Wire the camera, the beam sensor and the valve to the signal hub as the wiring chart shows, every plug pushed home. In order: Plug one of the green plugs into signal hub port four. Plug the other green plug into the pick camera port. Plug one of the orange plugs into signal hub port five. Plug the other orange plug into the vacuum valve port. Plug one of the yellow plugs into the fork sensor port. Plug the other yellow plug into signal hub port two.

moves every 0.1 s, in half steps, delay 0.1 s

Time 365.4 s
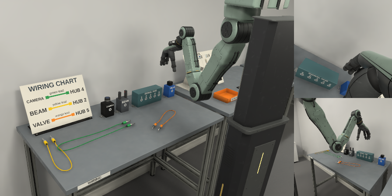C524 R542622651500600500451500587115t519487648i527625649m505626650r484626645e581633579

hold
Rm500498500
Ri497500500m500477498r500488501
Ri495500500m501448482r500451492
Ri493500499m502436455r502430465
Rm502454450r503441438
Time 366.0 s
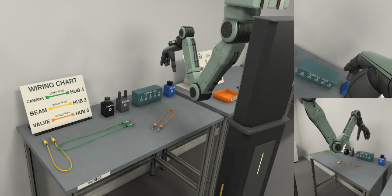C524 R542622651500600500451500587091t519487648i522623649m506572630r483576635e581633579

Rm502480465r504473445
hold
Rm500498492r500500491
Rm500500494
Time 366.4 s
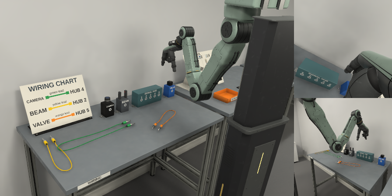C524 R542622651500600500451500587080t520487647i520621650m508552594r487549581e581633579

R500494500
R500480500e499482502
R500464500e500464500
R500454500e499456502
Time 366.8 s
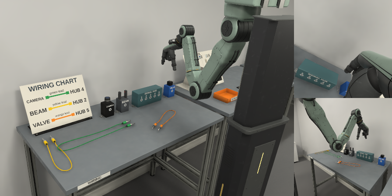C524 R542617651500600500451500587080t520487647i520621650m508553590r487549580e581629580

R500452500e498456506
R500454500e499458504
R500464500e501462496
R500480500e504472489
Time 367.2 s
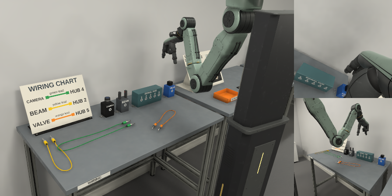C524 R542608651500600500451500587080t520487647i520621650m508553590r487549580e581622581

hold
hold
hold
hold
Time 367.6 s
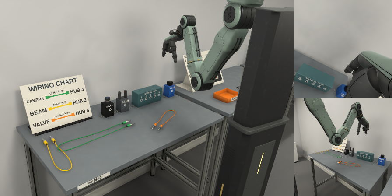C524 R542607651500600500451500587080t520487647i520621650m508553590r487549580e581618579

hold
R492510487506486500500t500503501i500497500
R483522475511472499500t500507501i500494500
R476534465517462499500t500510501i500492500
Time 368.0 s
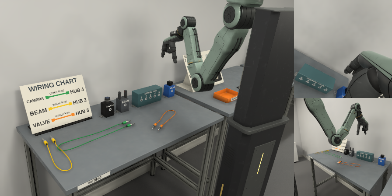C524 R540609649500600503445497583077t520488648i520617651m508553590r487549580e582619578

R469542459521454500500t500510500i500494499
R469546454522450503500t500510500i500493499
R471546455520448504500t500510500i500492500
R471546455518448504500t500510500i500491497
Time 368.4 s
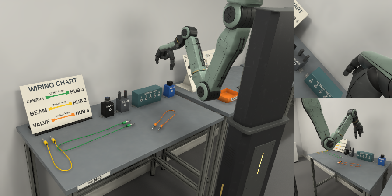C524 R533619639495598519417485553057t520503649i520606650m508553590r487549580e589626560

R468548456518448502500t500508498i500495499
R466550455517448499500t500504500i500497497
R466550455515448499500t500502498
R466550455516448497500t500503500i500497500
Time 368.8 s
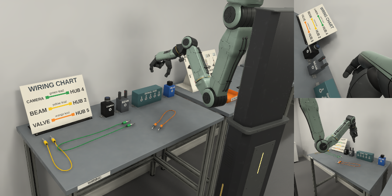C524 R525629630486595529403481514046t520511648i520600647m508553590r487549580e594629550

R466550455514448494500t500507500i500494500m500500497r500500498
R466548455514448494500t500500499i499500500m500500499r500499500
R465548457513446494500m500500501r500500501
R467548458511446491500t499497498r500500501
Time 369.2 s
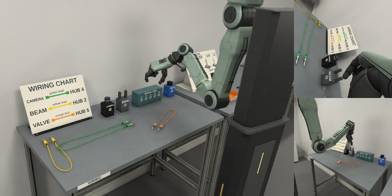C524 R517640620478592532405487472042t520514647i519598647m508553589r487548580e594629547

R467548460512448489500t498499499m500500501
R467548460512448489500t497500500
R467544460512448489500t498500500
R467544460512448489500
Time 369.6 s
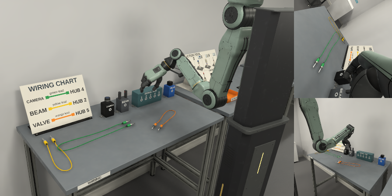C524 R510651611473591532423499436044t517513646i519599647m508553590r487548580e591629550

R467544460512448489500
R469542460513448487500
R469542460511448487500
R469540460511448487500
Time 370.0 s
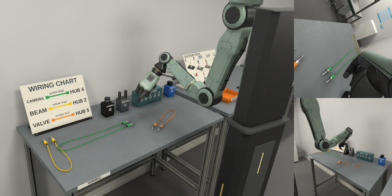C524 R502661601469590529455513412044t517513646i519599647m508553590r487548580e585627553

R469538459511450487500
R469538459511450487500
R471538459511448487500
R471534459511448487500
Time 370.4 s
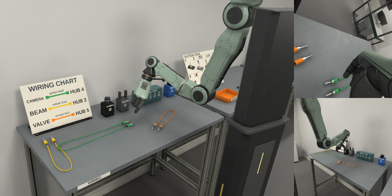C524 R496670592467591525495524403044t517513646i519599647m508553590r487548580e577625555

R472532457509448486500
R472530457508448488500
R472528457506448487500
R474526458506448487500
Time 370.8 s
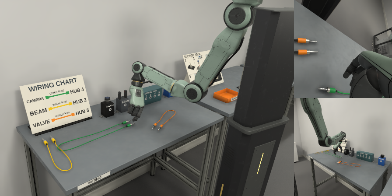C524 R490676583467593519531529410044t517513646i519599647m508553590r487548580e569623555

R475524460506452487500
R481520467507462490500
R487512477506474494500
R494506487501486496500
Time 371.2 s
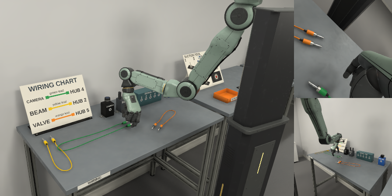C524 R485682574471595513563530428044t517513646i519599647m508553590r487548580e559619553

R499500497500496500500
hold
hold
R502506507497502489500
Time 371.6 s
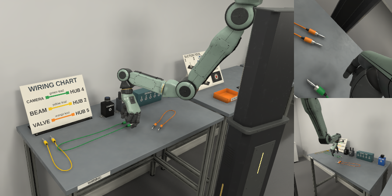C524 R485682574470595513564530429044t517513646i519599647m508553590r487548580e558619553

R504512514495504477500
R503514516495504471500
R505514516495504469500
R506512514496504473500
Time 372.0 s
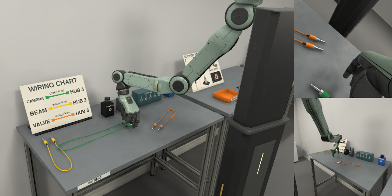C524 R487685577491599510567514427044t517513646i519599647m508553590r487548580e546612558

R506510513497502478500
R505512510498502480500
R502518507498500487500
R501526504500500494500
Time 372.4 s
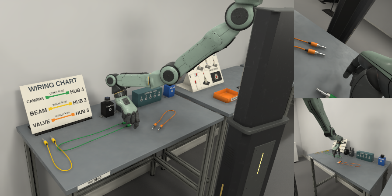C524 R488688579505600508567502426044t517513646i519599647m508553590r487548580e535602563

R501526503
R500522500500500500500
R500512500
hold
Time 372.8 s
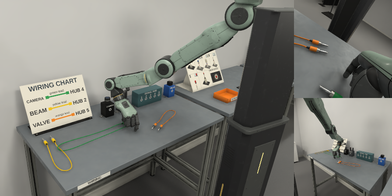C524 R489692580507599508567501426044t517513646i519599647m508553590r487548580e530596565

Rt503500500
hold
R501508498t502501499i500498497
R505512491t501504493i501495492
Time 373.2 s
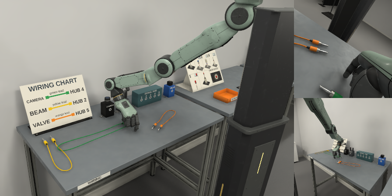C524 R489692580507599508567501426044t519513646i519599646m508553590r487548580e531596565

R511514485i501495492
R516516482t501506491i501496492
R514514483t501506491i501496492
R511514487t502505491i502496493
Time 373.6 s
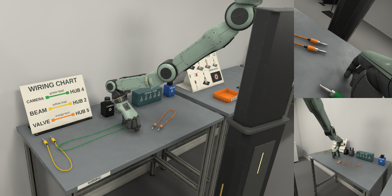C524 R491695577506599509567502426034t521519635i521592635m508553590r487548580e535602562

R507512492t501505494i501496496
R501508496t501504497i501496498
R501506498i500496499
Rt500502499i500495500
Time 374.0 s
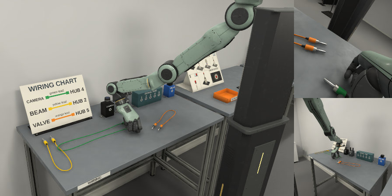C524 R492697575507599508567502426026t522524629i522587630m508553590r487548580e535602562

R500504500t500502500i500496501
Rt500503500i500496501
Rt500505500i500496501
Ri500496501
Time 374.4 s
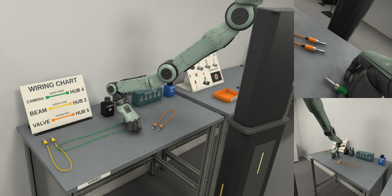C524 R492697575507599508567502426020t522528629i523582630m508553590r487548580e535602562

Rt500504500i500496501
Rt500503500i500496501
Rt500503500i500496501
Rt500503500i500495501
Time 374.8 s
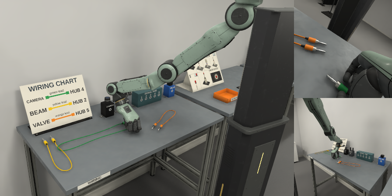C524 R492697575507599508567502426013t522532629i523577630m508552590r487548580e535601562

Rt500504500i500495500
Rt500504500i500495500
Rt500504500i500495500
Rt500503500i500496501
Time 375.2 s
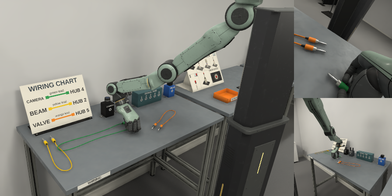C524 R492697575506599508567502426006t522537629i524571630m508552590r487548580e535602562

Rt500503500i500496501
Rt501502499i501497499m500500499
Rt501509495i502491494m500500497r500500497
Rt502516491i503485490m500500496r500500496
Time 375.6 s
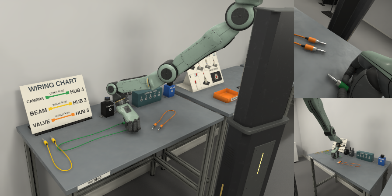C524 R492697575506599508567502426002t522539628i525568630m508552588r487548579e535602562

Rt502517492i503485491m500500496
Rt503518492i502484492m500500496r500500496
Rm500500496
Rm500500496r500500497
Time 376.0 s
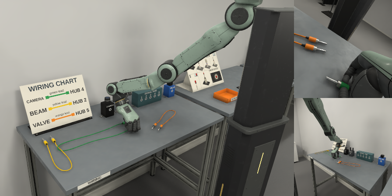C524 R492697575506599508567502426000t521540627i525567629m508553583r487548574e535602562

R500496500m500500496r500501497
R500486500501500504500
R500476500501500509500m500500497r500501497
R504476501503500511500m500501497r500501497
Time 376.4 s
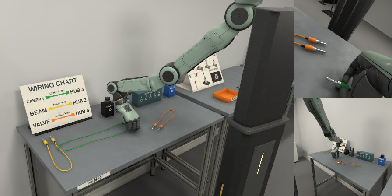C524 R491695575504600508567504426000t521540628i525567629m508553579r487549571e537604561

R506480500503500516500
R506482500504500520500
R506482502503500522500t505518491m500501499r499502499
R506482502501500521500
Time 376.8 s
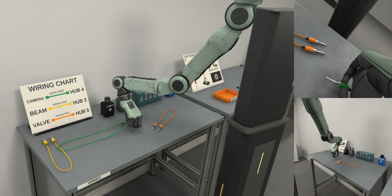C524 R492690576488599511565516426001t521540628i525567629m508554576r487551568e553616556

R510482507502510520500
R517478518498530520500
R520480528494546519500
R523484533493552515500
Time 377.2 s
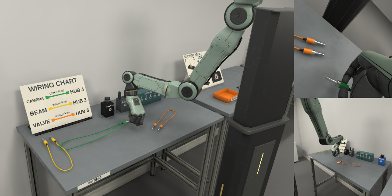C524 R494685579476596514546523414001t521540628i525567629m508554576r486552568e565622555

R523486533493554510500
R521488532493554510500
R519488531493554510500
R522490530493554510500
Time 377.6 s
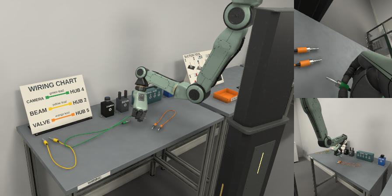C524 R499682587475595518505520402001t521540628i525567629m508554576r486552568e575625555

R521490532492554512500
R521490532492554512500
R521492532493554510500
R519494531491552510500
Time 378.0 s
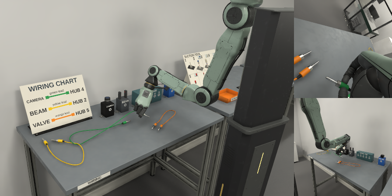C524 R504680594476595522463512408001t521540628i525567629m508554576r486552568e585628551

R517496531490552511500
R519496531489552513500
R522496530489552513500
R520496530491554514500
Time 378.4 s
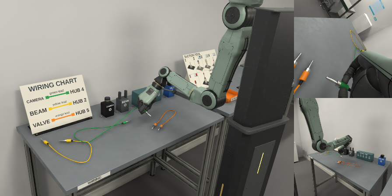C524 R508679601477595522429499430001t521540628i525567629m508554576r486552568e593629546

R520498530493554515500
R520498530494552513500
R520498530492552512500
R519498531490554511500
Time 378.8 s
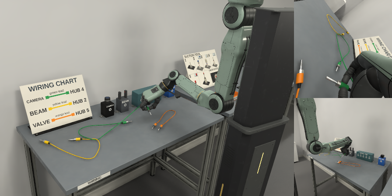C524 R512678607477594525409488460001t521540628i525567629m508554576r486552568e598630540

R519498531491554510500
R519500531489552509500
R520500530488552511500
R522500530489552513500
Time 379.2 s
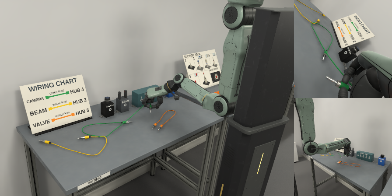C524 R517678615480595524403478507001t521540628i525567629m508554576r486552568e603630531

R523500533490552511500
R524502531490554511500
R520502530490552511500t506518491
R519502527491548510500
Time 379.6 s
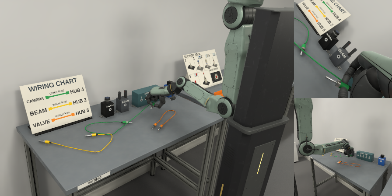C524 R521678622480595522416472546001t521540628i525567629m508554576r486552568e606629527

R519502527491548508500
R519502525490546505500
R520502523490544505500
R522502524490544505500
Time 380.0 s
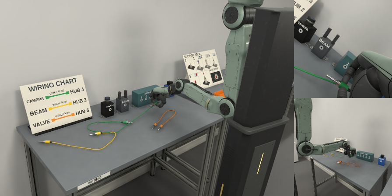C524 R525678627482596521436472572001t523540628i525567629m508554576r486552568e607629526

R522504524489546507500
R521504526489546507500
R521504526489548507500
R521504526489550507500
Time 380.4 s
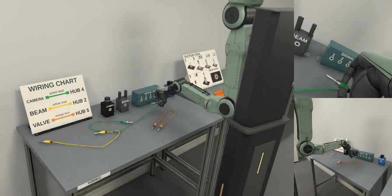C524 R531679633482597518472478593001t523540628i525567629m508554576r486552568e606629528

R524504524490552505500
R524504524491554503500
R523504526491556501500
R524506524490556499500
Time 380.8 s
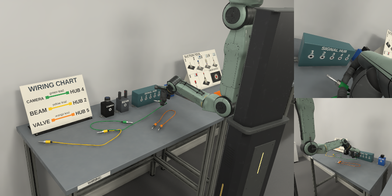C524 R536680639485597517513485598001t523540628i525567629m508554576r486552568e602630534

R524506524489554496500
R524506524489554496500
R524506524488556498500
R524506524485556499500
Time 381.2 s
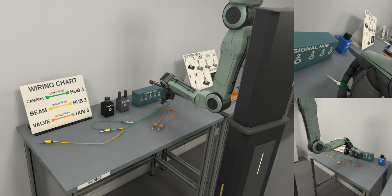C524 R542682644491599514552493585001t523540628i525567629m508554576r486552568e593629544

R523506526485554499500
R515508530489548501500
R495514536492532499500
R479518537494516498500
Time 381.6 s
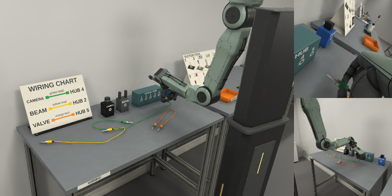C524 R544684651493599509578500563001t523540628i525567629m508554576r486552568e582626557

R478512531
R482504524500500500500
R484498518
R490498511
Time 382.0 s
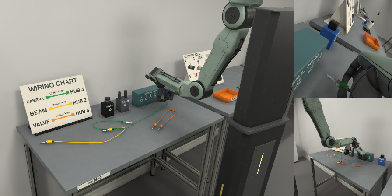C524 R540686657494599508579500561001t523540628i525567629m508554576r486552568e577623564

R494498506
hold
hold
hold
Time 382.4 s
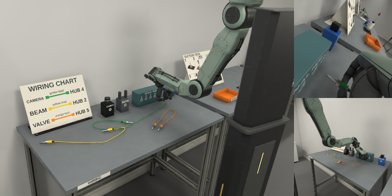C524 R539686657494599508579500561001t523540628i525567629m508554576r486552568e576623565

hold
hold
hold
hold
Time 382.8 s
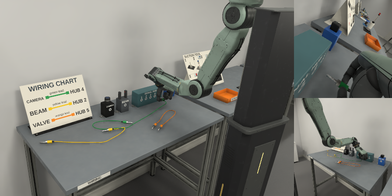C524 R539686657494599508579500561001t523540628i525567629m508554576r486552568e576623565

hold
R499500502
R489502509
R477502518502500501500
R472500520
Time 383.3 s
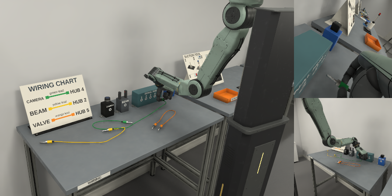C524 R537686659494599508579500561002t523540628i525567629m508554576r486552568e574621567

R477500520
R484500518
R491500514
R497498510
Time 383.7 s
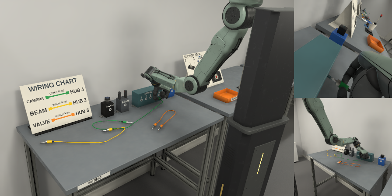C524 R533686663494599509579500561002t523540628i525567630m508554576r486552568e570619571

hold
hold
hold
hold
hold
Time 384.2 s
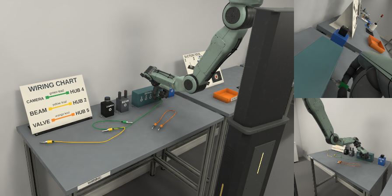C524 R533686664493599509579500561001t523540628i525567630m508554576r486552568e570619572

hold
R496498505
R494498513
R491498514
R489498515
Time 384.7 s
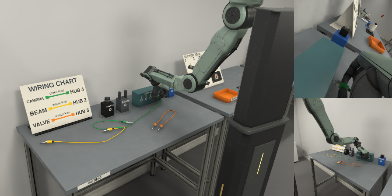C524 R532686665494599509579500561001t522540628i525567630m508554576r486552568e569617573

R486498517
R484498516
R484498518
R483496520
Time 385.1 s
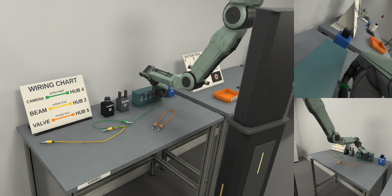C524 R531686667494599509579500561001t521540628i525567630m508554576r486552568e567616575

R481496521
R481498519
R484498516
Rt504518491i504484490
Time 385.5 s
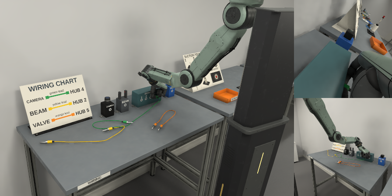C524 R529686669494599509579500561001t521540627i525567630m508554576r486552568e565614578

hold
hold
R494498506
R497498503
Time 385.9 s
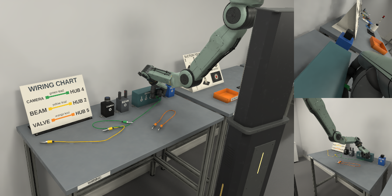C524 R529686669494599509580500561001t520540627i525567630m508554576r486552568e565614578

R502500501
R505500497
hold
R503500499500500500500
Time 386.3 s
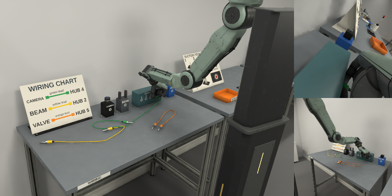C524 R529686669493599509579500561001t521540628i525567630m508554576r486552568e566615577

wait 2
R502500501t502509496i502491496
Rt499500500i500499500
R500500500t500499500i500501500
hold
Rt501500499i500501499
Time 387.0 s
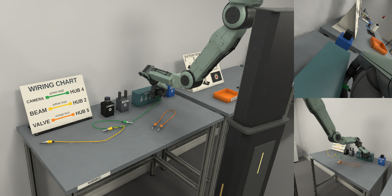C524 R529686669493599509579500561004t521538628i525568630m508554576r486552568e566615577

R503498499t500499499
R509484492t500495501i499505500m500500501r500500501
R516468482t500491502i498512500m500499506r500498505
R527458469t501492501m500500507r500499506
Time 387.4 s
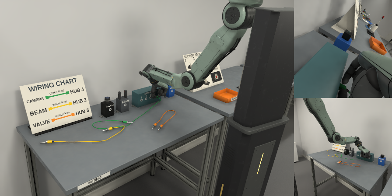C524 R531683667493599509579500561011t521533629i524574630m508554578r486552569e569617574

R537454457t501497500m500500507r500499506
R541446452t501501500i500502501m500500506r501499506
R541436452502500501500m500499505r501498505
R538428455m500499505r501498504
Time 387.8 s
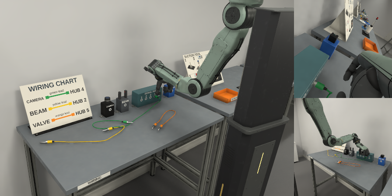C524 R540670657492599510579500561017t522531629i523581631m508553587r487549577e577623564

R532426460t500501500m500499503r500499502
R525438468496500499500
R518456478
R509476490
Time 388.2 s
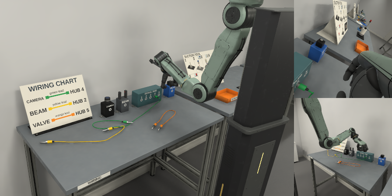C524 R546657650492599510579500561016t522531629i523581631m508552590r487548579e581625559

R503492497499500497500
hold
hold
hold
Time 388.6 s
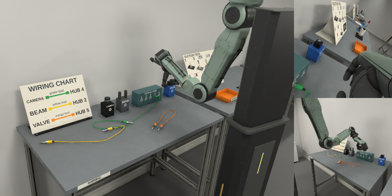C524 R546656650493599509579500561016t522531629i523581631m508552590r487548579e581625559

B500500503
B500500507
B500500513
B500500518
B500500524
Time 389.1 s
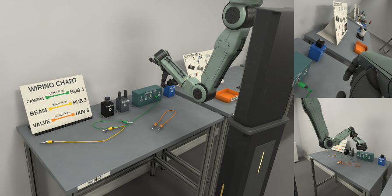C524 R543656648493599509577500563016t522531629i523581631m508552590r487548579e580625558

R498500499 B500500528
B500500533
B500500537
B500500542
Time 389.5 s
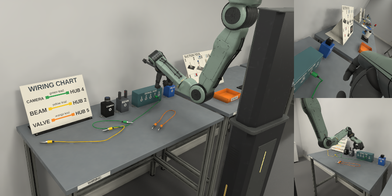C524 R531656641492599508571500570016t522531629i523581631m508552590r487548579e576625555

B500500546
B500500550
B500500553
B500500556
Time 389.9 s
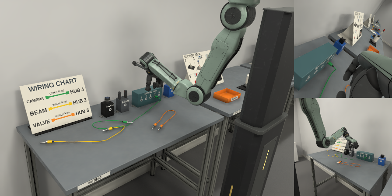C524 R514656628491599507560500580016t522531629i523581631m508552590r487548579e571625549

R499500497 B500500559
B500500562
B500500564
B500500566
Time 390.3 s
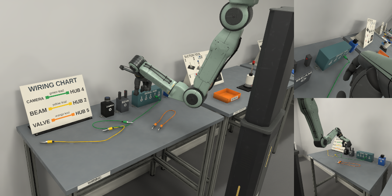C524 R497656611490599506547500588016t522531629i523581631m508552590r487548579e567625543

B500500567
B500500568
B500500569
B500500569
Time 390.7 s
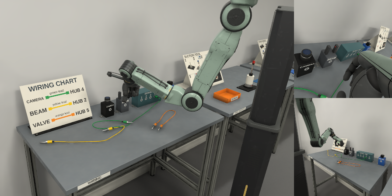C524 R480656585489599503527500596016t522531629i523581631m508552590r487548579e562625534

B500500569
B500500569
B500500568
B500500566
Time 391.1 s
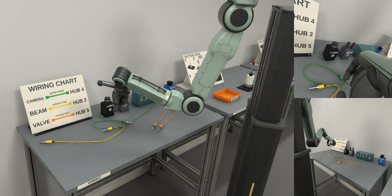C524 R468656552489599501504500600016t522531629i523581631m508552590r487548579e560625521

B500500564
B500500562
B500500559
B500500556
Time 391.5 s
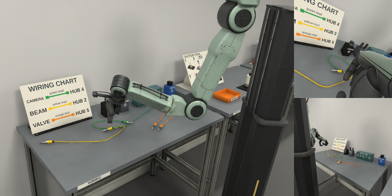C524 R464656524489599499484500599016t522531629i523581631m508552590r487548579e561625511

B500500554
B500500551
R499500502 B500500546
B500500542
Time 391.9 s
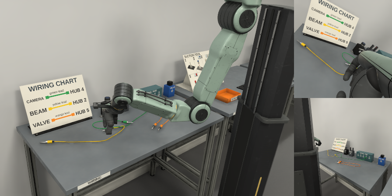C524 R465656500489599497468500595016t522531629i523581631m508552590r487548579e562625503

B500500538
B500500533
B500500528
B500500524
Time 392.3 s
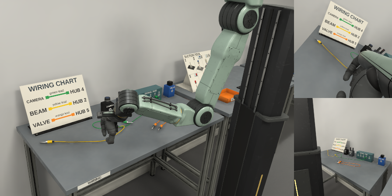C524 R468656484490599496458500591016t522531629i523581631m508552590r487548579e564625498

B500500519
R499500502 B500500514
B500500508
B501500503
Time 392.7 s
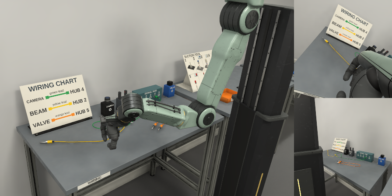C524 R470656477490599495453500588016t522531629i523581631m508552590r487548579e565625496

B508500500
R499500502 B520500500
B533500500
B543500500
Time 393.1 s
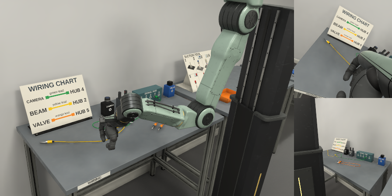C524 R468655476489599495453500588016t522531629i523581631m508552590r487548579e562625495

B549500500
B549500501
B544500501
B536500501
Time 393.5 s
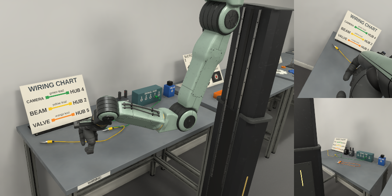C524 R447656468490599495452500588016t522531629i523581631m508552590r487548579e542625488

B524500500
hold
B501500494
R508494502 B499500484
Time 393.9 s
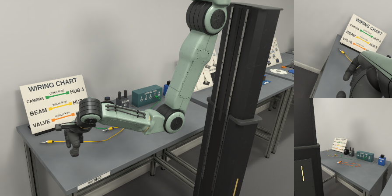C524 R436657464490599495452500588016t522531629i523581631m508552590r487548579e532625484

B500500472
B500500462
R493504502 B500500453
B500500447
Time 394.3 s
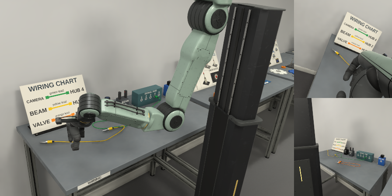C524 R434656478489599496461500592016t522531629i523581631m508552590r487548579e530625490

B500500442
B500500439
B500500439
B500500442
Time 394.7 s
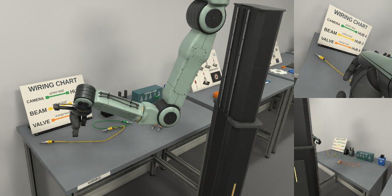C524 R431656505489599498478500598016t522531629i523581631m508552590r487548579e527625499

B500500446
B500500452
B500500460
B500500470
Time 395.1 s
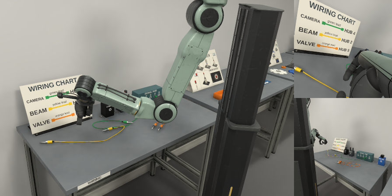C524 R432656528489599499494500600016t522531629i523581631m508552590r487548579e527625506

R501500498 B500500480
hold
R499500496
hold
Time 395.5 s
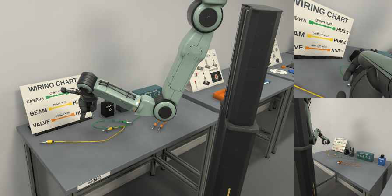C524 R434656535489599500499500600016t522531629i523581631m508552590r487548579e527625508

hold
hold
hold
R507506511505484504500
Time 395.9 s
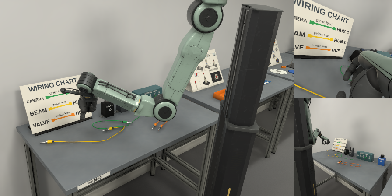C524 R434656534489599500499500600016t522531629i523581631m508552590r487548579e527625508

R513510523511468506500
R521514534514456509500
R523516539517450514500
R525520540517446514500
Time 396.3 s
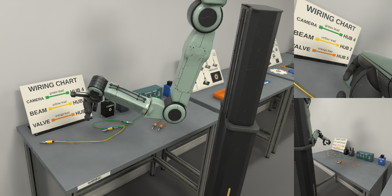C524 R437659541482598505469489594016t522531629i523581631m508552590r487548579e544629509

R525520540517446512500
R523518539518448508500
R522518536517452506500
R521516534518458504500
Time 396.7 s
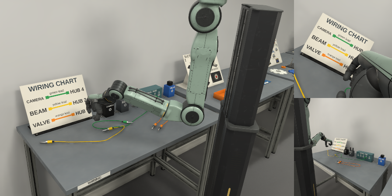C524 R441663550474596508435476573016t522531629i523581631m508552590r487548579e562630508

R519514531518462504500
R518514529516464501500
R517514526517468499500
R517512525515472499500
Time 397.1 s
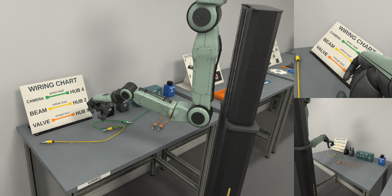C524 R445666556471595513418468548016t522531629i523581631m508552590r487548579e567629505

R517512525515472499500
R517512525513472498500
R517514525514472496500
R515512524514470494500
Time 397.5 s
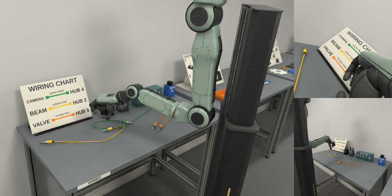C524 R448669562469594517410466526016t522531629i523581631m508552590r487548579e567629503

R517512525514470494500
R519514527515466492500
R520514530516462490500
R523514533516460488500
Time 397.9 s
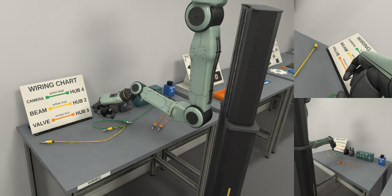C524 R452672568469593520405469497016t522531629i523581631m508552590r487548579e562630504

R526516538515454486500
R528518538514448483500
R527516540512448483500
R527516540511448480500
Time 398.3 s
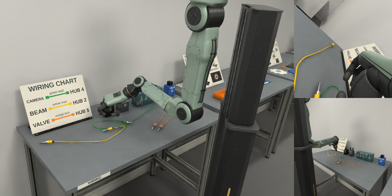C524 R458675575471594520409479464016t522531629i523581631m508552590r487548579e556630511

R528514538507446477500
R528514538504446476500
R525516540500448475500
R523518539498448474500
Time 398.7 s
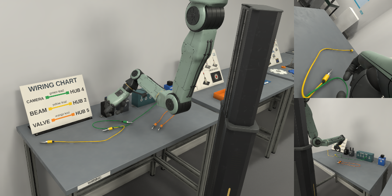C524 R464678584478596514429494429016t522531629i523581631m508552590r487548579e545627527

R523518539494452473500
R520518536492456474500
R517516531492460474500
R515514526493464475500
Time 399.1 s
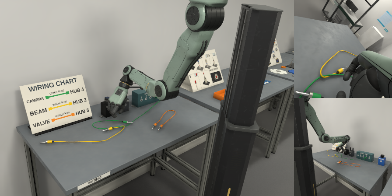C524 R470683592494600503462501407016t522531629i523581631m508552590r487548579e529617550

R513512525495466477500
R512510523496470480500
R511508518498474480500
R507506511500484487500
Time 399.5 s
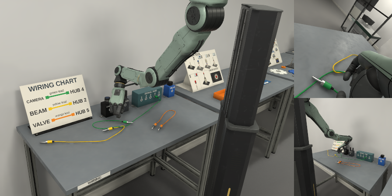C524 R473686597507600500483501402016t522531629i523581631m508552590r487548579e520608560

hold
hold
hold
R513514492
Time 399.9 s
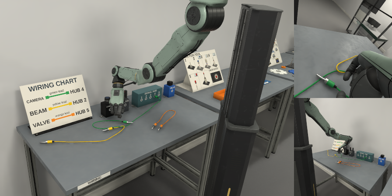C524 R473686597511599501487502401016t522531629i523581631m508552590r487548579e516604563

R526530485500502500500
R524538485
R516536490
R508532494
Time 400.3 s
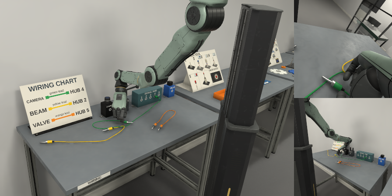C524 R478693595511599500487502401016t522531629i523581631m508552590r487548579e519607561

R503526499
R499514502
hold
hold
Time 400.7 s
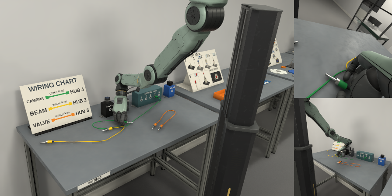C524 R478697595511599500487502401016t522531629i523581630m508552590r487548579e518606562

hold
Rt500501500i499499500
R501502498t500504500i500496500
Rt500505499i500495500
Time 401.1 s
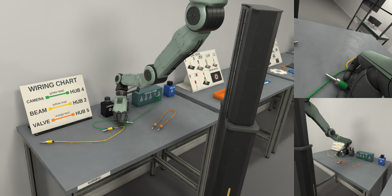C524 R478697594511599500486502401014t522533629i523580630m508552590r487548579e518606562

R500500500
Ri500495501
Rt500501500i500495500
Rt500501500i501495500
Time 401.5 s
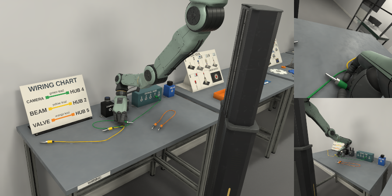C524 R478697595511599500487502401007t522537628i524573631m508552590r487548579e518606562

Rt500502501i501495500
Rt500503500i501495500
Rt500504500i500495500
Rt500502498i500497498
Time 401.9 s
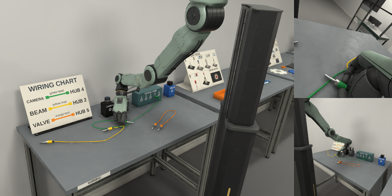C524 R478697594511599500487502401003t522538629i525569631m508552590r487548579e518606562

Rt501509495i501491494m500500497r500500497
Rt502516491i503485490m500499496r500500496
Rt503518491i504484490
Rt503518492i503483491m500500496r500500497
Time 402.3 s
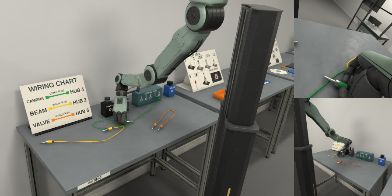C524 R478697595511599500487502401000t521541627i527567629m508552586r487548576e518606562

Ri501483490m500500496r500500497
Rm500500496r500500497
R500494500m500500496r500501497
R500476500m500500496r500501497
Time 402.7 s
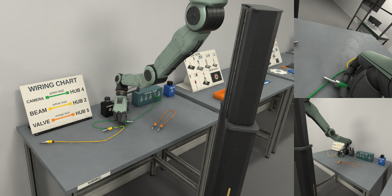C524 R478696595510599500487502401000t521541627i525567630m508552581r487549572e519606562

R500460500499504502500
R500452500502516507500m500501497r500501497
R501452498503526511500
R501466498503536516500
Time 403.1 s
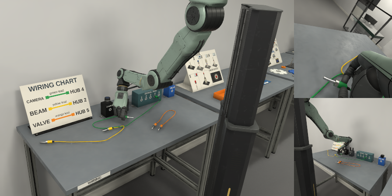C524 R478687595506600501476502403000t521541627i525567630m508553577r487550569e525613556

R500480500506546521500m500501499r500502499
R500486500509552524500
R499486497512552523500
R499488497510554520500
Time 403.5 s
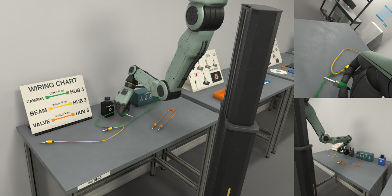C524 R477683595492599507446502416000t521541627i525567630m508554576r487552568e535620547

R497490497508554520500
R496490499506556519500
R496492501505556516500
R494492500503556518500
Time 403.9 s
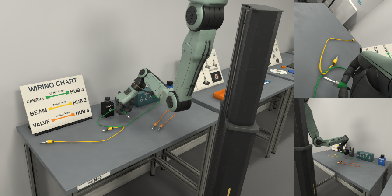C524 R476680595484597518414495450001t521541627i525567630m508554576r487552568e548628528

R494494500500556519500
R496496501498556518500
R496496501496556518500
R494496500494556517500
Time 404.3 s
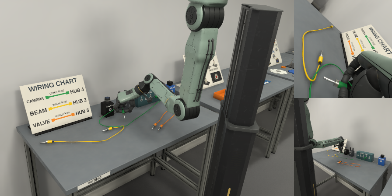C524 R475679595481595524402483490001t521541627i525567630m508554576r487552568e555630514

R494496500495556515500
R496498499493554515500
R496498499491552514500
R496498499489548513500
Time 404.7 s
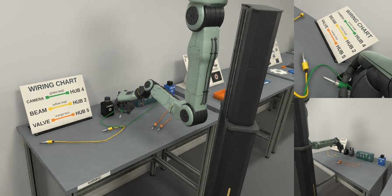C524 R474678595481595525409474531001t521541627i525567630m508554576r487552568e561630504

R498500499489542513500t505517492
R498500499490540511500
R498500499491538510500
R499500497493534510500
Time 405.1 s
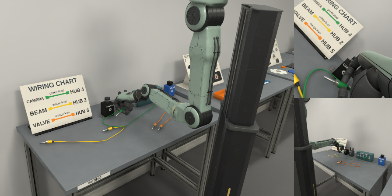C524 R473678595480595523426471560001t522541627i525567630m508554576r487552568e564629501

R499500497493532510500
R499502497491534508500
R499502497489534507500
R501500496489534507500
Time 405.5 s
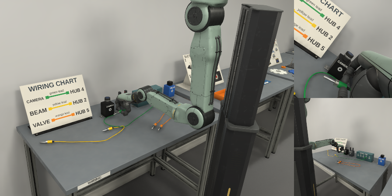C524 R473679594480596521445471579001t522541627i525567630m508554576r487552568e566629500

R501500496489536507500
R501502496489540509500
R502502494487542508500
R502502492485546508500
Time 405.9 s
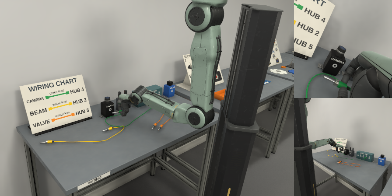C524 R474679593479596518473477593001t522541627i525567630m508554576r487552568e566629503

R502504492485550508500
R505506491487552508500
R503506490487556506500
R504506489487556502500
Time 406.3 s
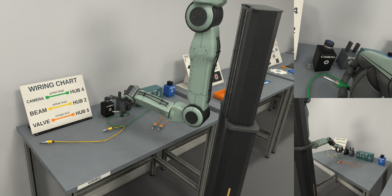C524 R475680591480596517514486598001t522541627i525567630m508554576r487552568e560630507

R504506489486556498500
R504508489485556495500
R504508489485556495500
R504508487485556495500
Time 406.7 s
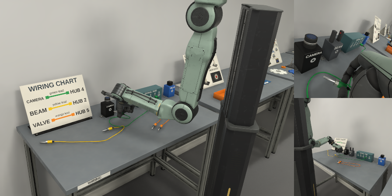C524 R476681589488598515554494584001t522541627i525567630m508554576r487552568e548629514

R503508490482554496500
R492514506486542498500
R478522522490528499500t504517493i503482489
R474518529
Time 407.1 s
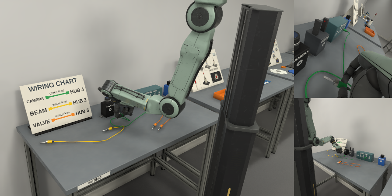C524 R475685590493599510578500563001t522541627i525567630m508554576r487552568e534626522

R477508526496504499500
R483502520
R486498517
hold
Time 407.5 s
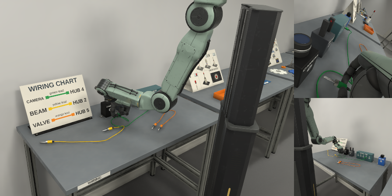C524 R471686594494599508579500561001t522540628i525567630m508554576r487552568e528624525

R497500503
hold
hold
R507498490
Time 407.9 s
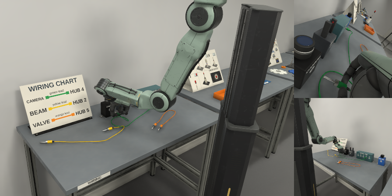C524 R470686595493599508579500561001t522540628i525567630m508554576r487552568e527624526

R514500482
R517500480
R516500484
R509500490
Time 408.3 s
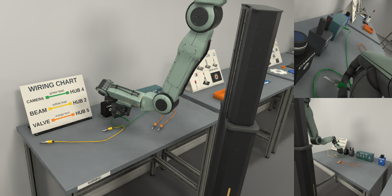C524 R473686592493599508579500561001t522540628i525567630m508554576r487552568e530625524

hold
hold
R489500513
R479500527
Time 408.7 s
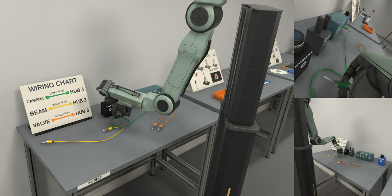C524 R473686592493599508579500561001t522540628i525567630m508554576r487552568e531625524

R472500533
R475500532499500497500
R476500530
R477500526
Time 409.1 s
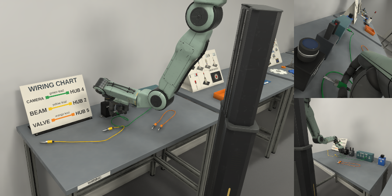C524 R467686599495600507579500561001t522540628i525567630m508554576r487552568e523622529

R482498522
R486498517
hold
hold
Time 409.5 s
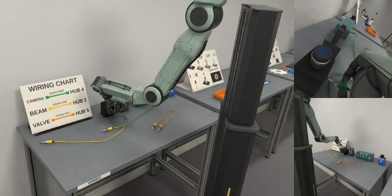C524 R464686603495600507579500561001t523540628i525567630m508554576r487552568e519620532

hold
R492498504
R487498508
R486498510
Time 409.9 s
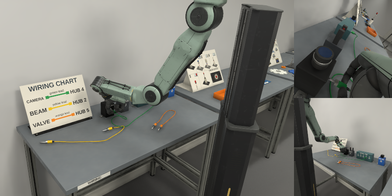C524 R463686603495600507579500561001t523540628i525567630m508554576r487552568e518619533

R486500512
R482498515
R482498517
R481498519
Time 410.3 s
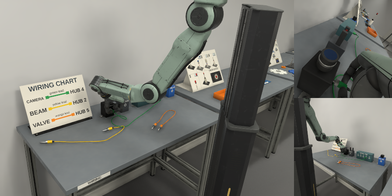C524 R462686605495600507579499561001t522541628i525567631m508554576r487552568e515617535

R479496520
R479498520t505517492i504482487
R479498519
Rt503518491i504482489
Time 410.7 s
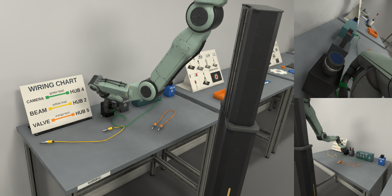C524 R460686607495600507579499561001t521541628i525567630m508554576r487552568e513615537

R483496513
hold
hold
R489498509
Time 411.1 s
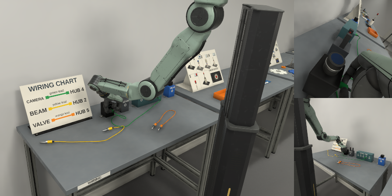C524 R459686608495600508579499561000t519541628i525567631m508554576r487552568e512615537

R494498504
R499500502
R503500499
R503500499
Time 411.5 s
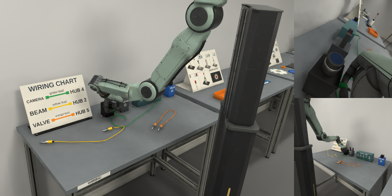C524 R460686607494600508579500561000t520541628i525567631m508554576r487552568e514616536

R501500498
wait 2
R500500500t502509496i502491495
R499500502t500501500i500499500
Rt500499500i500501500
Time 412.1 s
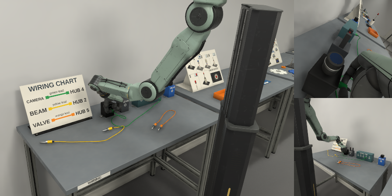C524 R460686607495600508579500561001t521540628i525567631m508554576r487552568e514616536

hold
Rt500500499i500500499
R500498500t501499500i500501500
R507482490t501495501i500505500m500500501r500500501
R519462479t502491502i499512499m500499506r500498505
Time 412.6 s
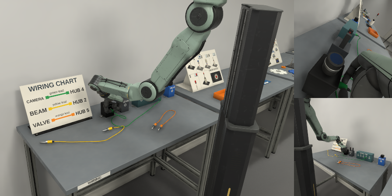C524 R460686607494600508579500561004t520538628i524569631m508554576r487552568e514616536

R534458467501498503500t501489502i498513499m500500507r500499506
R545462458503494503500t501490501i498512500m500500507r500499506
R550476468506486506500t499491502i498510500m500500507r500499506
R552496489510474514500t498491508i498509505m500499506r500498505
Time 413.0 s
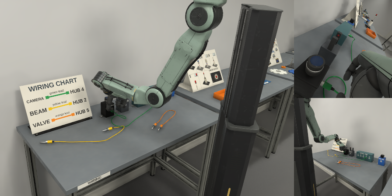C524 R468677600492599509577500564024t522525630i522585630m508553584r487551574e528624526

R553508505513466519500t496490513i498507508r500498504
R557512512515460519500t499492514i498510514
R560512515515454519500t501494510i499505510m500500501
R560512515512452514500t501499504i500504506
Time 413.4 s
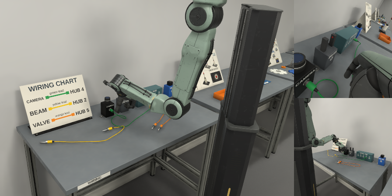C524 R479678602475596513556503583042t519513645i520597643m508552589r487548579e552630514

R558512515512450508500t500500499i500501502
R550508514510454501500t499498498
R545506510509460497500t499499499
R541504509509462492500t500500499
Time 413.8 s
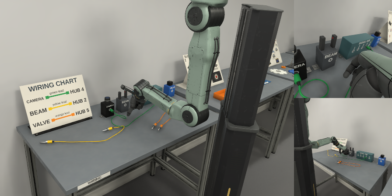C524 R490680605467594509522499597045t519512646i520599646m508552590r487548579e562630503

R542504507506462489500
R540502507506462487500
R539500504507462485500
R538500500506462483500
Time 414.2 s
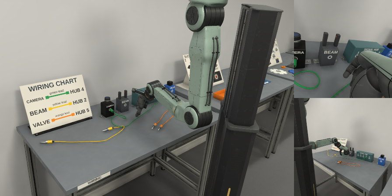C524 R498681606472596505496494600044t520513645i520599646m508552590r487548579e563629499

R539500498504462482500
R542500495504462482500
R545500489503462484500
R549500484501460485500t498500500
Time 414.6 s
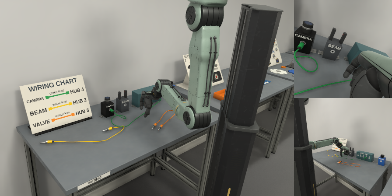C524 R509681605485599502463493593044t520513645i520599646m508552590r487548579e561629497

R552502481500458487500
R554504477499456489500
R560506469496456494500
R566506465489456501500
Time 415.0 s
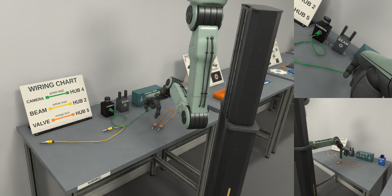C524 R521681600493600499435497576044t518513645i520599646m508552590r487548579e558629496

R567508461484456503500
R568510459481456506500
R558510464481462506500
R542506474484472505500
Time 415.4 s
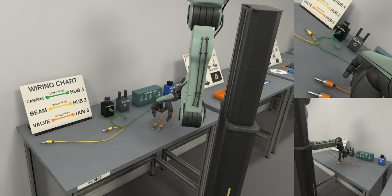C524 R536683591491599486414499551044t518513645i520599646m508552590r487548579e556630504

R524504485489484501500
R510502495494494498500
R503500499496498499500
hold
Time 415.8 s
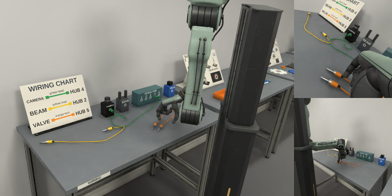C524 R540684588491598480409500541044t518513645i520599646m508552590r487548579e557630508

hold
R497508495499498497500
R494520486499496497500
R493526483498496499500
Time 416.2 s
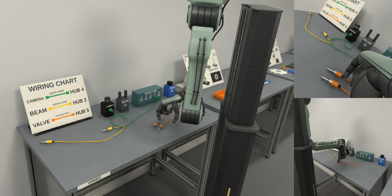C524 R540685587493597479408502540044t518513645i520599646m508552590r487548579e557630507

R495526490498498499500
R497524495
R498522499
R500516500
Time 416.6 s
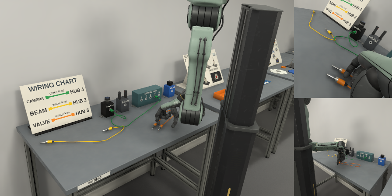C524 R539691585493597478408503539044t518513645i520599646m508552590r487548579e557630507

R500506500
hold
hold
Rt502500500i500500499
R505508497t502503495i500496494
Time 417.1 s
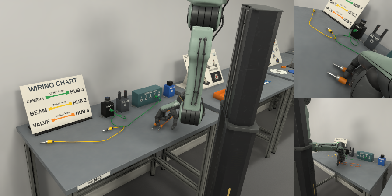C524 R539692585493597478408503539044t518513645i520599646m508552590r487548579e557630507

R510516495t502506490i500495492
R513516494i501495492
R512514495t501505491i501496492
R509514497t502505492i502496492
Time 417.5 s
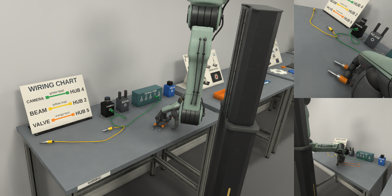C524 R541695584493597478408502539035t520519636i520594637m508552590r487548579e557630507

R507514498t501505494i501496494
R503510499t501504497i501496498
R500506500i501495500
Rt500502500
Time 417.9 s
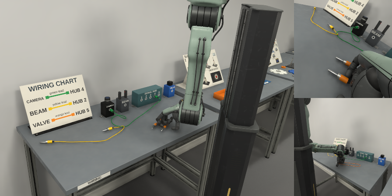C524 R542697584493597478408502539026t522525629i522588630m508552590r487548579e557630507

R501506498t500502500i500496501
Rt500503500i500496501
Rt500504500i500496501
Rt500504500i500496501
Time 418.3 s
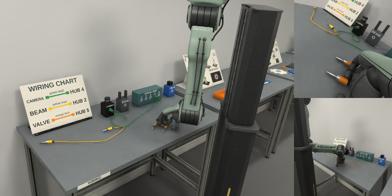C524 R542697584493597478408502539022t522526628i523583630m508552590r487548579e557630507

Rt500504500i500496501
Ri500496501
Rt500503500i500496501
Rt500503500i500496501
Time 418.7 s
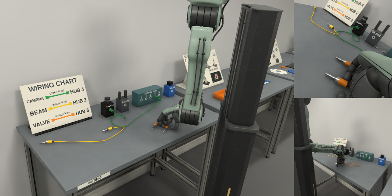C524 R542697584493597478408502539014t522531628i523578630m508552590r487548579e557630507

Rt500503501i500496501
Rt500503501i501496501
Rt500504500i501496500
Ri501495500
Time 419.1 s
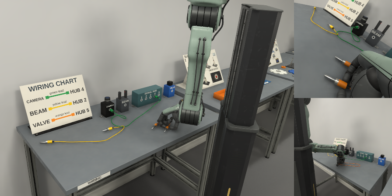C524 R542697584493597478408502539009t522535629i524574630m508552590r487548579e557630507

Rt500503500i500496500
Rt500503501i500496501
Rt499498501i499501501
R500504500t500505497i501495497m500500498r500500499
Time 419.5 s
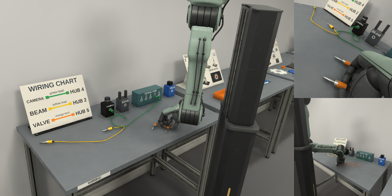C524 R542697584493597478408502539003t523538628i525569630m508552590r487548579e557630507

Rt501512494i502488493m500499496r500500496
Rt502518491i503484490
Rt502516493i503485492m500500496r500500496
Rt502518492i503484491m500500496r500500497
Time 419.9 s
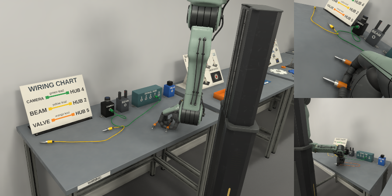C524 R542697584493597478408503539000t522540627i526567629m508552586r487548576e557630507

Rt502515494i501486493m500500496r500500497
Rt503517492i503484491m500500496r500501497
R500496500m500500496r500501497
R500480500m500500496r500501497
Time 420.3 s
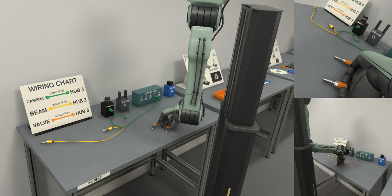C524 R542697584493597478408503539000t522541627i525567629m508552581r487549572e557630507

R501462504503502499500t503515494i503487493m500500497r500501497
R501448515506508500500t502510496i502490496m500501497r500501497
R503446530513518500500t502508497i501493497
R506460552522532497500i498492496m500502498r500502499
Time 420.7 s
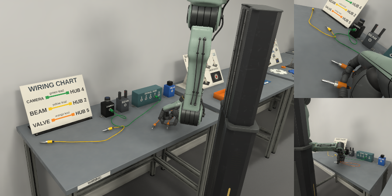C524 R543688587493598482410501543000t522541628i527567630m508553576r487550568e556630505

R508474568529542495500t503510495i501490494
R508478574529546495500t503512494i502488493m500501500
R508480574526550498500t503514493i503487492
R508484572523552501500t502516492i502485491
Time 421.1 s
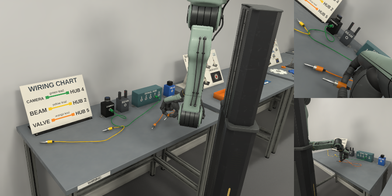C524 R544682603494600503428493569001t523540628i526567630m508554575r487552567e555629499

R511488571522552505500t503518491i501484490
R511490571518552508500i498484490
R508494566515550511500
R509496557514548515500
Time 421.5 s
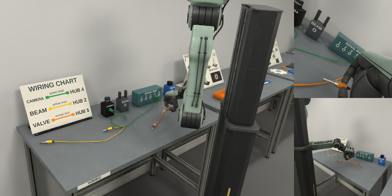C524 R546679619493598519460480590001t522540628i525567630m508554575r487552567e556629498

R509496551512546514500
R506500546506544513500
R505500544504540514500
R506502540502538513500
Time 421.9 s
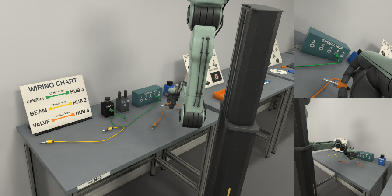C524 R547679630490596527495473596001t522540628i525567630m508554575r487552567e557630501

R507502538498538512500
R505502537494536513500
R504504539489538513500
R507506544482542517500
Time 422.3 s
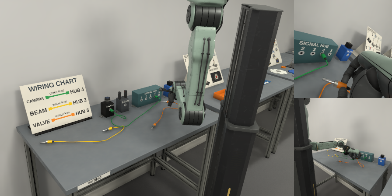C524 R548679639487596527525477594001t522540628i525567630m508554575r487552567e557630510

R508506547477544520500
R506506546473542519500
R507508544469540519500
R507508542465538522500
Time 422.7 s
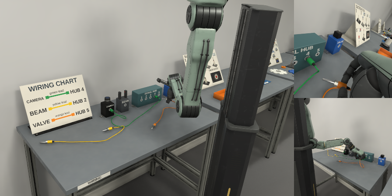C524 R549681648480597514556500583001t522540628i525567630m508554575r487552567e555628530

R508508540465534524500
R507510542466532527500
R498514544474526521500
R484516543486514512500
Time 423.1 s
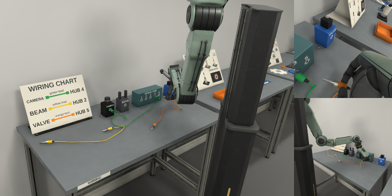C524 R550684657463593497573531561001t522541628i525567630m508554575r487552567e555620553

R476514536494506504500
R476508528
R481502521
R486500517
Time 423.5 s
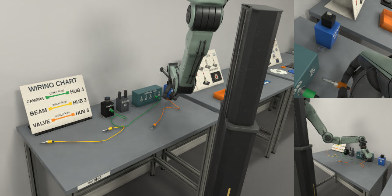C524 R545686664459591494574537556001t522541628i525567630m508554575r487552567e554615562

R490500511t504516492i502486491
Rt504512495i502489495m500500499r500500499
Rt503507497i500493497
hold
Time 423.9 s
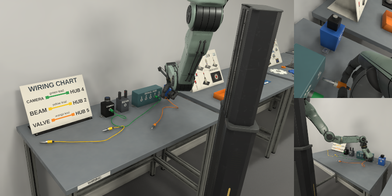C524 R543686666459591494574537556001t523540628i528567630m508554575r487552567e553614563

Ri499493496
Rm500500501r500500501
hold
R499500502
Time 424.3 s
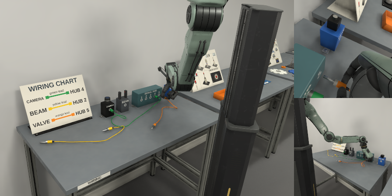C524 R543686666459591494574537556002t524540628i525567630m508554575r487552567e553614563

R494500506
R488498511501498498500
R487498513
R492500512
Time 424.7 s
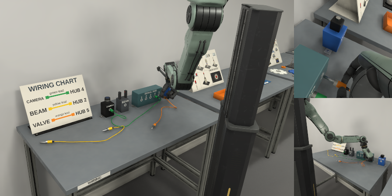C524 R541686668460591494574536557002t524540628i525567630m508554576r487552567e552613565

R496498507
R499500502
hold
hold
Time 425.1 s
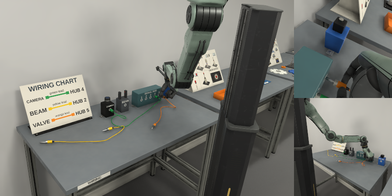C524 R541686669460592494574536557002t524540628i525567630m508554576r487552567e552612567

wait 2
R494496504
R491494510
R490496511
R487498515t501509497i501492495
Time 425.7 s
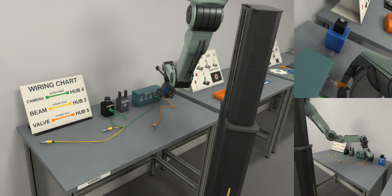C524 R540686670460592494574536557002t523540628i525567630m508554576r487552567e551611568

R484498518t502511496i502490494
R484498518t502512495i502488493
R484496518t503514494i503486492
R481496519t504516493i503485491
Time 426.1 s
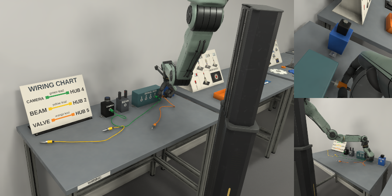C524 R538686672460591494574536557001t522540628i525567630m508554576r487552567e550609571

R478496522t505517491i504483489
R480496523
R484496518t505518491i503481489
Rt504518491
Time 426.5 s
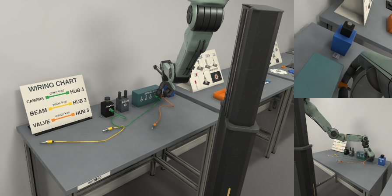C524 R536686674460591494574536557001t521541627i525567630m508554576r487552567e549607574

hold
hold
R493498508
R497498503
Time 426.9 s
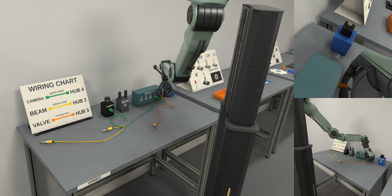C524 R536686675460591494574536557000t520541628i525567630m508554576r487552567e549607573

R500500500
R503500499
R503500499
R503500499498500499500
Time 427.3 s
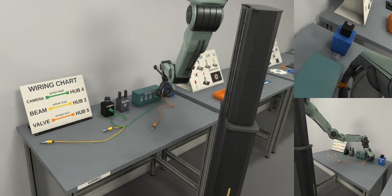C524 R536686674460591495574536557001t521541628i525567630m508554576r487552567e549608572

hold
R503500499t503517491i503483490
Rt502513494i502487493
R502500501t501505498i501495498
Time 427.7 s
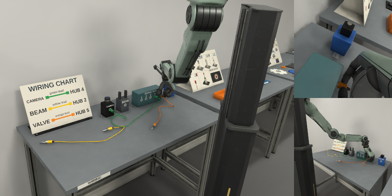C524 R537686674460592494574536557001t522541628i525567630m508554576r487552567e549607573

R499500502t500499500i501500500
Ri500501500
hold
R498502499t501500499i500501499
R499498497t501498499i500503499
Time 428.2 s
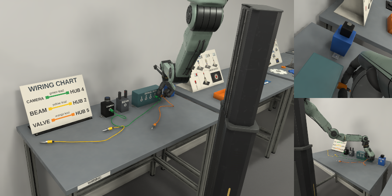C524 R537686674460592494574536557004t521538628i525568631m508554576r487552567e549607573

R507484492t501493501i499509499m500499504r500498503
R516468484t501489503i498514500m500498508r500497507
R524460470t500494501i498510501m500498509r500497508
R529460461t500499500i499504501m500499508r500498507
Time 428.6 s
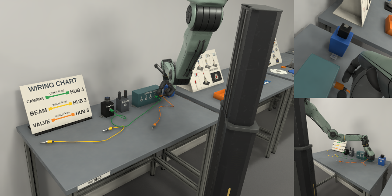C524 R539681672460592494574536557017t522530630i524580630m508552581r487549572e551611568

R529468463t500503499m500500506r500500505
R524480470r500500504
R514492483
Rm500500501
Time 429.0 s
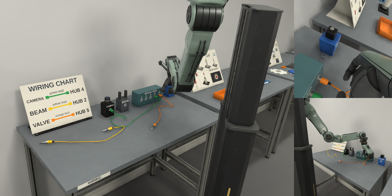C524 R545675665460592495574536557016t522532629i523581631m508552589r487548579e554616561

R500500500
hold
hold
hold
R500498500e500512500
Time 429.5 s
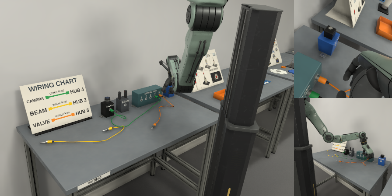C524 R545675665460591494574536557015t522532629i523581631m508552589r487548580e554616561

Re500522500
Re499528502
Re499530502
Re499534504
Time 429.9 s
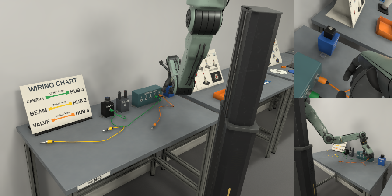C524 R545675665460592494574536557015t522532629i523581631m508552589r487548580e554621562

Re500534506
Re500534506
Re500532506
R500500500e500528506
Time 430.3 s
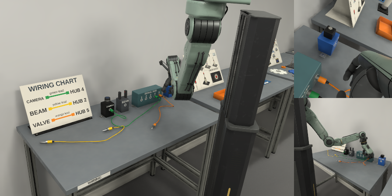C524 R545675665460592494574536557015t522532629i523581631m508552589r487548580e553629563

Re500522506
R500502500
Re499508502
hold
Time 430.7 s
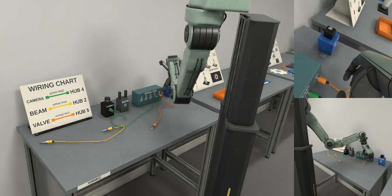C524 R545675665460592494574536557015t522532629i523581631m508552589r487548580e553632564

hold
hold
hold
R495500488509490490500
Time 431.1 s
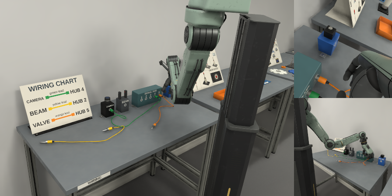C524 R545675665460591494574536557015t522532629i523581631m508552589r487548580e553633564

R490502474521478480500
R485504462529470476500
R484504457534466473500
R485506455536464474500
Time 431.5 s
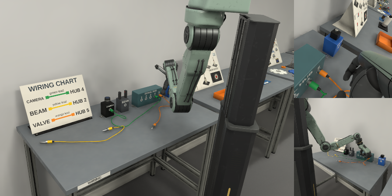C524 R543676658477597507564510576015t522532629i523581631m508552589r487548580e552641546

R486508453535460476500
R486508451535458478500
R485506449532456479500
R484504444528452480500
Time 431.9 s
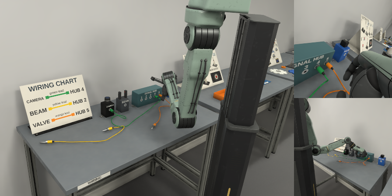C524 R541677648489596526536479591015t522532629i523581631m508552589r487548580e555648522

R485504443523452480500
R487504443516454482500
R488502446511456485500
R488502448507456485500
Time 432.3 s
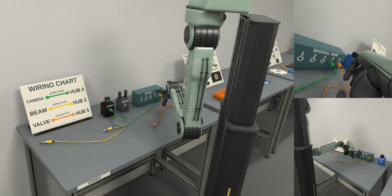C524 R538677636492593535499464593015t522532629i523581631m508552589r487548580e558648504

R487502450502458486500
R487502450498458487500
R485504443492452487500
R484504438487446487500
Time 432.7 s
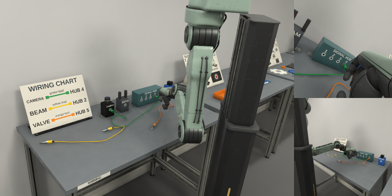C524 R535678624491594532464467587015t522532629i523581631m508552589r487548580e557648497

R485508436482444490500
R486512439479446493500
R487516441474448496500
R487518443467448498500
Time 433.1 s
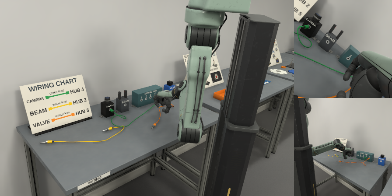C524 R532681610488598514430482569015t522532629i523581631m508552589r487548580e556648501

R488520448463450498500
R489522450463454498500
R488518458467464498500
R491512470476474496500
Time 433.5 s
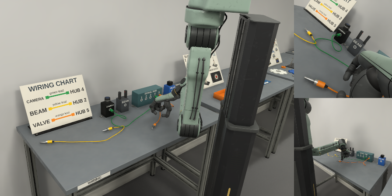C524 R530685598490599486411498545015t522532629i523581631m508552589r487548580e557648513

R495506482486484498500
hold
hold
hold
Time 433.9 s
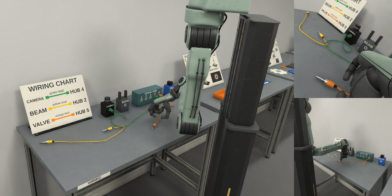C524 R529686595493598479408501538015t522532629i523581631m508552589r487548580e558648516

R487516489498498499500
R473532479498496499500
R475538479
R482538484500498500500
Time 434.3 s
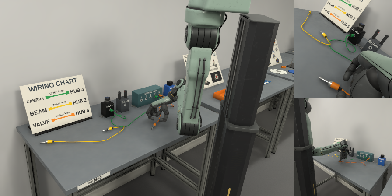C524 R525692592494597478407502536015t522532629i523581631m508552589r487548580e557648513

R492534491
R499528497
R500514500
hold
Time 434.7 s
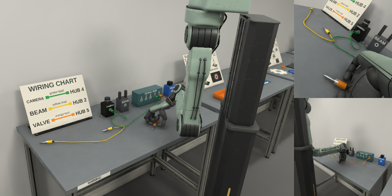C524 R524697591493597478407502536015t522532629i523581630m508552589r487548580e557648511

hold
R500504500t500503500i500497500
R500506500t500504500i500496500
R500504500t500504500i500496500
Ri500496501
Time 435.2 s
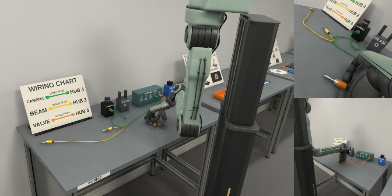C524 R524697591493597478407502536010t523535628i523577630m508552589r487548580e557649511

Ri500496501
Rt499502501i500496501
Rt500502500i501496500
Rt500503500i501496500
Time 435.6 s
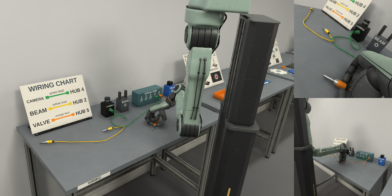C524 R524697591493597478407502536005t522538628i524573630m508552589r487548580e557649511

Rt500503500i501495500
hold
Rt500501499i500498499
Rt501509496i501492495m500500497r500500497
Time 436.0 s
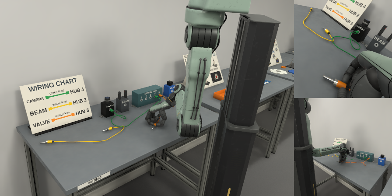C524 R524697591493597478407502536002t523539628i525569630m508552589r487548580e557649511

Rt502516492i503486491m500500496r500500496
Rt502517492i503485491
Rt502517492i502484491m500500496r500500497
Rt502513495i499487494m500500496r500500497
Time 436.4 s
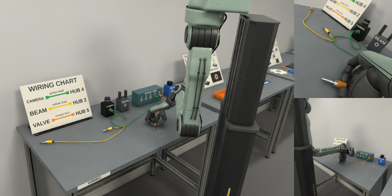C524 R524697591494597478407502536000t522542627i527568629m508552585r487548575e557649511

R500500500t502512496i500488495m500500496r500500497
Rt503514494i502486493m500500496r500501497
R500498500t503517492i503483491m500500496r500501497
R500482500m500500496r500501497
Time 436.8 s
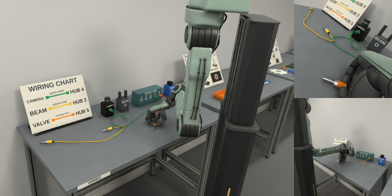C524 R524697591494597478407502536000t522541627i526568630m508552579r487549571e557649511

R501462503m500501497r500501497
R510448514508510502500t504513495i501488494m500501497r500501497
R519444527515520505500t503508497i500492496r500501497
R529456541525530506500t503509496i500491495m500501499r500501498
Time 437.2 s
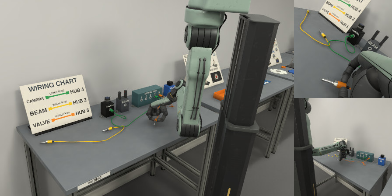C524 R526687594490598485410498543000t522541628i526568631m508553575r487551568e557649510

R535470553532540506500t503511495i501489494r500501499
R538480558534544505500t503514494i502487493
R539482561533546502500t503515493i502485491
R542484564530550504500t503517492i502483490
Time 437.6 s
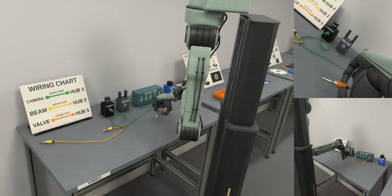C524 R534681608486598512428481567000t522542628i527568631m508554575r487551567e556648501

R543486569526552504500t503518490i501482488r500500501
R544490571522554505500
R545492575518554508500i503482489
R548496579516554509500t504518491
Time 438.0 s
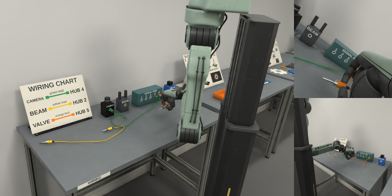C524 R543678625490594532461467586000t522542628i525568630m508554575r487551567e556648498

R548498579511554510500
R547500576506552513500
R545500575502548513500
R544502573499546515500
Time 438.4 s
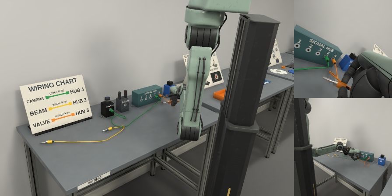C524 R554678642494592539499461592000t522541628i525568630m508554575r487551567e557649507

R544504573497546516500
R545506575493546517500
R546508578488548517500
R548510579483552520500
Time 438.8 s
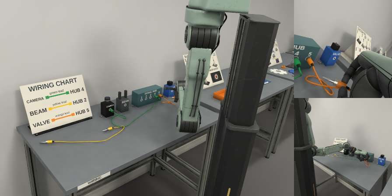C524 R562679657494593536531467589000t522541628i525568630m508554575r487551567e558648520

R547510576481552521500
R546510574479548519500
R541510568479546519500
R534512564481542519500
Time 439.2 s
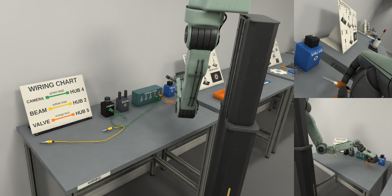C524 R573682675489597523569491572000t522541628i525568630m508554575r487551567e559640551

R511516558487528513500
R490518551492516506500
R479514539
R479504527
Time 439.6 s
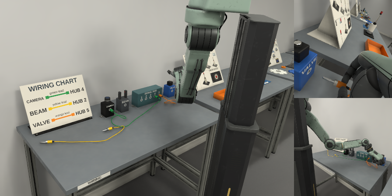C524 R572686686485597518579501561000t522541628i525568630m508554575r487551567e558630567

R481500519
R485498514t504517492i504484490
R491500508t503512495i503487493r500501499
Rt503508497i502491495m500501499
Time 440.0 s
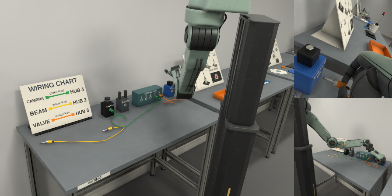C524 R569686689486597518579500561000t523541628i525568631m508554575r487552567e557628571

Rt502508497
hold
Rm500499501
hold
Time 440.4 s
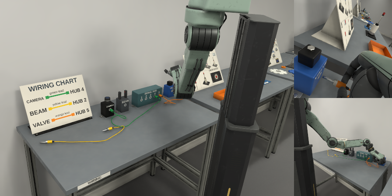C524 R569686689486597518579500561001t523541628i525568631m508554575r487552567e557628571

R499500502
R496502507498500499500
R492500512499500497500
R492500512499500497500
R491500510
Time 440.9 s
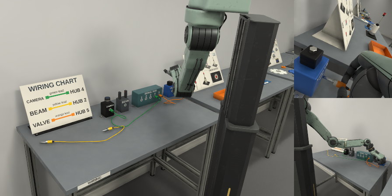C524 R568686691487598517579500561001t523541628i525568631m508554575r487552567e556626573

hold
Rt502509496r500499501
Rt502509497
hold
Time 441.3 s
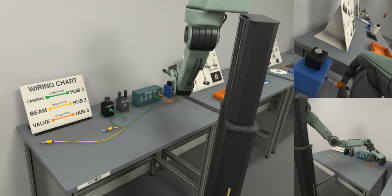C524 R567686692487598517579500561001t523541628i525568631m508554575r487552567e555625574

hold
hold
hold
R503500499
hold
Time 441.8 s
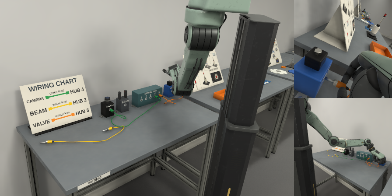C524 R567686692487598517579500561001t523540629i525568631m508554575r487551567e555625574

hold
R492498504t502509496
R487496508
R486496510
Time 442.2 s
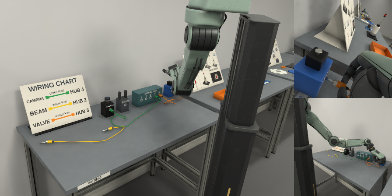C524 R566686692487598517579500561001t523540629i525568631m508554575r487551567e555625575

R487498513
R487498515t502511496i502490494
R486498517t502513494i502488492
R484498516t503515493i502486491
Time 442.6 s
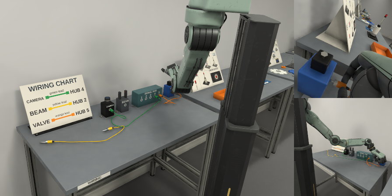C524 R565686694487598517579500561001t522541628i525568630m508554575r487551567e554622578

R481496519t504516492i503484490
R478496522t505518492i504483490
R476496524t506519491i504482489
hold
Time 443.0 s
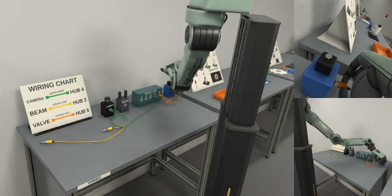C524 R562686697487598517579500561000t521542628i525568630m508554575r487551567e553620580

hold
Rt504518490
hold
hold
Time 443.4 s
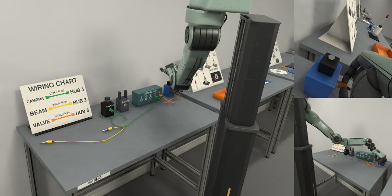C524 R562686697487598517580500561000t520542628i525568630m508554575r487551567e553620580

R494498506
R499498504
R502498501
R505500497
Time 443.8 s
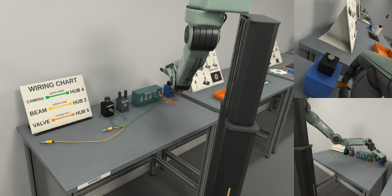C524 R563686697487598517579500561000t521542628i525568630m508554575r487551567e553620580

R507500498
Rt503517492i503484491
R505500497t503518491i503484490
Ri504483489
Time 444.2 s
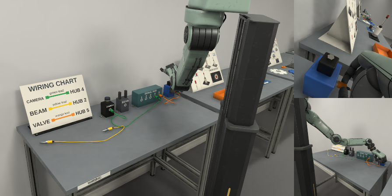C524 R563686697487598517579500561000t521541628i526567630m508554575r487551567e553621579

Rt502514493i501486492
R503500499t500505498i500495498
R502500501t500499500i501500500
Ri499501500
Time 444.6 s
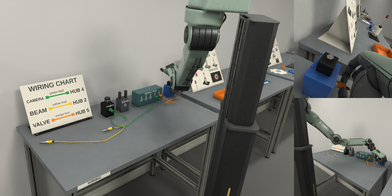C524 R563686697487598517579500561002t521539629i526568631m508554575r487551567e553620580

hold
R498500499t500500499i499501499
R501496498t500498499i499503499
R510480489t500494501i498510500m500499504r500499503
R518462476t501490501i498513500m500499507r500497507
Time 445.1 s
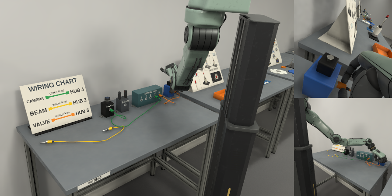C524 R564685696487598517579500561006t521537628i525571630m508554576r487551568e554622578

R521458461502498501500t501494501i498509501m500500507r500497508
R525462449503496499500t501499500i499503500m500500507r500498507
R509474440504492495500m500500507r500500505
R473490434509482490500
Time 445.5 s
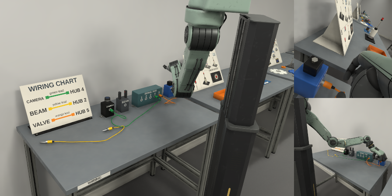C524 R568676687488597519578498563017t522531629i523581630m508553585r487548577e556631566

R445502430514474488500m500500503r500500502
R430506425517472487500
R422508422519470487500r500500501
R417508419518466489500
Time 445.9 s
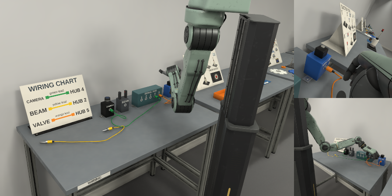C524 R559676674492596527566485573016t522532629i523581630m508553589r487548579e554641549

R416506416516466490500
R415506418511466491500
R415506418507466492500
R415504418506466494500m500500501
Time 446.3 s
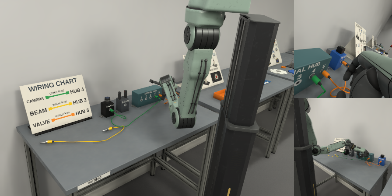C524 R538677654492593536541470586016t522532629i523581630m508553589r487548580e554648520

R415502420504468493500
R415500420502468494500
R415502420499466496500
R416502422497466497500
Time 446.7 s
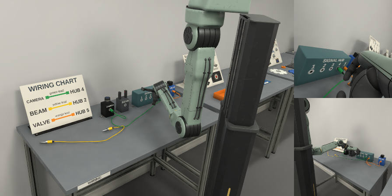C524 R520677635489592537518466592016t522532629i523581630m508553590r487548580e559648506

R416502422492466498500
R417502419490466499500
R417504419489466501500
R421508420487466500500
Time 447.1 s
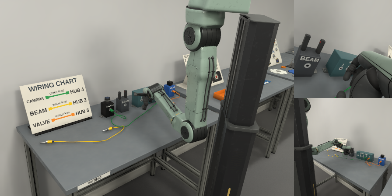C524 R502678617483594529494470595016t522532629i523581630m508553590r487548580e563648500

R425510419485466499500
R428512422483466501500
R432514423481468500500
R437516427481470500500
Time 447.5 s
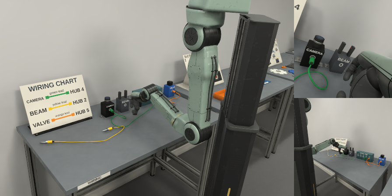C524 R486680599479597514470480593016t522532629i523581630m508553590r487548580e566648499

R441518430479472500500
R444518433479472500500
R447518437480474498500
R455516445482478498500
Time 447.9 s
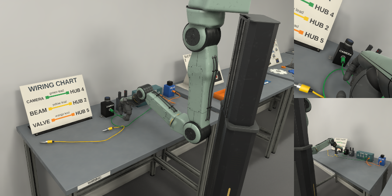C524 R474684583480598496451493587016t522532629i523581630m508553590r487548580e564648503

R464514455484482497500
R479508474490490499500
R492502491
hold
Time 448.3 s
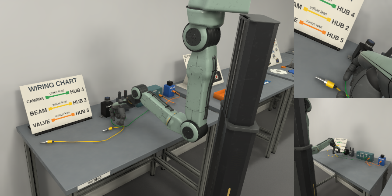C524 R468686575483598486443501582016t522532629i523581630m508553590r487548580e562648505

hold
hold
hold
R497502501
hold
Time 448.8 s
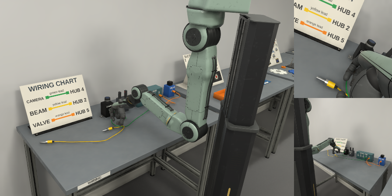C524 R468686574482597485443502582016t522532629i523581630m508553590r487548580e562648505

hold
hold
R484514499500498500500
R470530496500494500500
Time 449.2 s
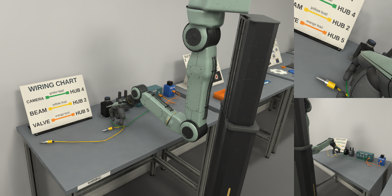C524 R467686575482597486443502582016t522532629i523581630m508553590r487548580e562648505

R472538497
R480536498500496500500
R490532499
R498526499
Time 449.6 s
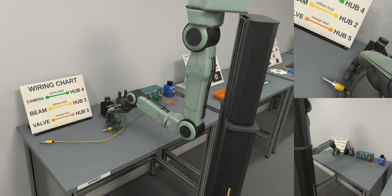C524 R461695574483597484439502579016t522532629i523581630m508553590r487548580e559648507

R503514499
hold
R500502500
hold
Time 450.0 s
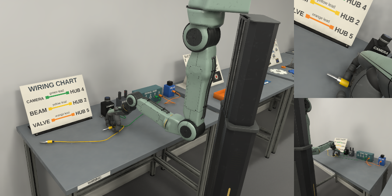C524 R462697574483597485439502580016t522532629i523581630m508553590r487548580e560648507

hold
R500504500t500502500i500498501
Rt500505500i500496501
hold
R500502500i501495500
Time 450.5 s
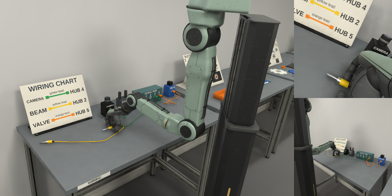C524 R462697574483597485439502580013t522533629i523579630m508553590r487548580e560648507

Rt500502500i501495500
hold
Rt500502500i500496500
Rt500502500i500496500
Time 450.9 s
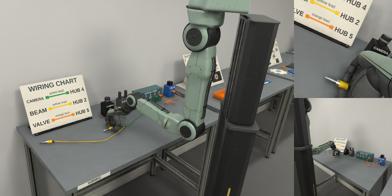C524 R462697574483597485439502580006t523537628i524573630m508553590r487548580e560648507

Rt499502500i500496500
Rt500503500i500500501
Rt500502499i501497499m500500499
Rt501509496i502490495m500500496r500500497
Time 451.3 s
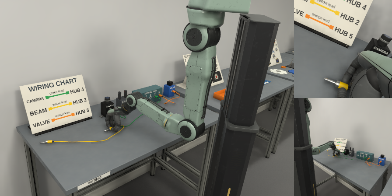C524 R462697574483597485440502580003t522539628i524570631m508553590r487548580e560648507

Rt502515492i503484491r500500496
Rt502517491i503484490m500500496
R500498500t502516493i503485492m500500496r500500497
R501482498t501512496i502489495m500500496r500500497
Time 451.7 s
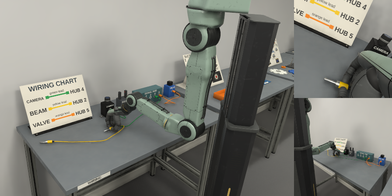C524 R462697574483597485440502580000t523541627i525568629m508553585r487548576e560648507

R500462500502502501500t501507497i501492497m500500496r500500497
R506446506508510502500m500500496r500501497
R512438514513520506500t501509496i502491495m500500496r500501497
R522450524520532511500m500500497r500501497
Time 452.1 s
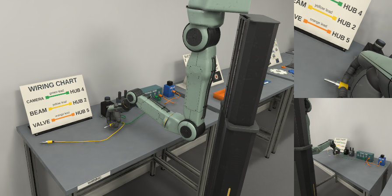C524 R463688575481598490444498583001t522540628i524568630m508553580r487549572e562648506

R527464532527540513500t501511495i502489494m500501497r500501497
R531474535525546512500t502513494i502487493
R534478538520552511500t502515493i503486492m500501498r500501498
R539484542511554512500t502517492i503484491r500502499
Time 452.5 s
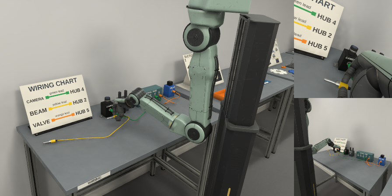C524 R469680583472595514474479594001t522541628i525568630m508554576r487550569e568648503

R543492543503554511500t503518491i503483490
R545498542496556511500i500483489
R547500543493556510500
R545504542489556509500
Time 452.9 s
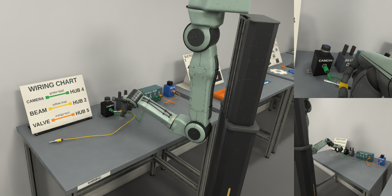C524 R478678593472592526517478596001t522541628i525567630m508554575r487552568e564648505

R545508542485554508500
R543512541482554503500
R541514541481554500500
R540516540477554499500
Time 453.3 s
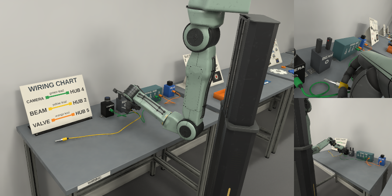C524 R487679601476594526551489585001t522541628i525567630m508554575r487552568e557649509

R535520543478550497500
R511522545483534494500
R488524544490518497500
R480516536496508499500
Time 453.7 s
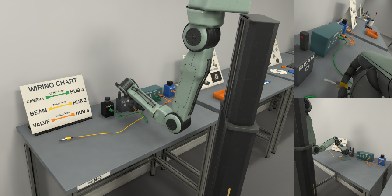C524 R493684612485597518578500563001t522541628i525567630m508554575r487552568e542646523

R481506525
R483500520
R487500515t503515493i502487492r500500499
R493500508t503510496i502491495m500500499r499500498
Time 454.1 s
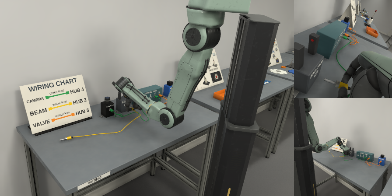C524 R489686617486597518579500561001t522541628i525567630m508554575r487552568e537645528

Rt502508497i501493497
Rt502508497i501493496
Rr500500501
R500500500
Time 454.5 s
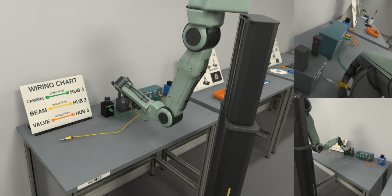C524 R488686618486597518579500561001t523541628i524568631m508554575r486552566e537645528

hold
R496500507498500499500
R491502516
R489502522499500497500
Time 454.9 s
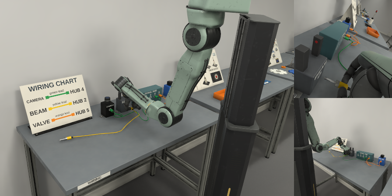C524 R487686619486598517579500561001t523541628i524568630m508554575r486552567e535644530

R488500519
R490498511
hold
hold
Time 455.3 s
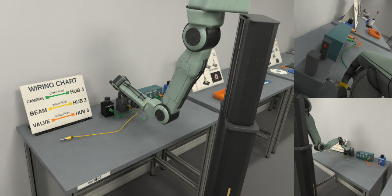C524 R485686622487598517579500561001t523541628i524568630m508554575r486552567e533643532

hold
hold
hold
hold
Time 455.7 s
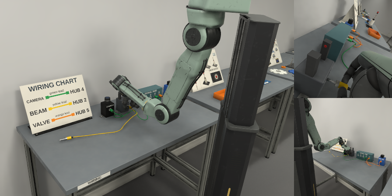C524 R485686622487598517579500561001t523541628i524568630m508554575r486552567e533643532

hold
hold
R493498502
R487496506
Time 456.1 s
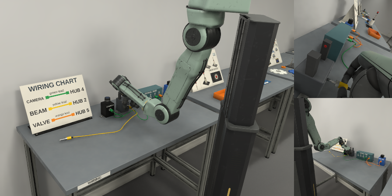C524 R485686623487598517579500561001t523541628i524568630m508554575r486552567e532643532

R487498508
R486500510t502509496i502491495m500500501
R485498514t502511495i502489494
R484498516t502513494i503487493
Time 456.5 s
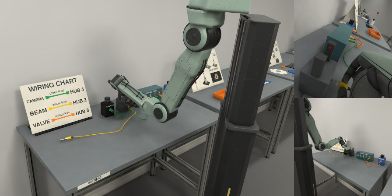C524 R483686624488598517579500561001t523541628i524569630m508554575r486552567e530642534

R484498518t502514493i503485492
R482498517t504516492i503484490
R481498519t505517491i502482489
R481500519
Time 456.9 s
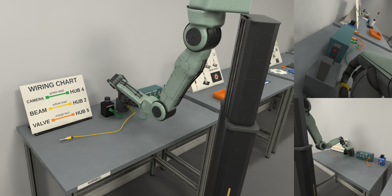C524 R481686627487598517579500561000t520542628i526568630m508554575r486552567e528640536

hold
R491498508t506517492
hold
hold
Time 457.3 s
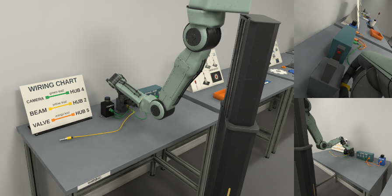C524 R480686628487598517579500561000t520542628i524568630m508554575r486552567e527640537

hold
R489500509
R488500511
R486498512
R485498514
R485500514t505517491
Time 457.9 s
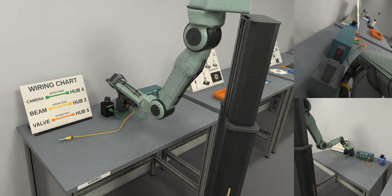C524 R480686628488598517579500561000t519542627i524568631m508554575r486552567e527640538

hold
hold
R491500510
R494500504
R499502502498500499500
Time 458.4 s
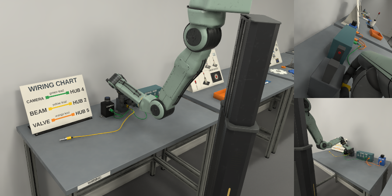C524 R480686628487598517579500561000t519542627i524568631m508554575r486552567e527640537

R503502499
R503502499
R503502499
Rt504515492i503484490
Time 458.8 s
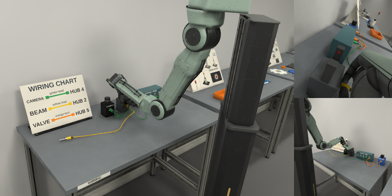C524 R480686628487598517579500561000t520542627i525568630m508554575r486552567e528640537

Rt504513494i503486492
Rt503511495i502488494
R497500503t500504498i498496498
R496502505t499500500i497500500
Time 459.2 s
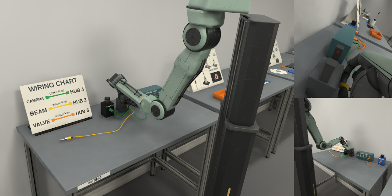C524 R480686627488598516579500561000t521542628i527568631m508554575r486552567e528640537

Rt500499500i498501500
hold
Rt501499500i500501500
R500498500t500497500i499503500
R507482490t501493502i499509500m500499504r500498503
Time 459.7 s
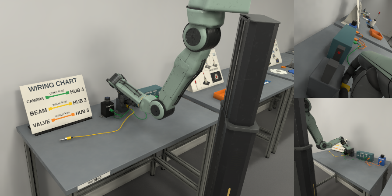C524 R480686628488598516579500561004t520539628i525570631m508554575r486552567e528640537

R518462476t502489502i498512499m500498508r500499506
R527454454502496501500t502493501i499508500m500498509r500499506
R527458435506490502500t501498499m500499508r500499507
R492478422511478504500m499500506r501499506
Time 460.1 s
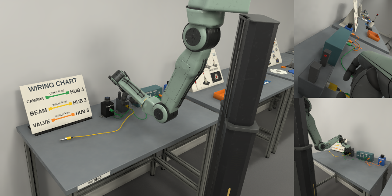C524 R485678621486598518578500563017t522530629i523581630m508552584r486551573e531642533

R450498414517464506500r501498505
R427510413519456506500m500501502
R423512414517454507500
R422510416513454504500r500500501
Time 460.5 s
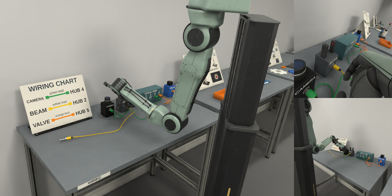C524 R471677600475594525555492583016t522531628i523581631m508552589r487548579e545648516

R421506418511454504500
R420504417508454502500
R418504417506454500500
R417504419505454497500
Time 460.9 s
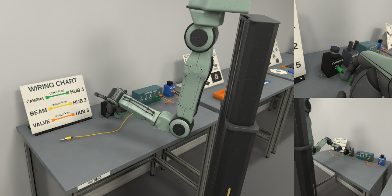C524 R456678584468592523528486595016t522531628i523581631m508553589r487549580e549648512

R419504419501454496500
R419506419497454495500
R418510421496456494500
R421514426492458491500
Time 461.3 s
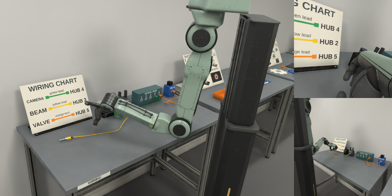C524 R439679565466593513494484599016t522531628i523581631m508553589r487549580e548648511

R425518432487460487500
R430522435485464487500
R435522441485466487500
R448516454487472487500
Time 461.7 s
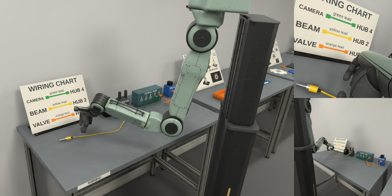C524 R424684550474597497466494594016t522531628i523581631m508553589r487549580e538647512

R462512467490480491500
R481506481495488496500
R496502494498496499500
hold
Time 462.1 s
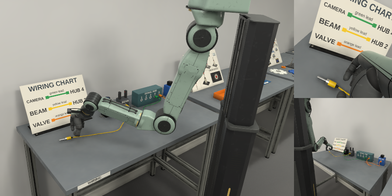C524 R418686543481598489454501589016t522531628i523581631m508553589r487549580e530645513

hold
R482516503498498499500
R468530507497494501500
R471536505499494502500
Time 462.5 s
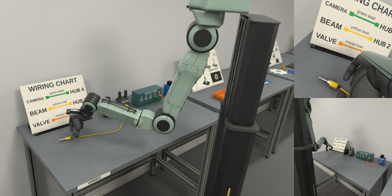C524 R414689544481597487452502588016t522531628i523581631m508553589r487549580e528644514

R482538505
R491532501500498500500
R499526502
R502514501
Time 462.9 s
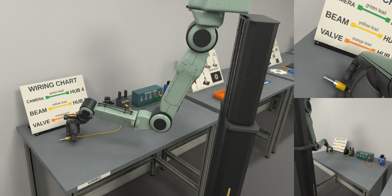C524 R411697544482597487450502587016t522531628i523581631m508553589r487549580e526643514

R502506501
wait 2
R501504498t500501500i500499500
Rt500504500i500496500
Rt500504500
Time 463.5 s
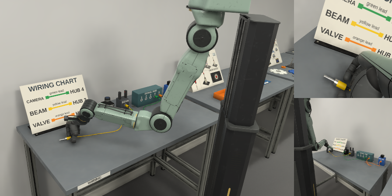C524 R411697545481597487451502587014t522532628i523579630m508553589r487549580e526644514

Rt500504501i500496501
Ri500496501
Rt500502500i500496500
Rt500502500i500495500
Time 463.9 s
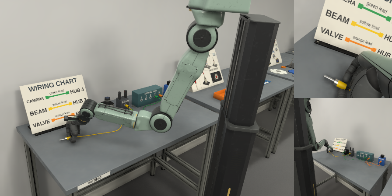C524 R411697544481597487451502587008t522536629i524574630m508553589r487549580e526644514

Rt500503500i500495500
hold
Rt500503500i500496500
Rt500501499i500497499
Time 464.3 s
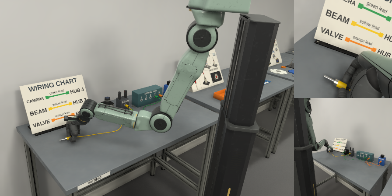C524 R411697544481597487451502587003t522539629i524570631m508553589r487549580e526644514

Rt501508496i502491495m500500497r500500497
Rt502515492i503485491m500500496r500500496
Rt502517491i503484490
R500498500t502516493i503485493m500500496r500500497
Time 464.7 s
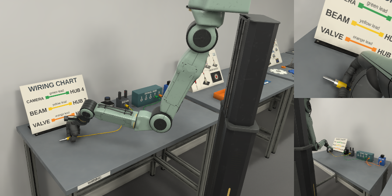C524 R412697544481597487451502587000t522540627i525567629m508553586r487549576e526644514

R500480500t502512496i502489496m500500496r500500497
R503460503501502503500t502507498i500493497m500500496r500500497
R520448515503506505500m500500496r500500497
R541446528506512508500t502509496i501492495m500500496r500501497
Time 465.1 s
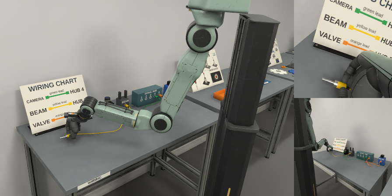C524 R413690546479597488452500588001t522540628i525568630m508553581r487549573e528644514

R567456547511522512500r500501497
R586470559514528515500t502511495i502490494m500501497r500501497
R594480566516530516500t503513494i502488493
R595484569515532513500t503515493i502487492m500501498r499501498
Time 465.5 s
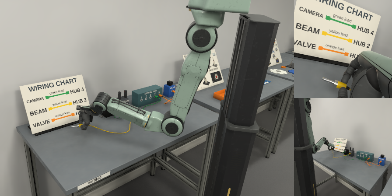C524 R430682559468595502471488595001t522540628i526567630m508554577r487550569e544648512

R594486568513532511500t503517492i502485491r499502499
R591488569511532506500t503518491i501483490
R592492572509534505500r500501499
R594494573507534504500
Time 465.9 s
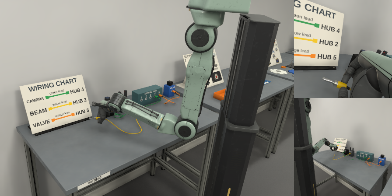C524 R450679575464592517495480598001t522541628i525567630m508554576r486552568e557649509

R593496570504532501500
R592496572502532501500
R594500573502534501500
R592500572500534500500
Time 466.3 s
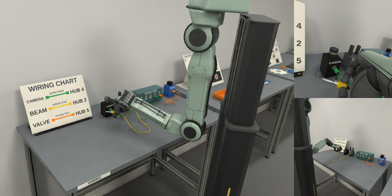C524 R471678592467591527519479596001t522541628i526567630m508554576r486552567e562648506

R592502572498534499500
R592504574496536499500
R592506574494536498500
R592506574492534498500
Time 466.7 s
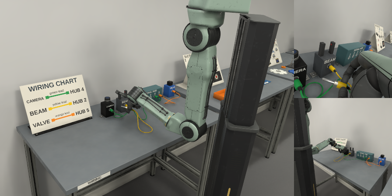C524 R488679606473591530540482590001t522541628i526567630m508554576r486552567e561648506

R590506573490534497500
R590508573488534498500
R588508573486534498500
R587510570485532499500
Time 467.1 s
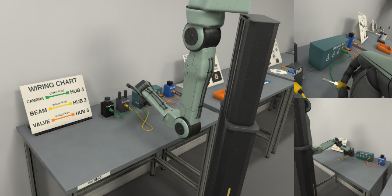C524 R511681624482595527563491577001t521541628i526567630m508554576r486552567e554648514

R583510569483532501500
R577512569483530501500t505518491
R542516566487522500500
R507520557494512500500
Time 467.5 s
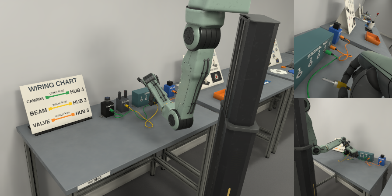C524 R525684638485597518578500563001t522541628i526567630m508554576r486552567e548646529

R488514542
R482506530501502498500
R481502521
R484500516t504514493i502487492
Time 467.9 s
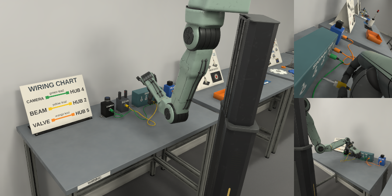C524 R522686646486597518579501561001t522541628i526567630m508554576r486552567e544644536

R493498510t503510496i501491495m500501498r500501499
Rt503507497i500493496m500500499
hold
R501500498r500499501
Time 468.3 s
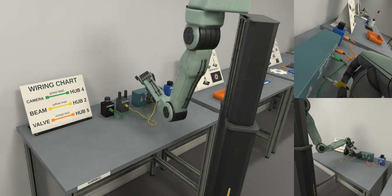C524 R521686647486597518579500561002t524540628i525568630m508554574r486553566e544644538

hold
hold
R492500504498500499500
R487500508499500497500
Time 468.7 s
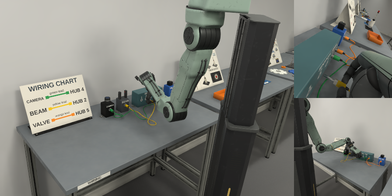C524 R521686647486597518579500561002t524540628i525568630m508554575r486552567e544644538

R488500511499500497500
R490500511
hold
R499500502
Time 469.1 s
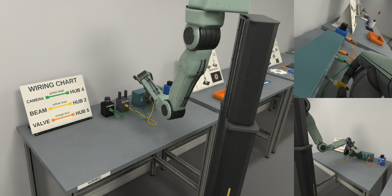C524 R518686649487598517579500561002t524540628i525568630m508554575r486552567e542642541

hold
hold
Rt501510496i502491495m500500501
R499500502t501513494i502488493
R496498505t501512495i502489494
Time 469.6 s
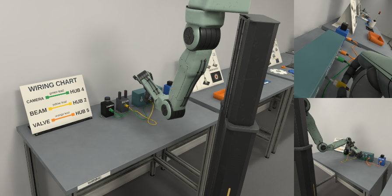C524 R518686650487598517579500561001t524540628i525567630m508554575r486552567e542642541

R491496510t501508497i501493496
R487496513
R487498515
R484498518t502510496i502490495
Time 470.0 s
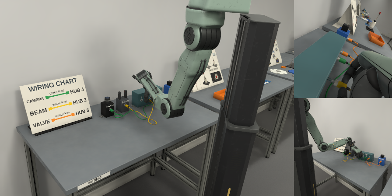C524 R517686651487598517579500561002t522540628i524568630m508554576r486552567e540641543

R481498519t503512495i502488494
R482498517t503513494i503487493
R482498517t504515493i503485491
R481498519t505516492i504483489
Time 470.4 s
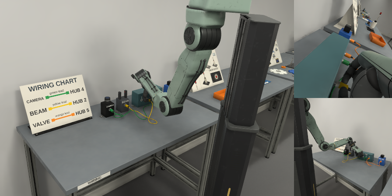C524 R515686654487598517580500560000t521542627i527568631m508554576r486552567e539640546

R478500522t506516492i502482488
hold
Ri504482489
hold
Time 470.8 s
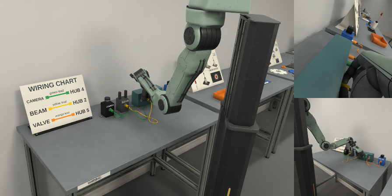C524 R513686656487598517579500561000t520542627i524568630m508554576r486552567e537639548

hold
R497500501
R505502497
hold
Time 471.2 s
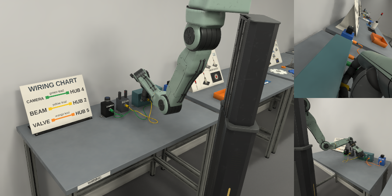C524 R513686656487598517579500561000t521542628i524568631m508554576r486552567e538639548

hold
R502502501t504513494i503487492
Rt501504498i501495497
R499502502t499500500i499500500
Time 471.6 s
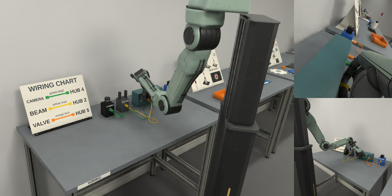C524 R514686656487598517579500561001t522541628i526568630m508554576r486552567e538639547

Rt499499500i498501500
Ri499501500
R501500498t501499500i500501500
R507484490t501497500i499503500
R517468480t501492502i499510500m500499504r500499503
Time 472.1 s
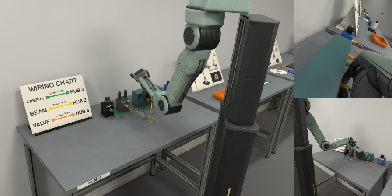C524 R514685655487598517579500561003t521539628i524570631m508554576r486552567e538640547

R528458467t501490502i499512499m500498508r500499506
R538456455502500501500t501490502i499512500m500498509r500499506
R543456446507500498500t500490501i499510500m500500508r500499507
R546456441514500496500t500493499i499507500m500500506r500499506
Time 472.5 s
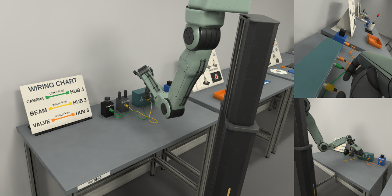C524 R521676648487597519579499561020t522528630i523583630m508552584r486550573e544644538

R548456438520500496500t500497499r500498505
R547456439523500495500t500500499
R536466453520498496500
R524476470514498496500m500500501
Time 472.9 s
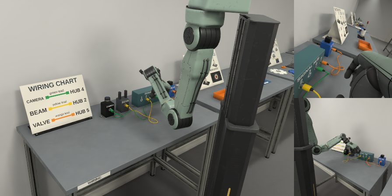C524 R531666635489594533579488560027t522524629i522588630m508552589r486548579e552648520

R513488485
hold
hold
hold
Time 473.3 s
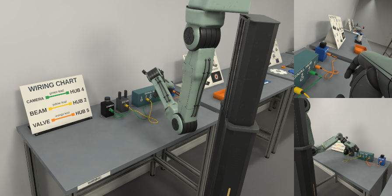C524 R534664633490592537578484560027t522524629i522588630m508552590r486548579e553648518

R500500500502500501500
hold
hold
R500500500
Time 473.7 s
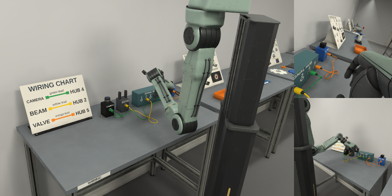C524 R534664633490592538578484560027t522524629i522588630m508552590r486548579e553648517

hold
hold
hold
hold
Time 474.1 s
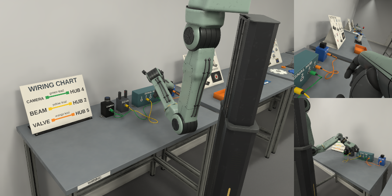C524 R534664633490592538578484560027t522524629i522588630m508552590r486548579e553648517

hold
hold
hold
hold
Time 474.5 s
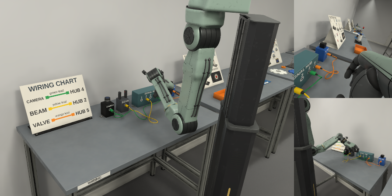C524 R534664633490592538578484560027t522524629i522588630m508552590r486548579e553648517

done
